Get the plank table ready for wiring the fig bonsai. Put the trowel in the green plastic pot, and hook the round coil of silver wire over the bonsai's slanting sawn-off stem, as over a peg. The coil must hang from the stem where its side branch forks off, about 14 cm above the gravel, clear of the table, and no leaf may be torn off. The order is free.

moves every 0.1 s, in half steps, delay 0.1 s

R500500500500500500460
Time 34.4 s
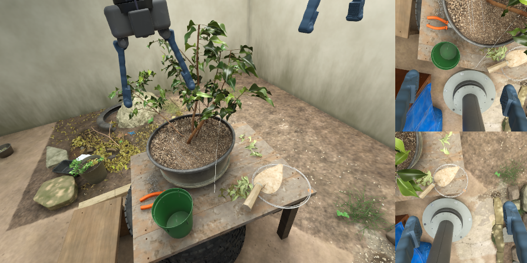C537 R575527371500600500594500533124e652478342 L475544342500600500594500533124e430492273

R500506496500492500460 L492498503502506498500
R503516490500480498460 L479494505504518497500
R506528483499468496460 L465488508507530495500
R507536479499458496460 L456486511509538495500
R507538477499452496468 L452484512511544493500
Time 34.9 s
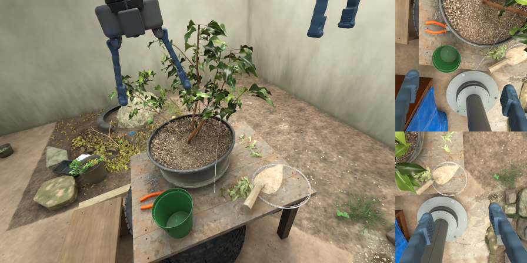C537 R575530369501600500590499543084e652480342 L471543343502600502597497523124e429492271

R507540475499450496500 L452482512511546493500
R507540475500450496500 L450484512511546493500
R507540475501450494500e501538490 L450482514511546493500
R509542475501450494500 L448484514511546493500
R507540475499450494500 L448482512511546493500e496516483
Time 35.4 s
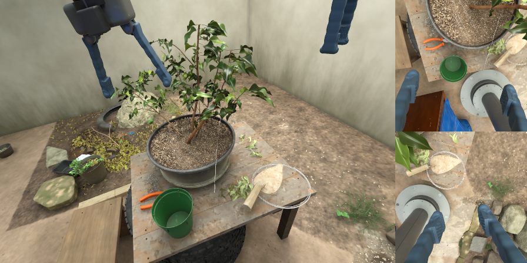C537 R577538364504600501570497571052e653486340 L462540346509599508599492491124e426495266

R507540475499450496500 L448482512511546493500
R507542475499450496500 L450484512511546493500
R505544474499450494500 L450484512511546493500
R503546474499452494500 L450484512511546495500
R499550472499452494500e496546483 L450482512511546495500
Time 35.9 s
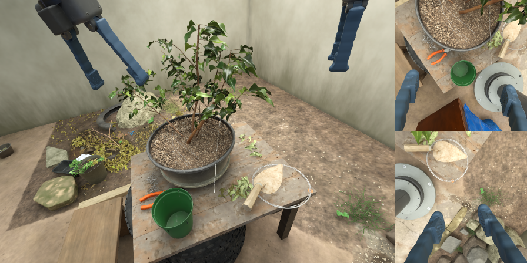C537 R578547359507600502541495591052e653494338 L451536348517598511591488460124e425497263

R498554471499452496500 L450482512511546493500
R494560469499450496500 L452482512511546493500
R490566467499450496500 L450482512511546493500
R484574466500450496500 L450482512511546493500
R480580463500450496500e480572469 L450484512511544493500
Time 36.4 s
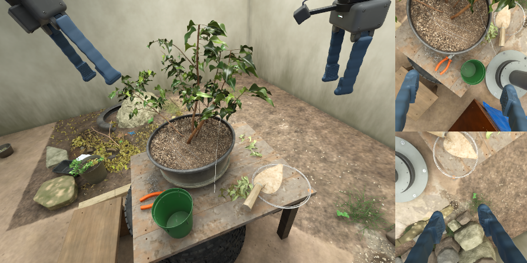C537 R577558353510599504508495600052e652504334 L441533351526596511572489432124e426497264

R473590460500450496500e472580464 L450484512511544493500
R467598458499450494500e465584459 L450482512511546493500
R459608455499450494500 L450482512511546495500
R456612452500450496500 L448482510511546495500
R454616452500450496500 L455484508511542495500
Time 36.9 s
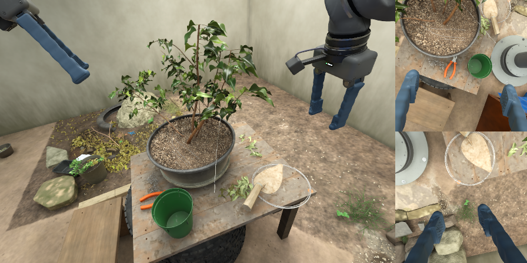C537 R571577345512599507473497596052e646519328 L431529353534594509547491412124e428493269

R456616452500450496500 L461488507509534495500
R451618456500450496500 L475492505506524497500
R446622461500452496500
R439624474500454496500 L496498501
R433626490500458498500
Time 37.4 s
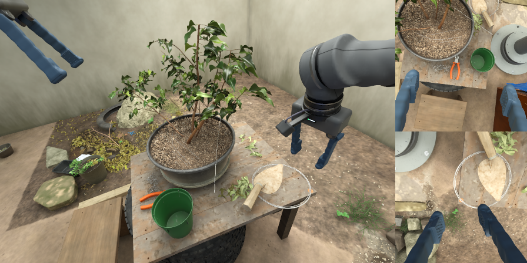C537 R561601336512599510442499581052e637534318 L425527354538592506528495404124e431488275

R426624509500464498500
R422620527500470500500
R420612540502476500500
R424602547502480500500
R434584542502484500500
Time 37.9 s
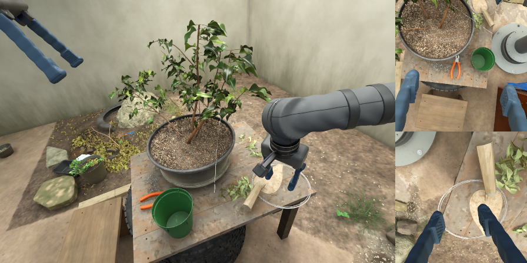C537 R546626339512599512425501566052e620540314 L425527354538592506528495404124e431488276

R449564534502488502500
R467540524
R482520514
hold
hold
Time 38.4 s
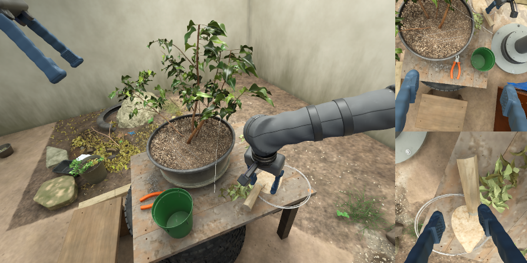C537 R538636344511599513421500561052e605541313 L425527354538592506528495404124e431488276

hold
R500502504500500500500
R499514512
R495530524
R494548533500498500500
R491558539
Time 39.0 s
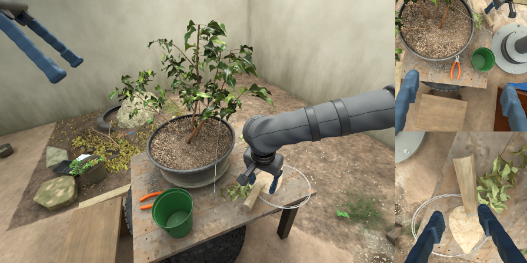C537 R537638346511599514421500561052e603540313 L425527354538592506528495404124e431488276

R494560533
R499558526
R502550514
R503542510
hold
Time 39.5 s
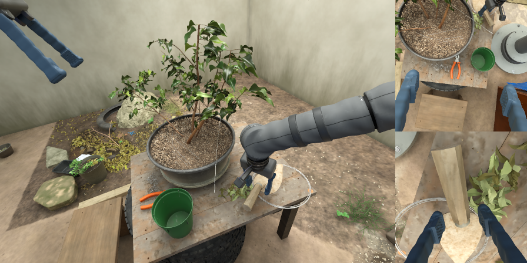C537 R537650352511599513420501560052e591539311 L425527354538592506528495404124e431488276

R502514502
hold
hold
hold
hold
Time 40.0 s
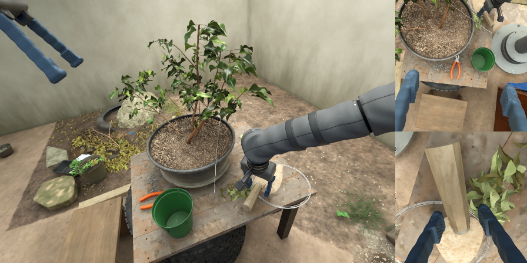C537 R537653352510599514420500560052e588539310 L425527354538592506528495404124e431488276

hold
hold
hold
R500500500500500500460
R500500500500500500460
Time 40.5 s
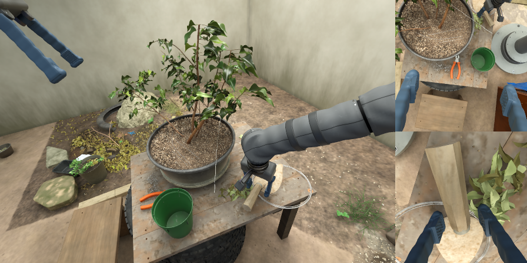C537 R537653352510599514420500560052e588539310 L425527354538592506528495404124e431488276

R500500500500500500460
R500500500500500500460
R500500500500500500477
hold
hold
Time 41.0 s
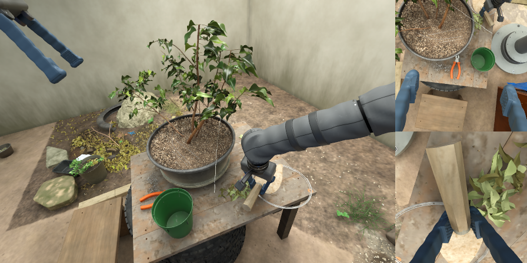C537 R537653352510599514420500560019e588539310 L425527354538592506528495404124e431488276

hold
hold
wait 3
R498476500
R496452498
R484422480496504503500
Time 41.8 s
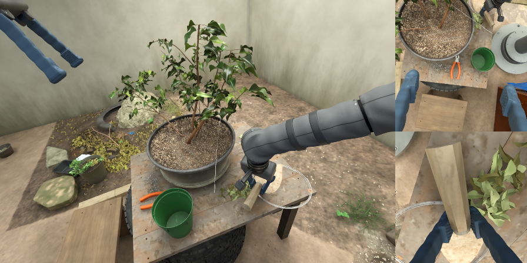C537 R537652352511598514420500560018e588539310 L425527354538592506528495404124e431488276

R471406458487512506500
R452400430478520511500
R442404412472524515500
R434408401469528518500e522506499
R430408401469530520500
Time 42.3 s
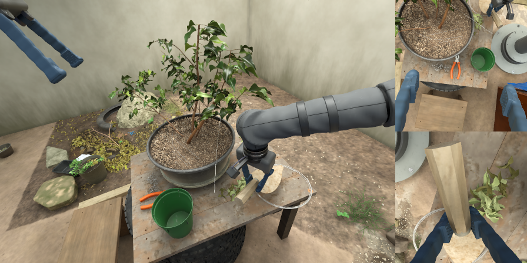C537 R530634341504600502427502568016e600540312 L425527354538592506528495404124e431488276

R427406408471532523500
R425404420473534525500
R425402436478534528500
R425400452482536532500
R428402467488536533500
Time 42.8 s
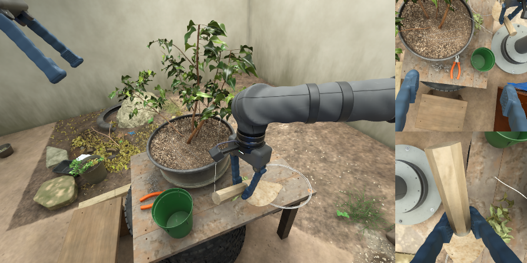C537 R515615325486598486443504582016e604541311 L425527354538592506528495404124e431488276

R428402479490536533500
R429402487494536533500
R431402491496536534500
R430404493496536536500
R430406493496536536500
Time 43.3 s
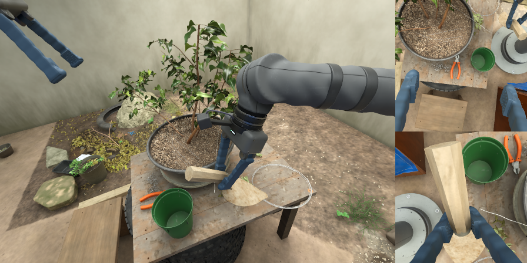C537 R501595321460591487466498594016e607543309 L425527354538592506528495404124e431488276

R426408499498536536500
R421414502498536534500e479520461
R412424509500538532500
R403436518500538532500
R392452529504540531500
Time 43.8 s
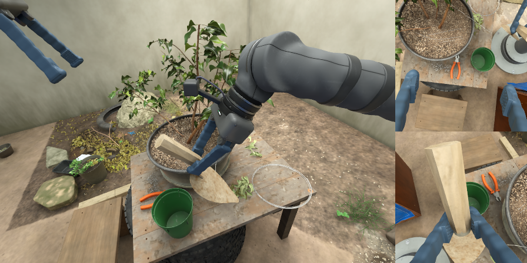C537 R485578321438579499491495599016e605547303 L425527354538592506528495404124e431488276

R380468539506540529500
R375482545507540525500
R381490546507538521500
R403496538508530517500
R430498530506522513500e445486487
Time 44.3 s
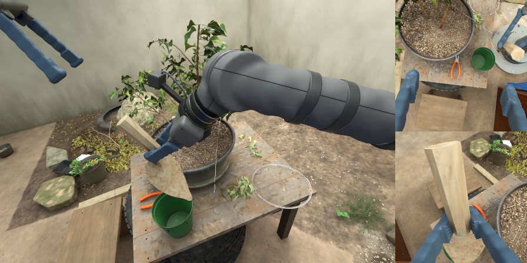C537 R461573329427566520519492598016e589548295 L425527354538592506528495404124e431488276

R460500517e472488501
hold
hold
hold
R500500500
hold
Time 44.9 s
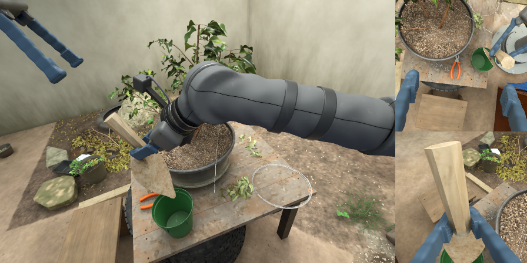C537 R454573332426562526527491596016e582546293 L425527354538592506528495404124e431488276

R500510500
R500532502
R500560502498500498500
R501588504
R501602504497502496500
R501612504e492496501
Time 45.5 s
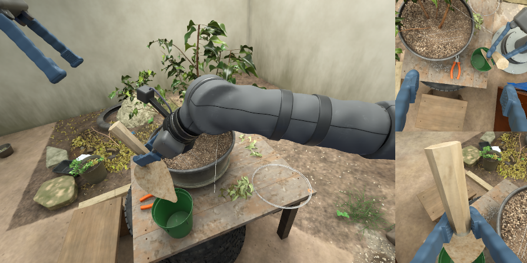C537 R454580333427563526527491596016e582546293 L425527354538592506528495404124e431488276

R500608502497500496500e488488517
R500600502497500494500e483482522
R501586504497500494500
R502572502495500491500
R500564502495500491500e471478519
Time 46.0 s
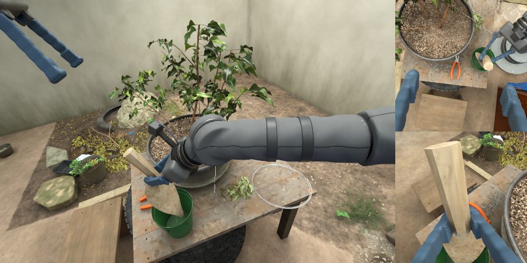C537 R454602333429566525527493596016e580544295 L425527354538592506528495404124e431488276

R498558500495500489500e467470524
R500556502495500489500e464466528
R500550502495500489500e465466526
R502536502e469472518
R502522502497500496500
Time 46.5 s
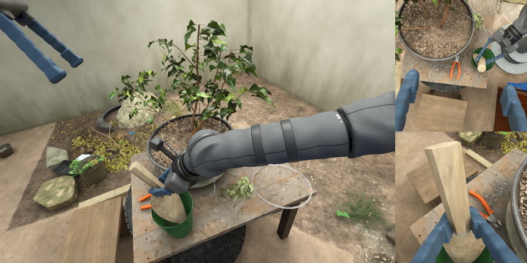C537 R454614334433571523526494596016e573538299 L425527354538592506528495404124e431488276

hold
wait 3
R500500500500500500522
hold
hold
hold
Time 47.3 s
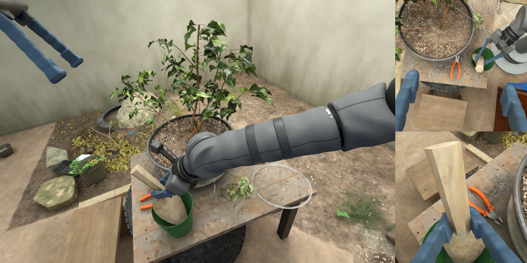C537 R454617334434572522526495596016e571536301 L425527354538592506528495404124e431488276

hold
hold
hold
hold
hold
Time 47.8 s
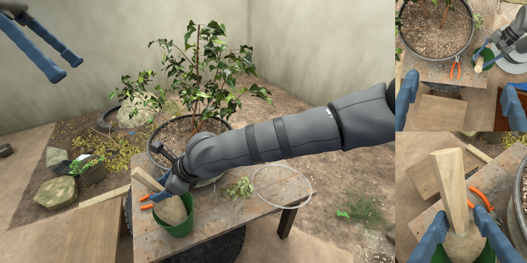C537 R454617334434572522526495596038e571536301 L425527354538592506528495404124e431488276

hold
hold
hold
R506490497
R517472492
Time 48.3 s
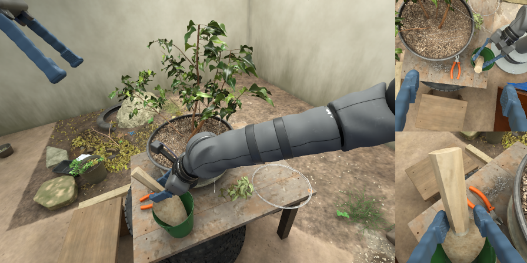C537 R454617334434572522526495596038e571536301 L425527354538592506528495404124e431488276

R536446486
R555418483
R576406475500498496500
R595412463501494492500
R611430453500490486500
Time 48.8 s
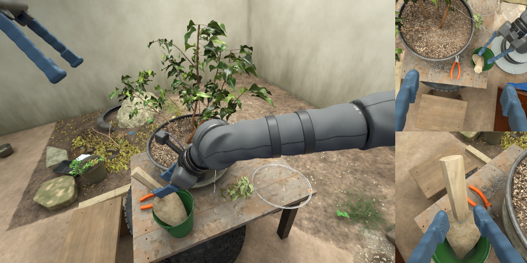C537 R461606331435573522526495596038e585542303 L425527354538592506528495404124e431488276

R624454443498486482500e608514520
R631470438499484478500e602506521
R633480434499482474500e598502518
R635482432497482473500
R635482432497480473500
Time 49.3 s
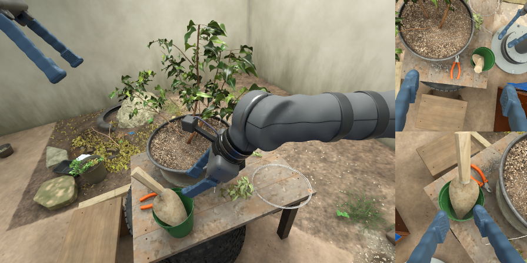C537 R485596320442580517517492598038e607545307 L425527354538592506528495404124e431488276

R639486439498480471500
R642494447498480469500
R643506467498480469500
R646518490498478469500
R643532516498478469500
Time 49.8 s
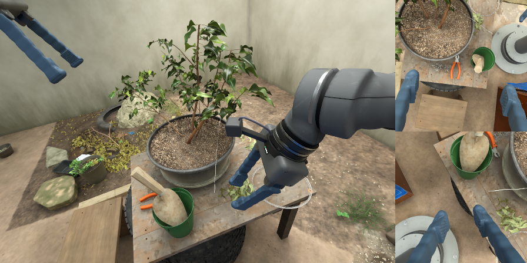C537 R513593309456589510503491600038e624543309 L425527354538592506528495404124e431488276

R638544537498480469500
R631552553498480469500
R628556560498482471500
R625558566498482471500
R623562566498482471500
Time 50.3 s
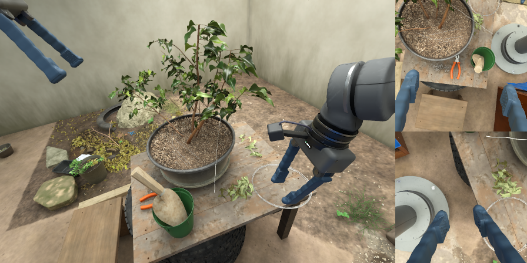C537 R540601316474596504487492599038e641535314 L425527354538592506528495404124e431488276

R613574562497482473500
R601588561499482476500
R582606555499486478500
R561620546500488482500
R540628537500490486500
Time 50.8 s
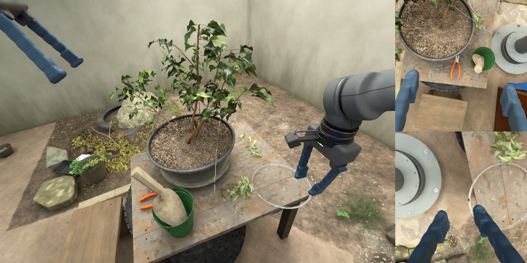C537 R562617328491600500474497597038e648531316 L425527354538592506528495404124e431488276

R525630529501492488500
R515614524501494490500
R510588517
R507556511502496496500
hold
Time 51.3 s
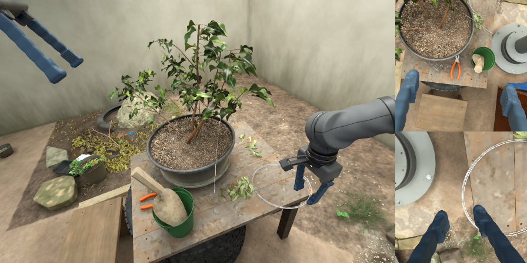C537 R568641334500600499469501595038e639537313 L425527354538592506528495404124e431488276

R500512502
hold
hold
hold
R500518500500502500480
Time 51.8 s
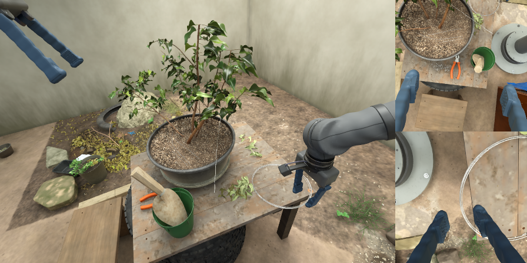C537 R568645335500600500468500595038e637538313 L425527354538592506528495404124e431488276

R500536500
R500550498
R500554498
R500550498500500502500
R500546500
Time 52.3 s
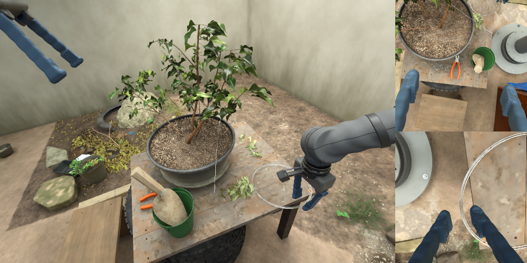C537 R568652335501600500468500595019e634540311 L425527354538592506528495404124e431488276

R500540500
R500534500
R500524500
hold
hold
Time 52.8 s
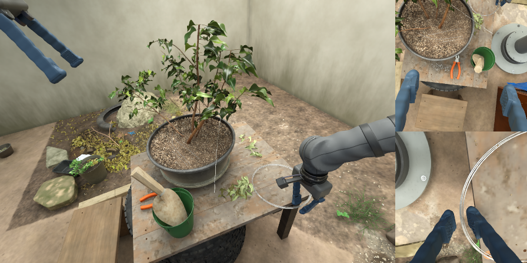C537 R568659335500600500468500595018e629542309 L425527354538592506528495404124e431488276

hold
hold
R500506500498500500482
hold
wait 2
R502504498
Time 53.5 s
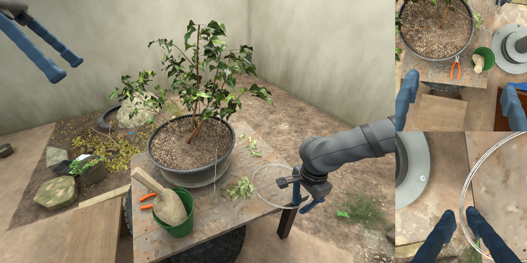C537 R568659335500600500468500595009e629542309 L425527354538592506528495404124e431488276

hold
hold
hold
hold
hold
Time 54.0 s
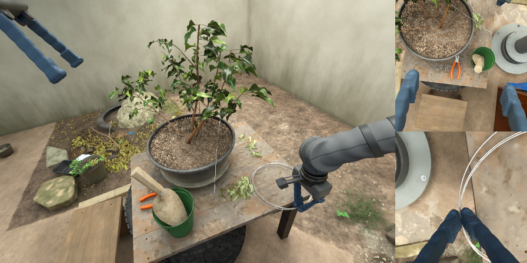C537 R568660335500600500468500595001e629543309 L425527354538592506528495404124e431488276

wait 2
R500494500
R502488502
R504474502
R507460505
R507442507
R505426509
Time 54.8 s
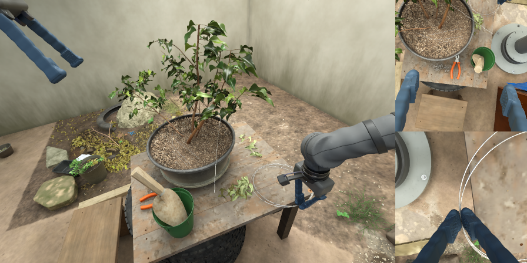C537 R569655335500600500469500595001e631541310 L425527354538592506528495404124e431488276

R505408511
R504392513
R502376514
R498366518
R490362515
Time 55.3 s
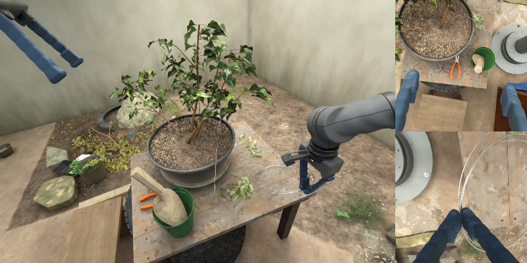C537 R570635338499600500469500595001e641535314 L425527354538592506528495404124e431488276

R482360516
R470362512498500500500e506450547
R458366511e492452549
R445370505498500502500
R433376502498500502500
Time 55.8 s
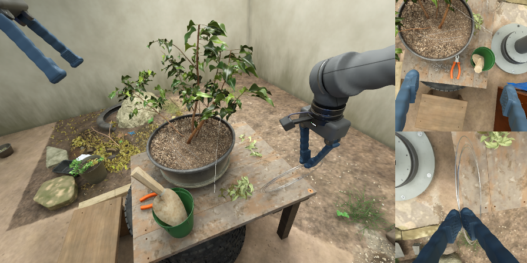C537 R565607340499600500469500595001e646525322 L425527354538592506528495404124e431488276

R422380498498500504500
R412386497498500504500
R404390496498500504500
R400392496497500506500
R396392495497500506500
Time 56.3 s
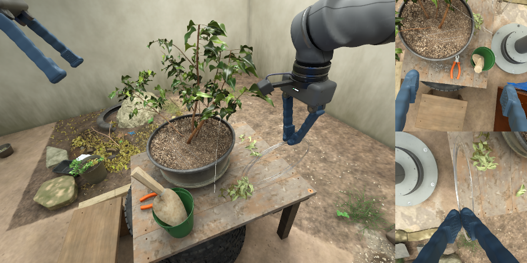C537 R548584340496600499469500595001e636518332 L425527354538592506528495404124e431488276

R398392497497500508500
R397392503497500510500
R400392508497500512500
R402390512494500513500e426450527
R401388516494500515500e429452521
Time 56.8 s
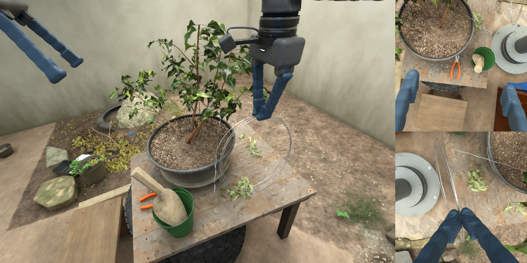C537 R528562340491600497469500595001e619508341 L425527354538592506528495404124e431488276

R402388524494500517500
R405390533494500519500
R408396543494500519500
R409402553494500519500
R411412566496500518500
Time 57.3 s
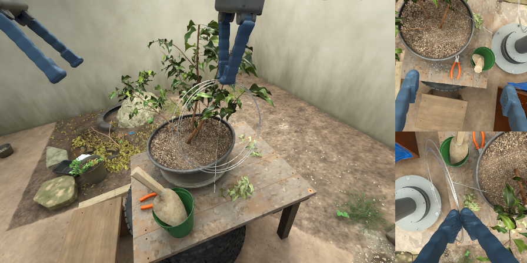C537 R509540347479598493469501595001e605497345 L425527354538592506528495404124e431488276

R416422574496500516500
R424436579498500514500
R432448580499500512500
R440462577
R451472572499500506500
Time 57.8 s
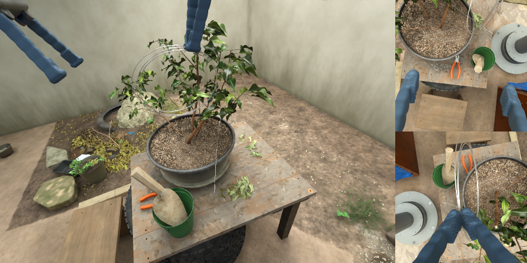C537 R493526361470595489468501595001e590488345 L425527354538592506528495404124e431488276

R462482562
R474488549
R481494536
R489496523
R494500513502502502500
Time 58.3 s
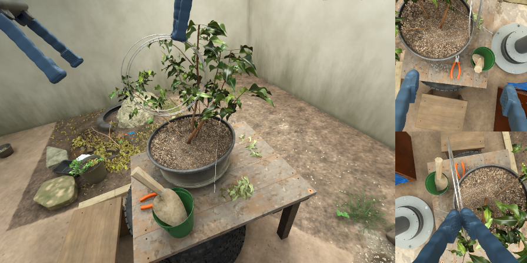C537 R486522372468594488468501595001e579482343 L425527354538592506528495404124e431488276

hold
R500500502
hold
hold
hold
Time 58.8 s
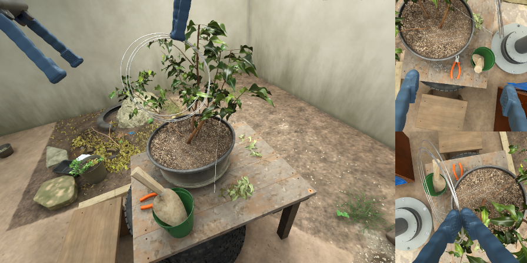C537 R485522373467594489469500595001e578481342 L425527354538592506528495404124e431488276

hold
hold
hold
hold
hold
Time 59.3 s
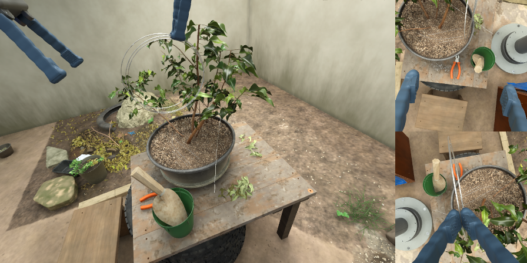C537 R486522373467594489469500595001e579481342 L425527354538592506528495404124e431488276

hold
hold
hold
hold
hold
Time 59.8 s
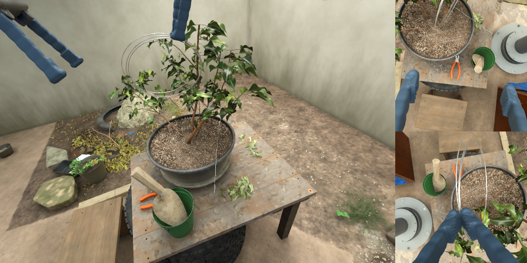C537 R486522373467594489469500595001e579481342 L425527354538592506528495404124e431488276

hold
hold
hold
hold
hold
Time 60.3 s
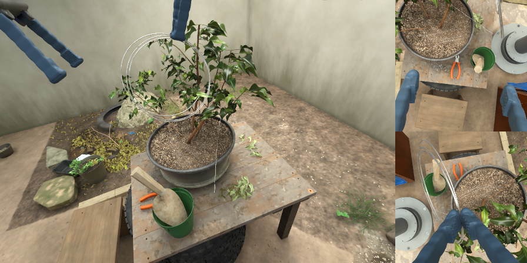C537 R486522373467594489469500595001e579481342 L425527354538592506528495404124e431488276

hold
hold
hold
hold
hold
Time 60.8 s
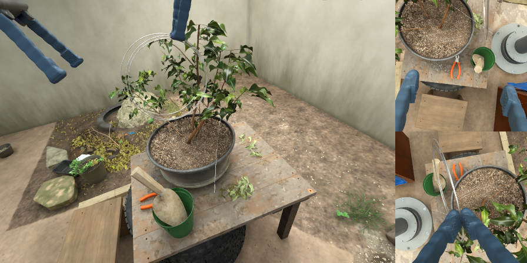C537 R486522373467594489469500595001e579481342 L425527354538592506528495404124e431488276

hold
hold
hold
hold
hold
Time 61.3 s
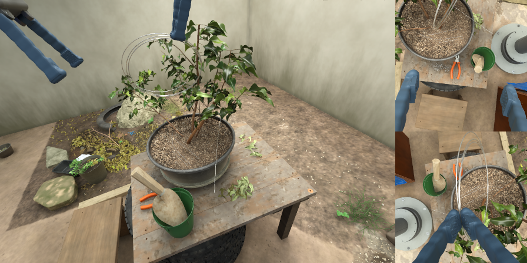C537 R486522373467594489469500595001e579481342 L425527354538592506528495404124e431488276

hold
hold
hold
hold
hold
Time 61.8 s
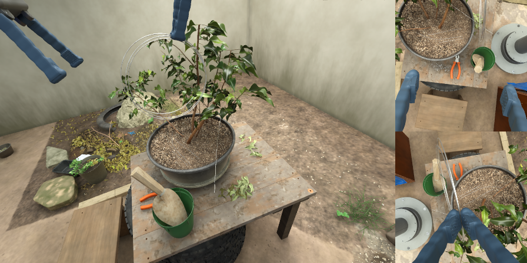C537 R486522373467594489469500595001e579481342 L425527354538592506528495404124e431488276

hold
hold
hold
hold
hold
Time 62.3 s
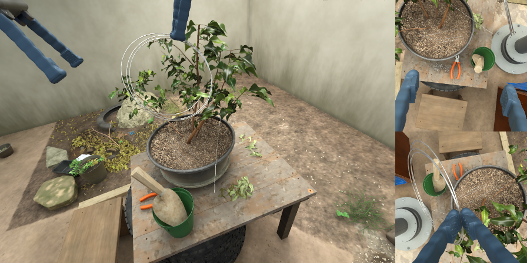C537 R486522373467594489469500595001e579481342 L425527354538592506528495404124e431488276

hold
hold
hold
hold
hold
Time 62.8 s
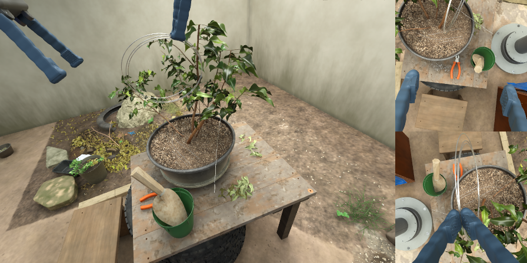C537 R486522373467594489469500595001e579481342 L425527354538592506528495404124e431488276

hold
hold
hold
hold
hold
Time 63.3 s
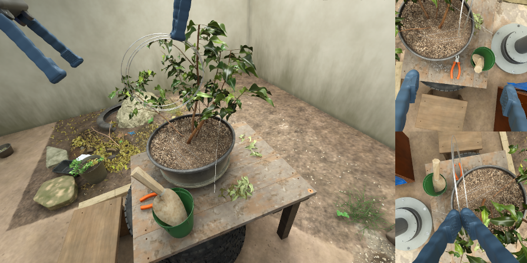C537 R486522373467594489469500595001e579481342 L425527354538592506528495404124e431488276

hold
hold
hold
hold
hold
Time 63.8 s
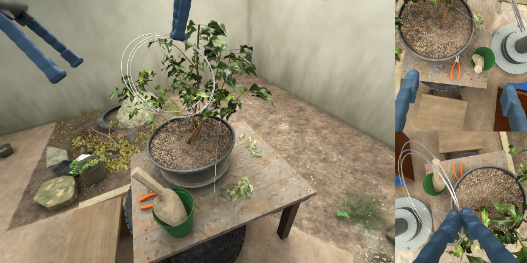C537 R486522373467594489469500595001e579481342 L425527354538592506528495404124e431488276

hold
hold
hold
hold
hold
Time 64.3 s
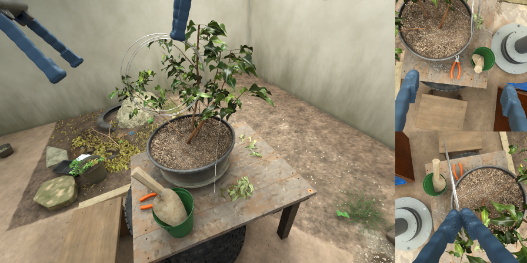C537 R486522373467594489469500595001e579481342 L425527354538592506528495404124e431488276

hold
hold
hold
hold
hold
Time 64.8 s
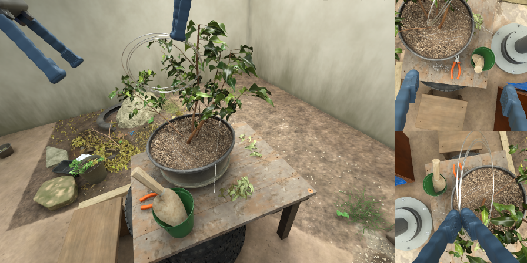C537 R486522373467594489469500595001e579481342 L425527354538592506528495404124e431488276

hold
hold
hold
hold
hold
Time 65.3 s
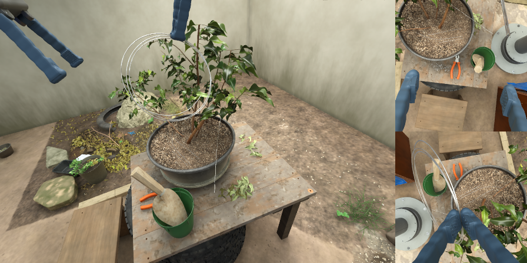C537 R486522373467594489469500595001e579481342 L425527354538592506528495404124e431488276

hold
hold
hold
hold
hold
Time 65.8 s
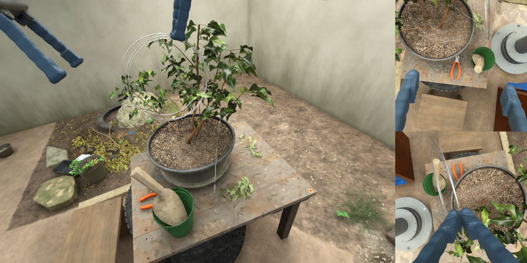C537 R486522373467594489469500595001e579481342 L425527354538592506528495404124e431488276

hold
hold
hold
hold
hold
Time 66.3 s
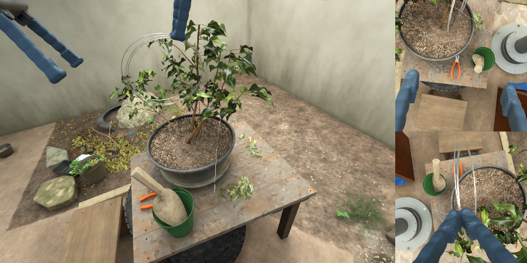C537 R486522373467594489469500595001e579481342 L425527354538592506528495404124e431488276

hold
hold
hold
hold
hold
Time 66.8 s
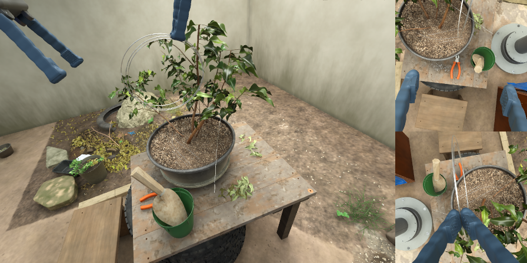C537 R486522373467594489469500595001e579481342 L425527354538592506528495404124e431488276

hold
hold
hold
hold
hold
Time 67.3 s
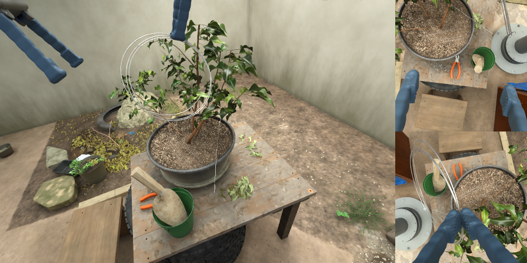C537 R486522373467594489469500595001e579481342 L425527354538592506528495404124e431488276

hold
hold
hold
hold
hold
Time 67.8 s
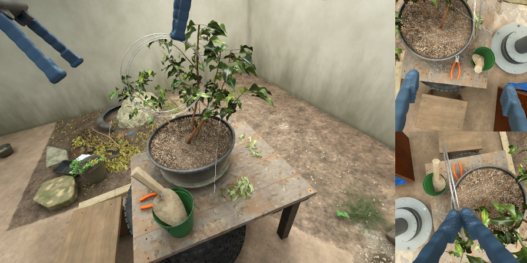C537 R486522373467594489469500595001e579481342 L425527354538592506528495404124e431488276

hold
hold
hold
hold
hold
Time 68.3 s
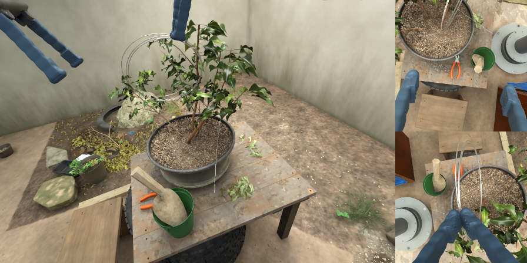C537 R486522373467594489469500595001e579481342 L425527354538592506528495404124e431488276

hold
hold
hold
hold
hold
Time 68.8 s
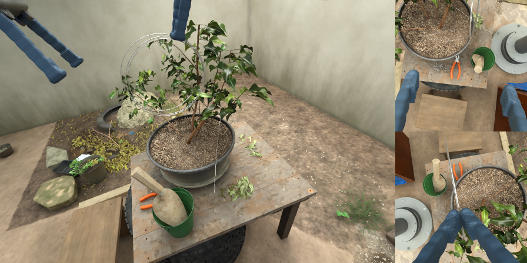C537 R486522373467594489469500595001e579481342 L425527354538592506528495404124e431488276

hold
hold
hold
hold
hold
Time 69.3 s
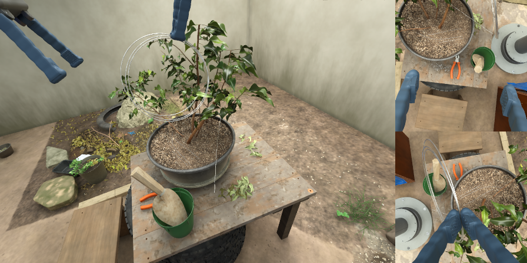C537 R486522373467594489469500595001e579481342 L425527354538592506528495404124e431488276

hold
hold
hold
hold
hold
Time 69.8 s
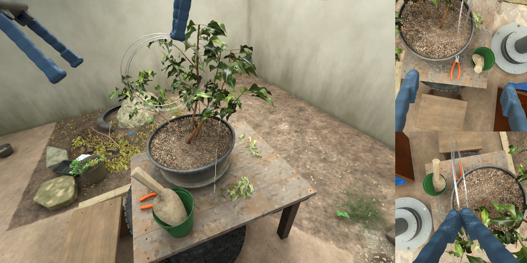C537 R486522373467594489469500595001e579481342 L425527354538592506528495404124e431488276

hold
hold
hold
hold
hold
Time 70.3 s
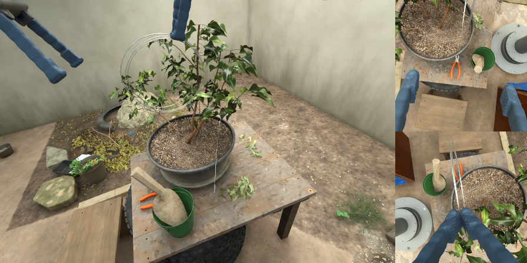C537 R486522373467594489469500595001e579481342 L425527354538592506528495404124e431488276

hold
hold
hold
hold
hold
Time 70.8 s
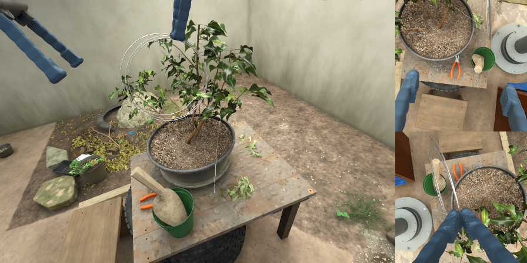C537 R486522373467594489469500595001e579481342 L425527354538592506528495404124e431488276

hold
hold
hold
hold
hold
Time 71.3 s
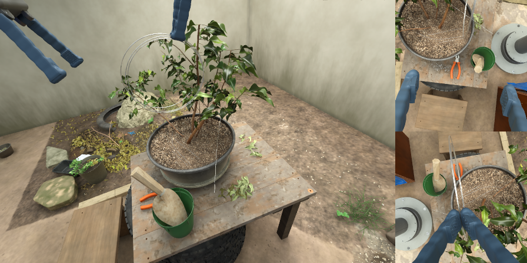C537 R486522373467594489469500595001e579481342 L425527354538592506528495404124e431488276

hold
hold
hold
hold
hold
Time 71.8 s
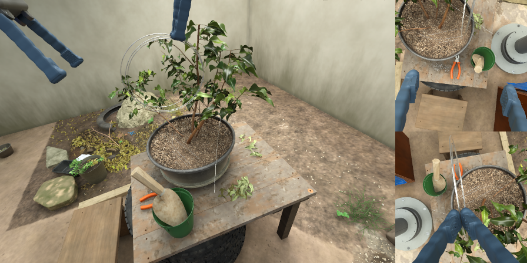C537 R486522373467594489469500595001e579481342 L425527354538592506528495404124e431488276

hold
hold
hold
hold
hold
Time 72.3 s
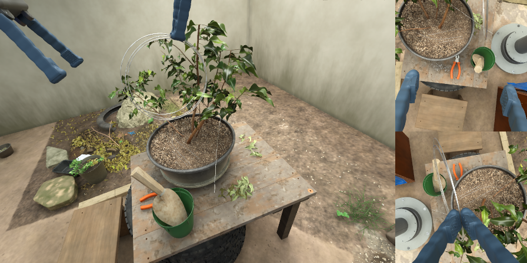C537 R486522373467594489469500595001e579481342 L425527354538592506528495404124e431488276

hold
hold
hold
hold
hold
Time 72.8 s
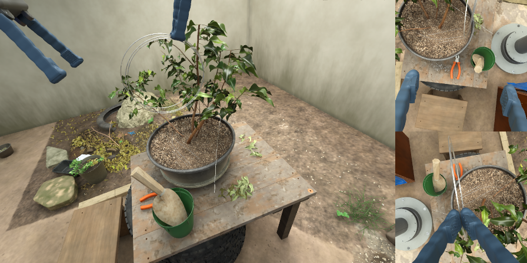C537 R486522373467594489469500595001e579481342 L425527354538592506528495404124e431488276

hold
hold
hold
hold
hold
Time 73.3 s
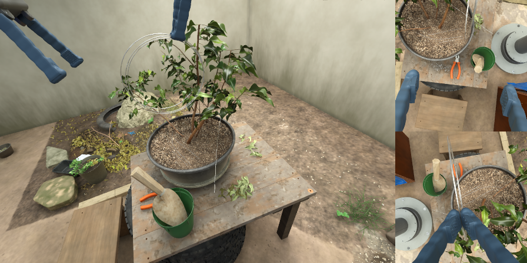C537 R486522373467594489469500595001e579481342 L425527354538592506528495404124e431488276

hold
hold
hold
hold
hold
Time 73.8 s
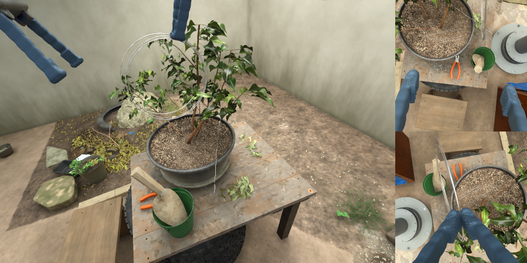C537 R486522373467594489469500595001e579481342 L425527354538592506528495404124e431488276

hold
hold
hold
hold
hold
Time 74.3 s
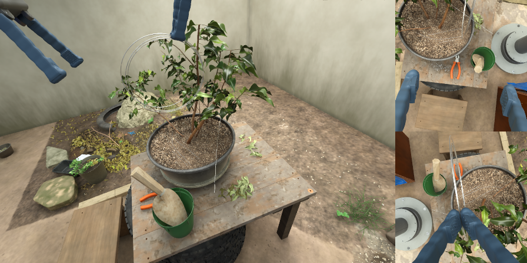C537 R486522373467594489469500595001e579481342 L425527354538592506528495404124e431488276

hold
hold
hold
hold
hold
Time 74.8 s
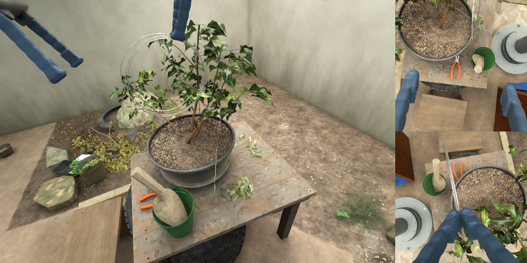C537 R486522373467594489469500595001e579481342 L425527354538592506528495404124e431488276

hold
hold
hold
hold
hold
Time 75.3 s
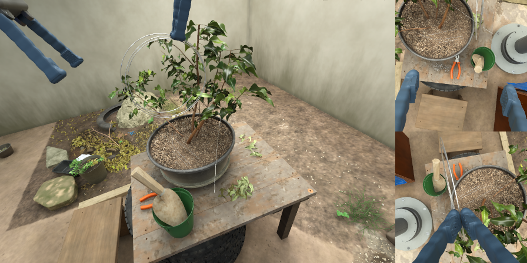C537 R486522373467594489469500595001e579481342 L425527354538592506528495404124e431488276

hold
hold
hold
hold
hold
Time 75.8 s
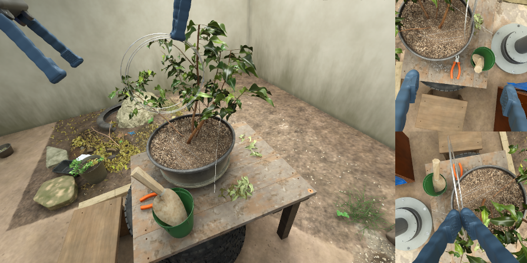C537 R486522373467594489469500595001e579481342 L425527354538592506528495404124e431488276

hold
hold
hold
hold
hold
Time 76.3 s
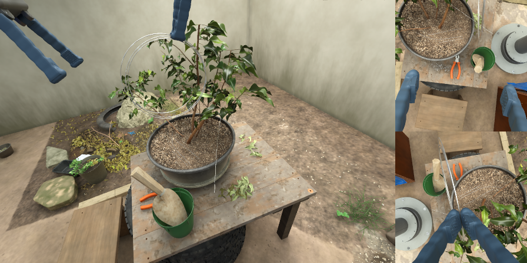C537 R486522373467594489469500595001e579481342 L425527354538592506528495404124e431488276

hold
hold
hold
hold
hold
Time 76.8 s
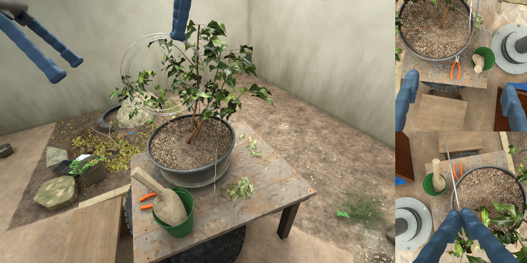C537 R486522373467594489469500595001e579481342 L425527354538592506528495404124e431488276

hold
hold
hold
hold
hold
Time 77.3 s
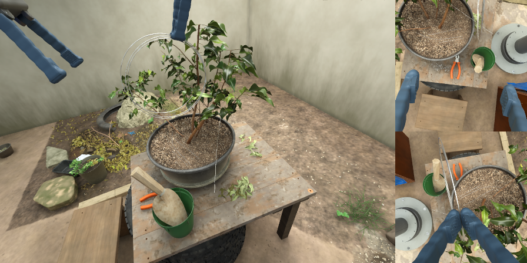C537 R486522373467594489469500595001e579481342 L425527354538592506528495404124e431488276

hold
hold
hold
hold
hold
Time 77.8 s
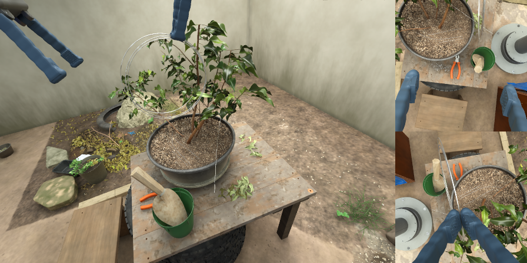C537 R486522373467594489469500595001e579481342 L425527354538592506528495404124e431488276

hold
hold
hold
hold
hold
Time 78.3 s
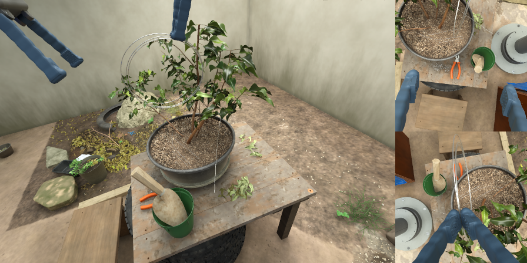C537 R486522373467594489469500595001e579481342 L425527354538592506528495404124e431488276

hold
hold
hold
hold
hold
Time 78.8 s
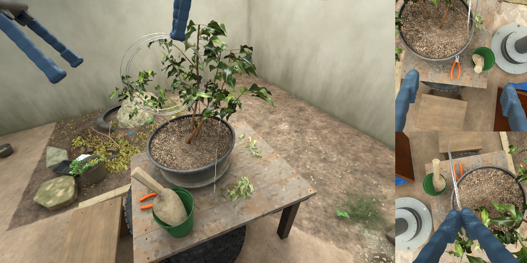C537 R486522373467594489469500595001e579481342 L425527354538592506528495404124e431488276

hold
hold
hold
hold
hold
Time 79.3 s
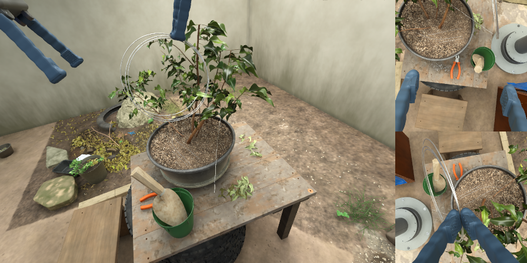C537 R486522373467594489469500595001e579481342 L425527354538592506528495404124e431488276

hold
hold
hold
hold
hold
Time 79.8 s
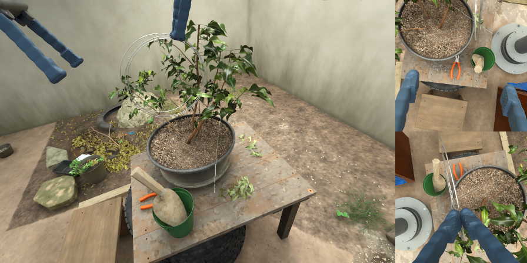C537 R486522373467594489469500595001e579481342 L425527354538592506528495404124e431488276

hold
hold
hold
hold
hold
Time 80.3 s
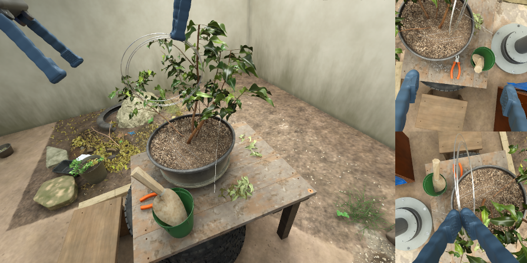C537 R486522373467594489469500595001e579481342 L425527354538592506528495404124e431488276

hold
hold
hold
hold
hold
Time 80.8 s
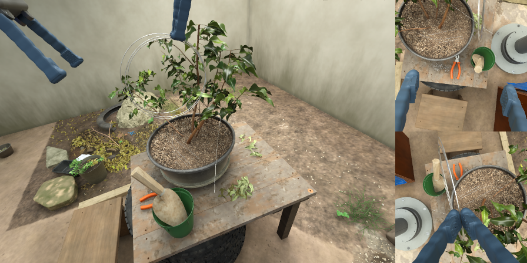C537 R486522373467594489469500595001e579481342 L425527354538592506528495404124e431488276

hold
hold
hold
hold
hold
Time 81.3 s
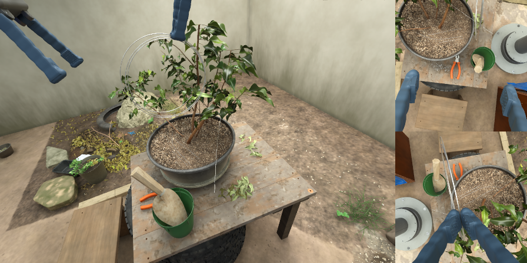C537 R486522373467594489469500595001e579481342 L425527354538592506528495404124e431488276

hold
hold
hold
hold
hold
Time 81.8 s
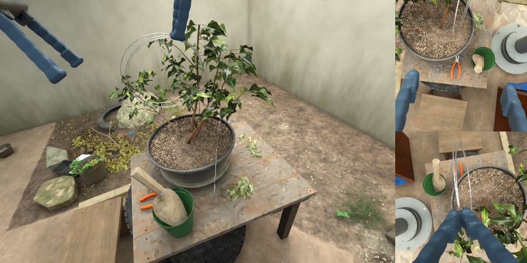C537 R486522373467594489469500595001e579481342 L425527354538592506528495404124e431488276

hold
hold
hold
hold
hold
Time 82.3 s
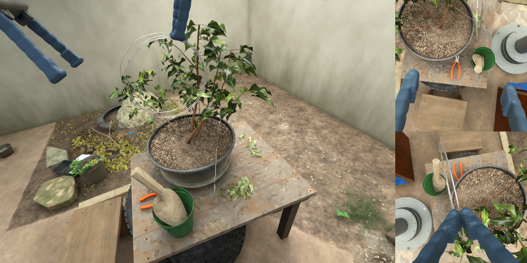C537 R486522373467594489469500595001e579481342 L425527354538592506528495404124e431488276

hold
hold
hold
hold
hold
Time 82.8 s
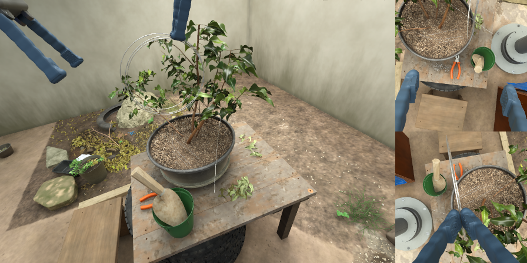C537 R486522373467594489469500595001e579481342 L425527354538592506528495404124e431488276

hold
hold
hold
hold
hold
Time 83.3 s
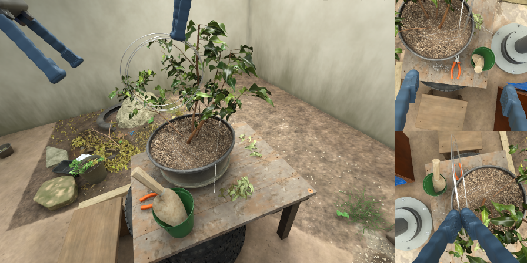C537 R486522373467594489469500595001e579481342 L425527354538592506528495404124e431488276

hold
hold
hold
hold
hold
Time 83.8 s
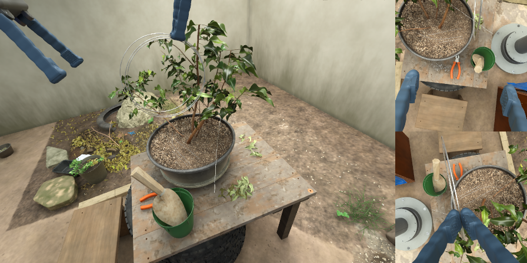C537 R486522373467594489469500595001e579481342 L425527354538592506528495404124e431488276

hold
hold
hold
hold
hold
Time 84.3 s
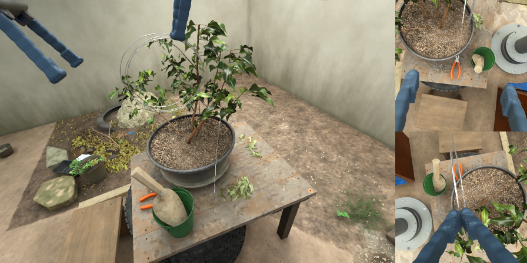C537 R486522373467594489469500595001e579481342 L425527354538592506528495404124e431488276

hold
hold
L517508506
L539518511502500500500
L568532521502498500500e514546498
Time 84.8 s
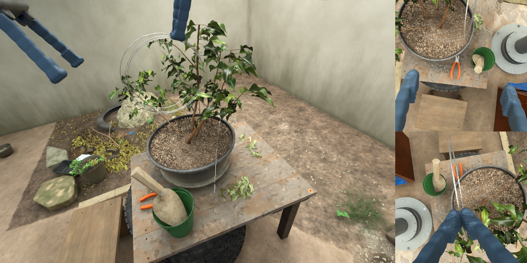C537 R486522373467594489469500595001e578481342 L426527355538592506528495404124e431488276

L588540525504498502500e521558497
L601546529504496500500
L605548531504496502500
L605548529504496500500
L597544528504496500500
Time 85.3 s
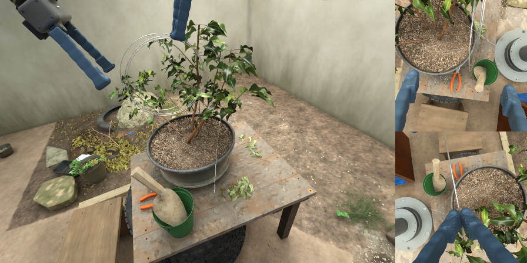C537 R486522373468594489469500595001e578481342 L444536360536593509530497405124e435498275

L580536522504498500500
L558526517
L535514510
hold
hold
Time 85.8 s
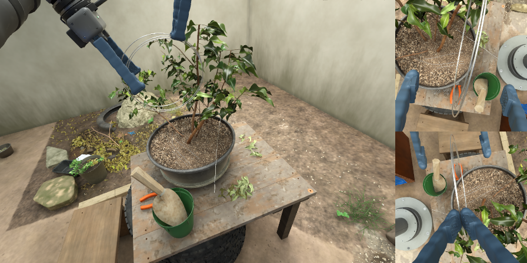C537 R486522373468594489469500595001e578481342 L457542364536593511532499405124e440505277

hold
hold
hold
hold
L500500500502500500460
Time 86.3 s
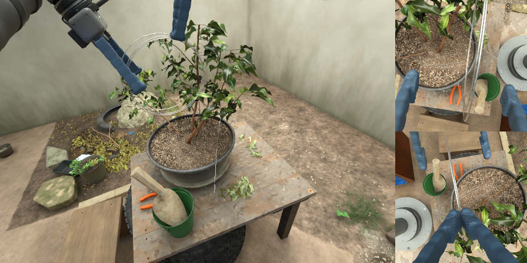C537 R486522373467594489469500595001e579481342 L458542364536593511531499405124e440505277

L500500500502500500460
L500500500500500500460
L500500500500500500460
L500500500500500500460
L500500500500500500460
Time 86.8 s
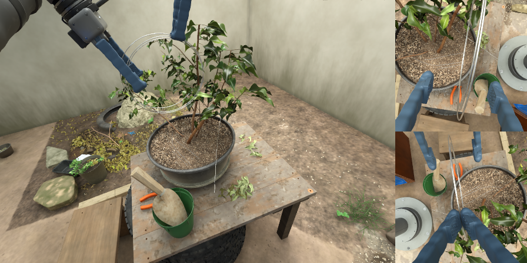C537 R486522373467594489469500595001e579481342 L458542364536593512531500405084e440506276

L498500500500500500460
L500500500500500500460
L500500500500500500469
hold
hold
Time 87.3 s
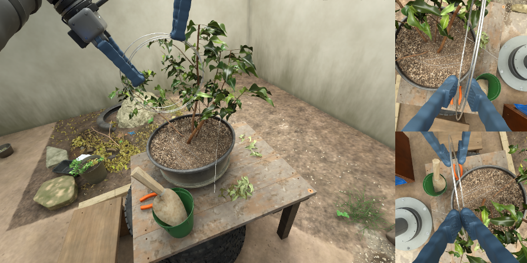C537 R486522373467594489469500595001e579481342 L458542364536593512531500405012e440506276

hold
hold
hold
hold
hold
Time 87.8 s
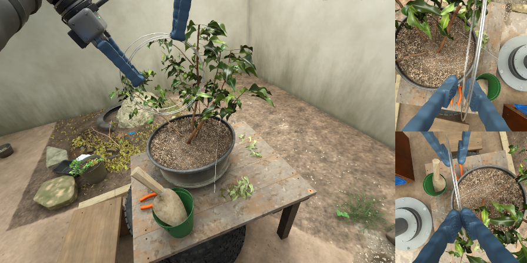C537 R486522373467594489469500595001e579481342 L458542364536593512532500405012e440506276

hold
hold
hold
hold
hold
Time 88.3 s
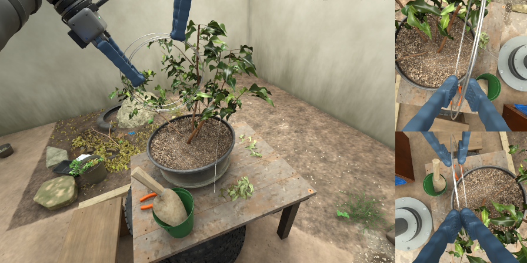C537 R486522373467594489469500595001e579481342 L458542364536593512532500405012e440506276

hold
hold
hold
hold
hold
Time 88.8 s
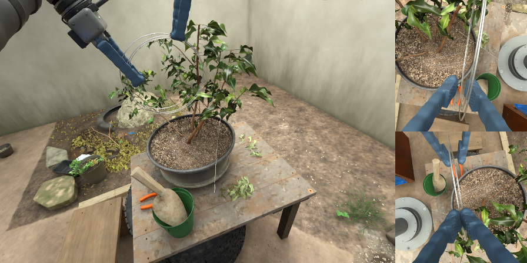C537 R486522373467594489469500595001e579481342 L458542364536593512532500405012e440506276

hold
hold
hold
hold
hold
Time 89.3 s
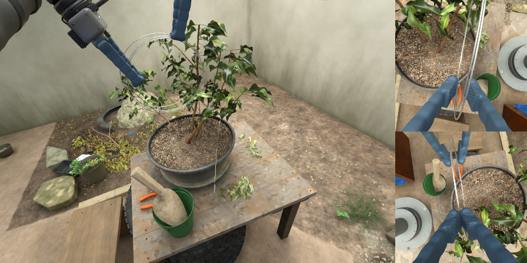C537 R486522373467594489469500595001e579481342 L458542364536593512532500405012e440506276

hold
hold
L500500500500500500540
L500500500500500500540
L500500500500500500540
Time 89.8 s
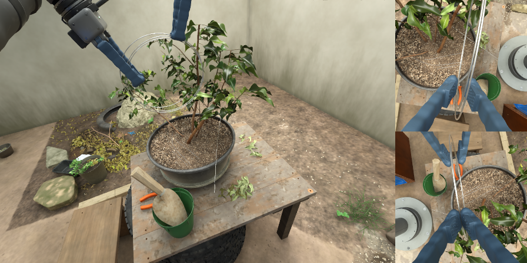C537 R486522373467594489469500595001e579481342 L458542364536593512531500405012e440506276

L500500500500500500540
L500500500500500500540
L500500500500500500540
L500500500500500500540
L500500500500500500540
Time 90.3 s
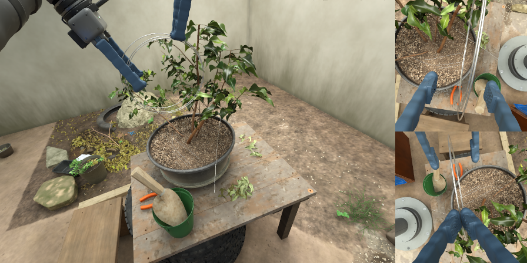C537 R486522373467594489469500595001e579481342 L458542364536593512531500405086e440506276

L500500500500500500527
hold
L496500500
L483492494
L463484489498500500500
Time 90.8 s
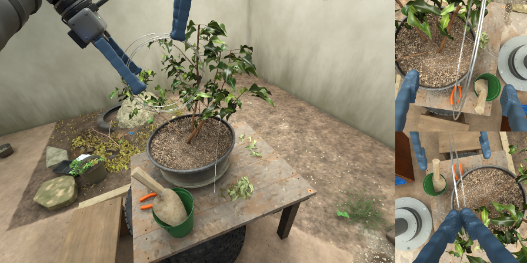C537 R486522373467594489469500595001e579481342 L457542364536593512531500405124e440506276

R500504502500500498500 L436470482496502498500e480474496
R500510502 L412462475
R497520506503498494500 L397454471496504498500
R497528506503498492500 L389450466496504500500
R499536510503498490500 L393450469494504499500
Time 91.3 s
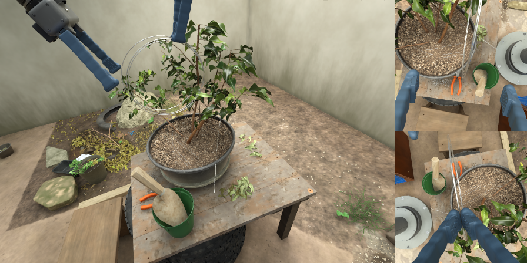C537 R485524374469595490469500595001e578482342 L443535360537592510530498405124e436500275

R501542512505500489500 L401456470
R502548512505500489500 L422464476496502500500
R502554512505500489500 L444476483
R504554513503500488500 L469486490
R505548511503500490500
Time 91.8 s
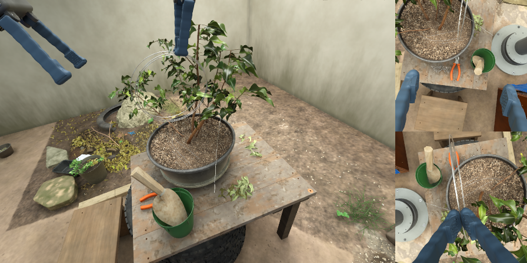C537 R486533376476597492468500595001e573482340 L426528355538592507528495404124e431489275

R505538509
R507530507502500496500 L498498500
R505522505
R504514502
R502508500
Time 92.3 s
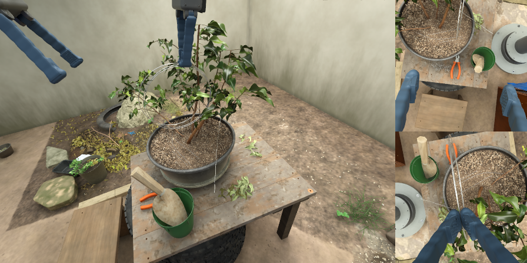C537 R487540377480598493468500595001e570484338 L425527354538592506528495404124e431488275

R502504500
hold
hold
hold
hold
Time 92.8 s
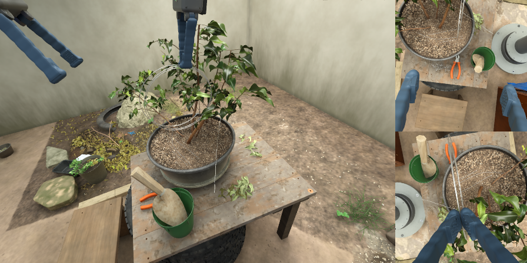C537 R487541377480598494468500595001e570485338 L425527354538592506528495404124e431488275

hold
R504502502
R507502505
R515504508
R519504508
R525506511
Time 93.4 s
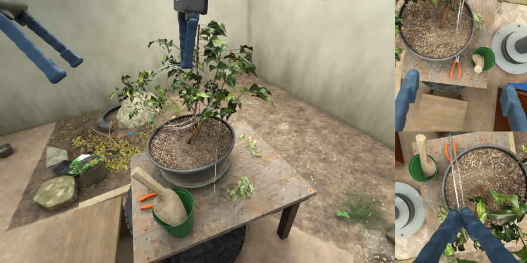C537 R488541378480598494468500595001e571485338 L425527354538592506528495404124e431488275

R529506512502498500500
R531506510504494500500
R533506510508490501500
R530504506510484501500
R526504503514480502500
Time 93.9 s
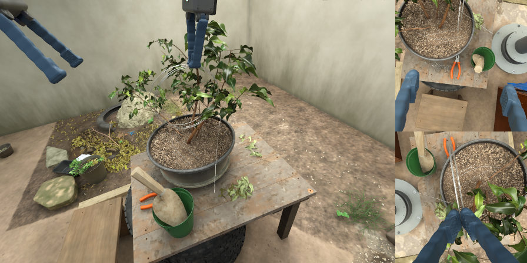C537 R493542380480598495466498594001e578488341 L425527354538592506528495404124e431488275

R518504498516476504500
R513502496520472504500
R505502493522468503500
R495502489524464501500
R487504488524462499500
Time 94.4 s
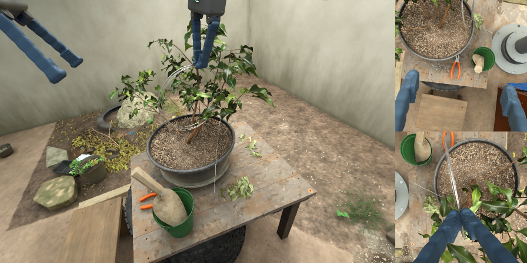C537 R497543380478598503451486586001e586493343 L425527354538592506528495404124e431488275

R481504490523462497500
R477504489521462495500
R473504491517464492500
R473504493515468492500
R472504495513472492500
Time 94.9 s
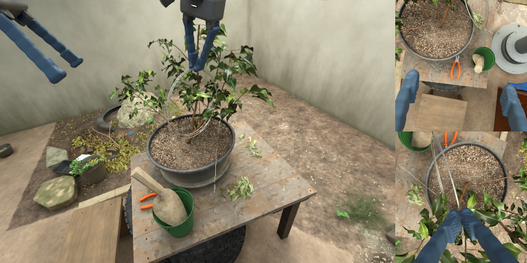C537 R494544378478597512430476567001e585494342 L425527354538592506528495404124e431488275

R474502495511476491500
R478502495509482493500
R484500498507486495500
R490500499504492497500
hold
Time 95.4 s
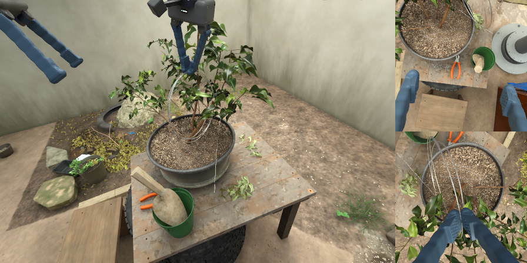C537 R489545377481597516419476553001e580493340 L425527354538592506528495404124e431488275

hold
R498498500500498500500
hold
hold
hold
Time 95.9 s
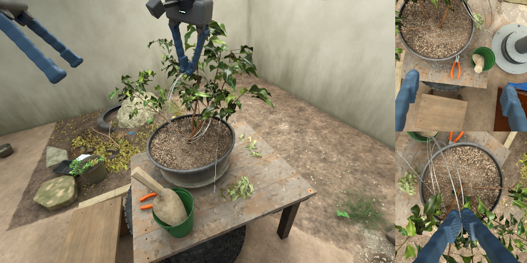C537 R488545377482597516417476551001e579493340 L425527354538592506528495404124e431488275

R491510491511492493500
R484522482520486488500
R475534473529478481500
R473538470533476480500
R471542470535472478500
R470542468537472478500
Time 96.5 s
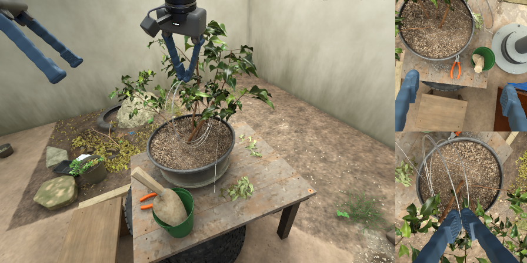C537 R485549374487595527411477540001e574494337 L425527354538592506528495404124e431488275

R474546469537470478500
R477550471537470478500
R483556474535468476500
R487560476533468476500
R489564476533468476500
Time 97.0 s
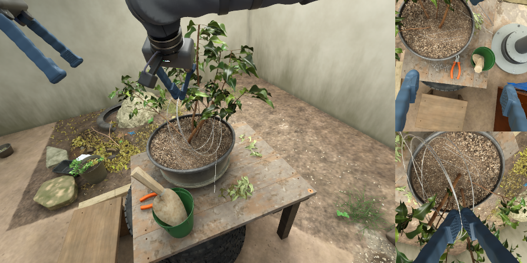C537 R480558368494587549403484516001e568498332 L425527354538592506528495404124e431488275

R491562479533470478500
R492556481529472481500
R494544485522478485500
R495528491515486490500
hold
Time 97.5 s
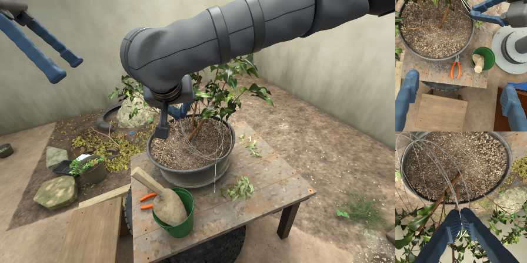C537 R478570363495576565400498494001e564504326 L425527354538592506528495404124e431488275

hold
hold
hold
hold
R498512500501502504500
R496526500505504509500
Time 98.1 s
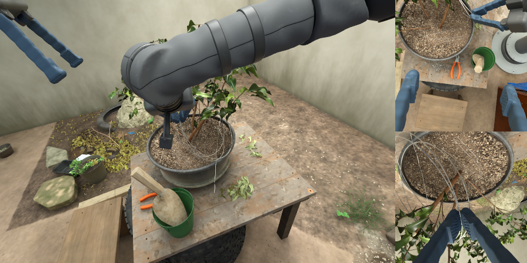C537 R478572363495574567400501491001e563505325 L425527354538592506528495404124e431488275

R494540497507506511500
R492544497508506513500
R490546497508506513500
R490546499508508513500
R492542499508508513500
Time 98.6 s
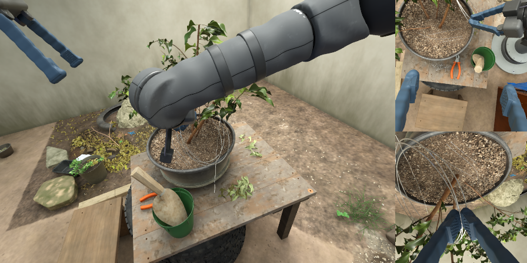C537 R477580363492570571400493495001e562509321 L425527354538592506528495404124e431488275

R492538497507506511500
R494524497505502509500
hold
hold
hold
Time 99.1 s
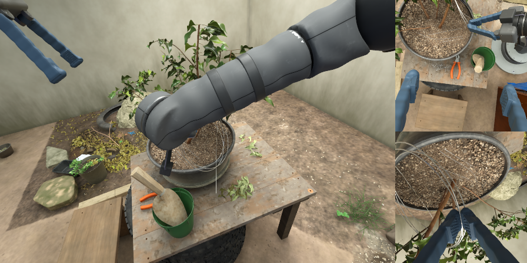C537 R475585362490567574401487498001e560513317 L425527354538592506528495404124e431488275

hold
hold
hold
hold
hold
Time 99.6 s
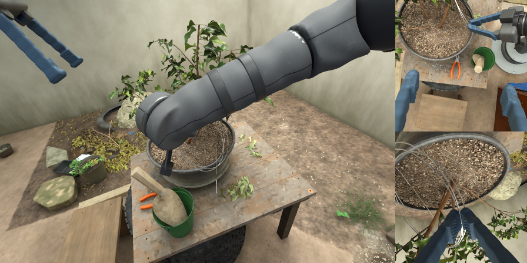C537 R475585362490567574401487498001e560513317 L425527354538592506528495404124e431488275

hold
hold
hold
hold
hold
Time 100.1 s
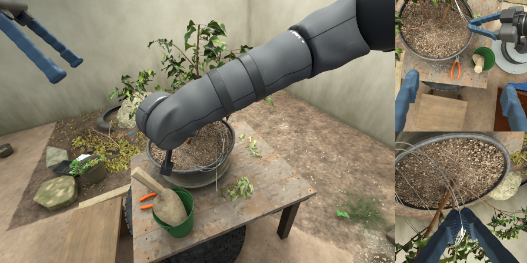C537 R475585362490567574401487498001e560513317 L425527354538592506528495404124e431488275

hold
hold
hold
R500502500498496500500
R500502500494492501500
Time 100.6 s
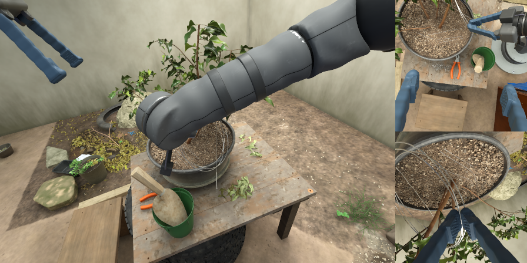C537 R475585362490567574401487498001e560513317 L425527354538592506528495404124e431488275

R500502500492490501500
R500500500492490501500
hold
hold
hold
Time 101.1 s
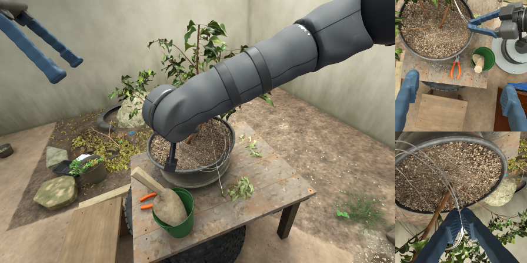C537 R475586362485570570401486493001e563512321 L425527354538592506528495404124e431488275

hold
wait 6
R509510495504492497500
R517520490511484491500
R528530485518476486500
R534534484520472484500
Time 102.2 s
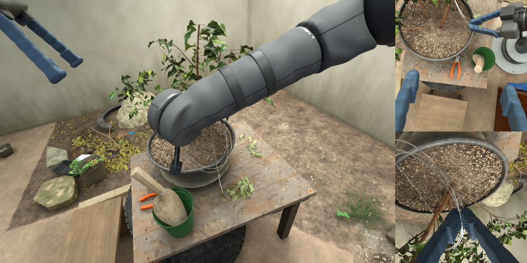C537 R477587361483568572401489488001e565513321 L425527354538592506528495404124e431488275

R538534485522468485500
R538534487522468485500e536508519
R539534491522468485500
R539534493522468483500
R541534495522468485500
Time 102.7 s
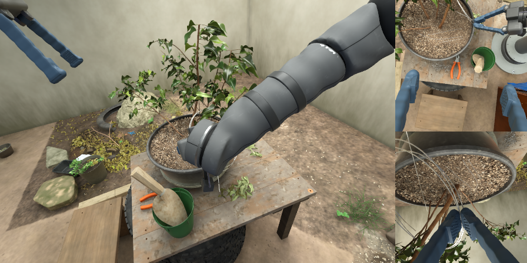C537 R484594359474559577406503466001e572515324 L425527354538592506528495404124e431488275

R543534497524468485500
R540534503526470489500
R539534507528470489500e537518507
R539534511527470491500e544528501
R537534513527470493500e551534498
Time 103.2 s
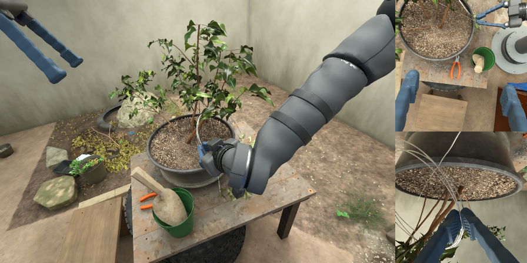C537 R492601359462548579416519449001e579517327 L425527354538592506528495404124e431488275

R534532516529472496500e551538492
R528530516527474497500e546540486
R518528518526478501500e535544478
R512526520525482507500e526546469
R504524519523486509500e513544463
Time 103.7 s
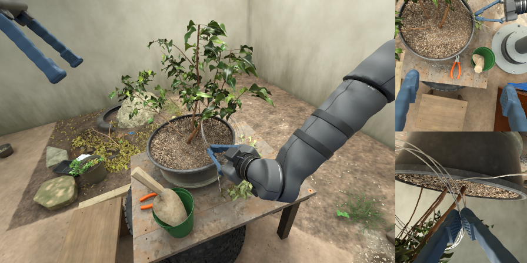C537 R498607362449534579427532439001e588525325 L425527354538592506528495404124e431488275

R504520517519490510500e506538465
Re501524476
R501506504506496503500
hold
hold
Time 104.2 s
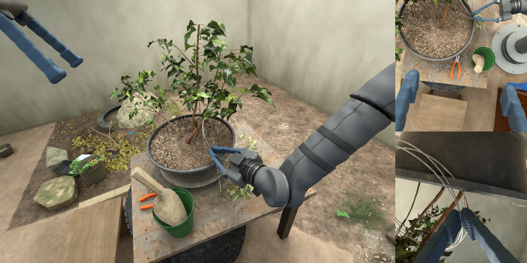C537 R498610364443523579429534439001e590532319 L425527354538592506528495404124e431488275

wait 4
R500500502500500500517
hold
hold
R500500500
hold
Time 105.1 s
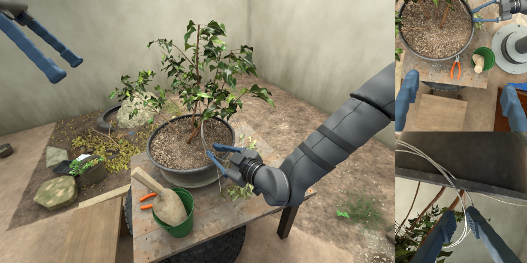C537 R499610365443523579429535438018e590531320 L425527354538592506528495404124e431488275

hold
hold
hold
R505496493
R517488480
R529480465
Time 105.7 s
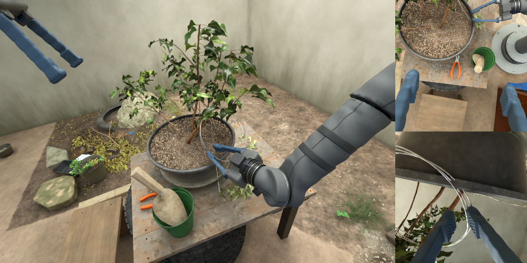C537 R499610364443523579429535438018e590531319 L425527354538592506528495404124e431488275

R538474456
R538472454
R535476460
R526482469
hold
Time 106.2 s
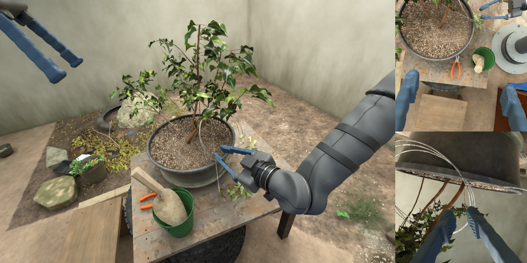C537 R505605357443523579429535438018e599531323 L425527354538592506528495404124e431488275

hold
hold
hold
R507482491496504503540
R517462480491510509540
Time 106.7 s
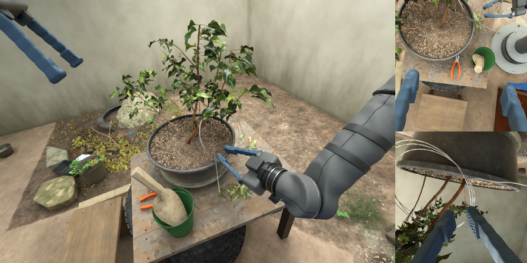C537 R507604354443523579429535438018e601531323 L425527354538592506528495404124e431488275

R528440467482516514540
R537426460478522517540e557498509
R543428465473524521540
R546438471471526523540
R549454482471528523540
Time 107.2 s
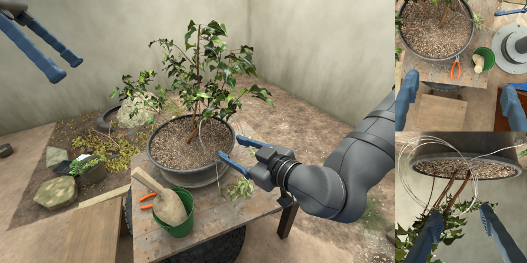C537 R513592348450529582419519444058e610531325 L425527354538592506528495404124e431488275

R548464486471528523540
R550468490471528523535
R550472490469528524500
R550472490469528524500
R548472490469528522500
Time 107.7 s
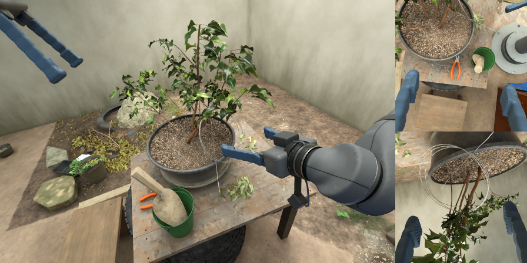C537 R523585345460540583409494459124e621533322 L425527354538592506528495404124e431488275

R548472488469528522500
R548472488469528522500
R548472488471528523500e539512477
R548472490471530523500
R546472490469530522500
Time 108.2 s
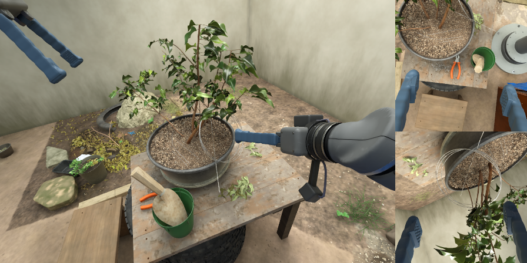C537 R533579343469552579406473481124e631536317 L425527354538592506528495404124e431488275

R546472490469528522500
R540476489473524519500
R533480492480518516500
R519488494487512508500
hold
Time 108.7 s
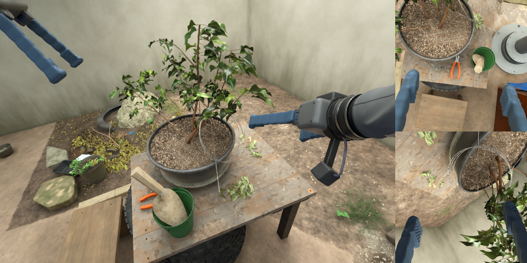C537 R541574341474563573409458503124e639537313 L425527354538592506528495404124e431488275

hold
hold
hold
hold
hold
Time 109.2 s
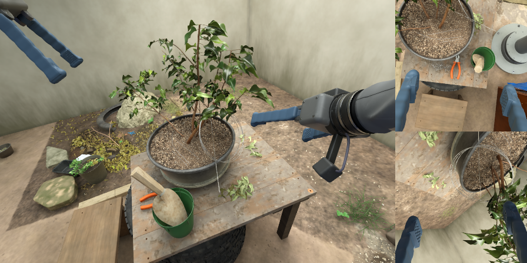C537 R542574341475564573410458506124e639538312 L425527354538592506528495404124e431488275

hold
hold
hold
hold
hold
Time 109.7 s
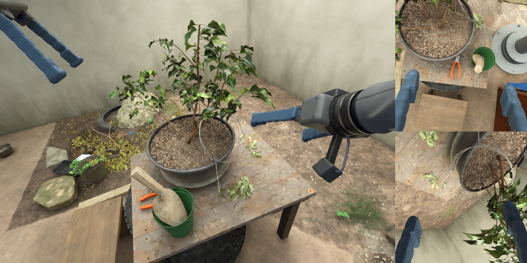C537 R541574341475564573410458506124e639538312 L425527354538592506528495404124e431488275

done
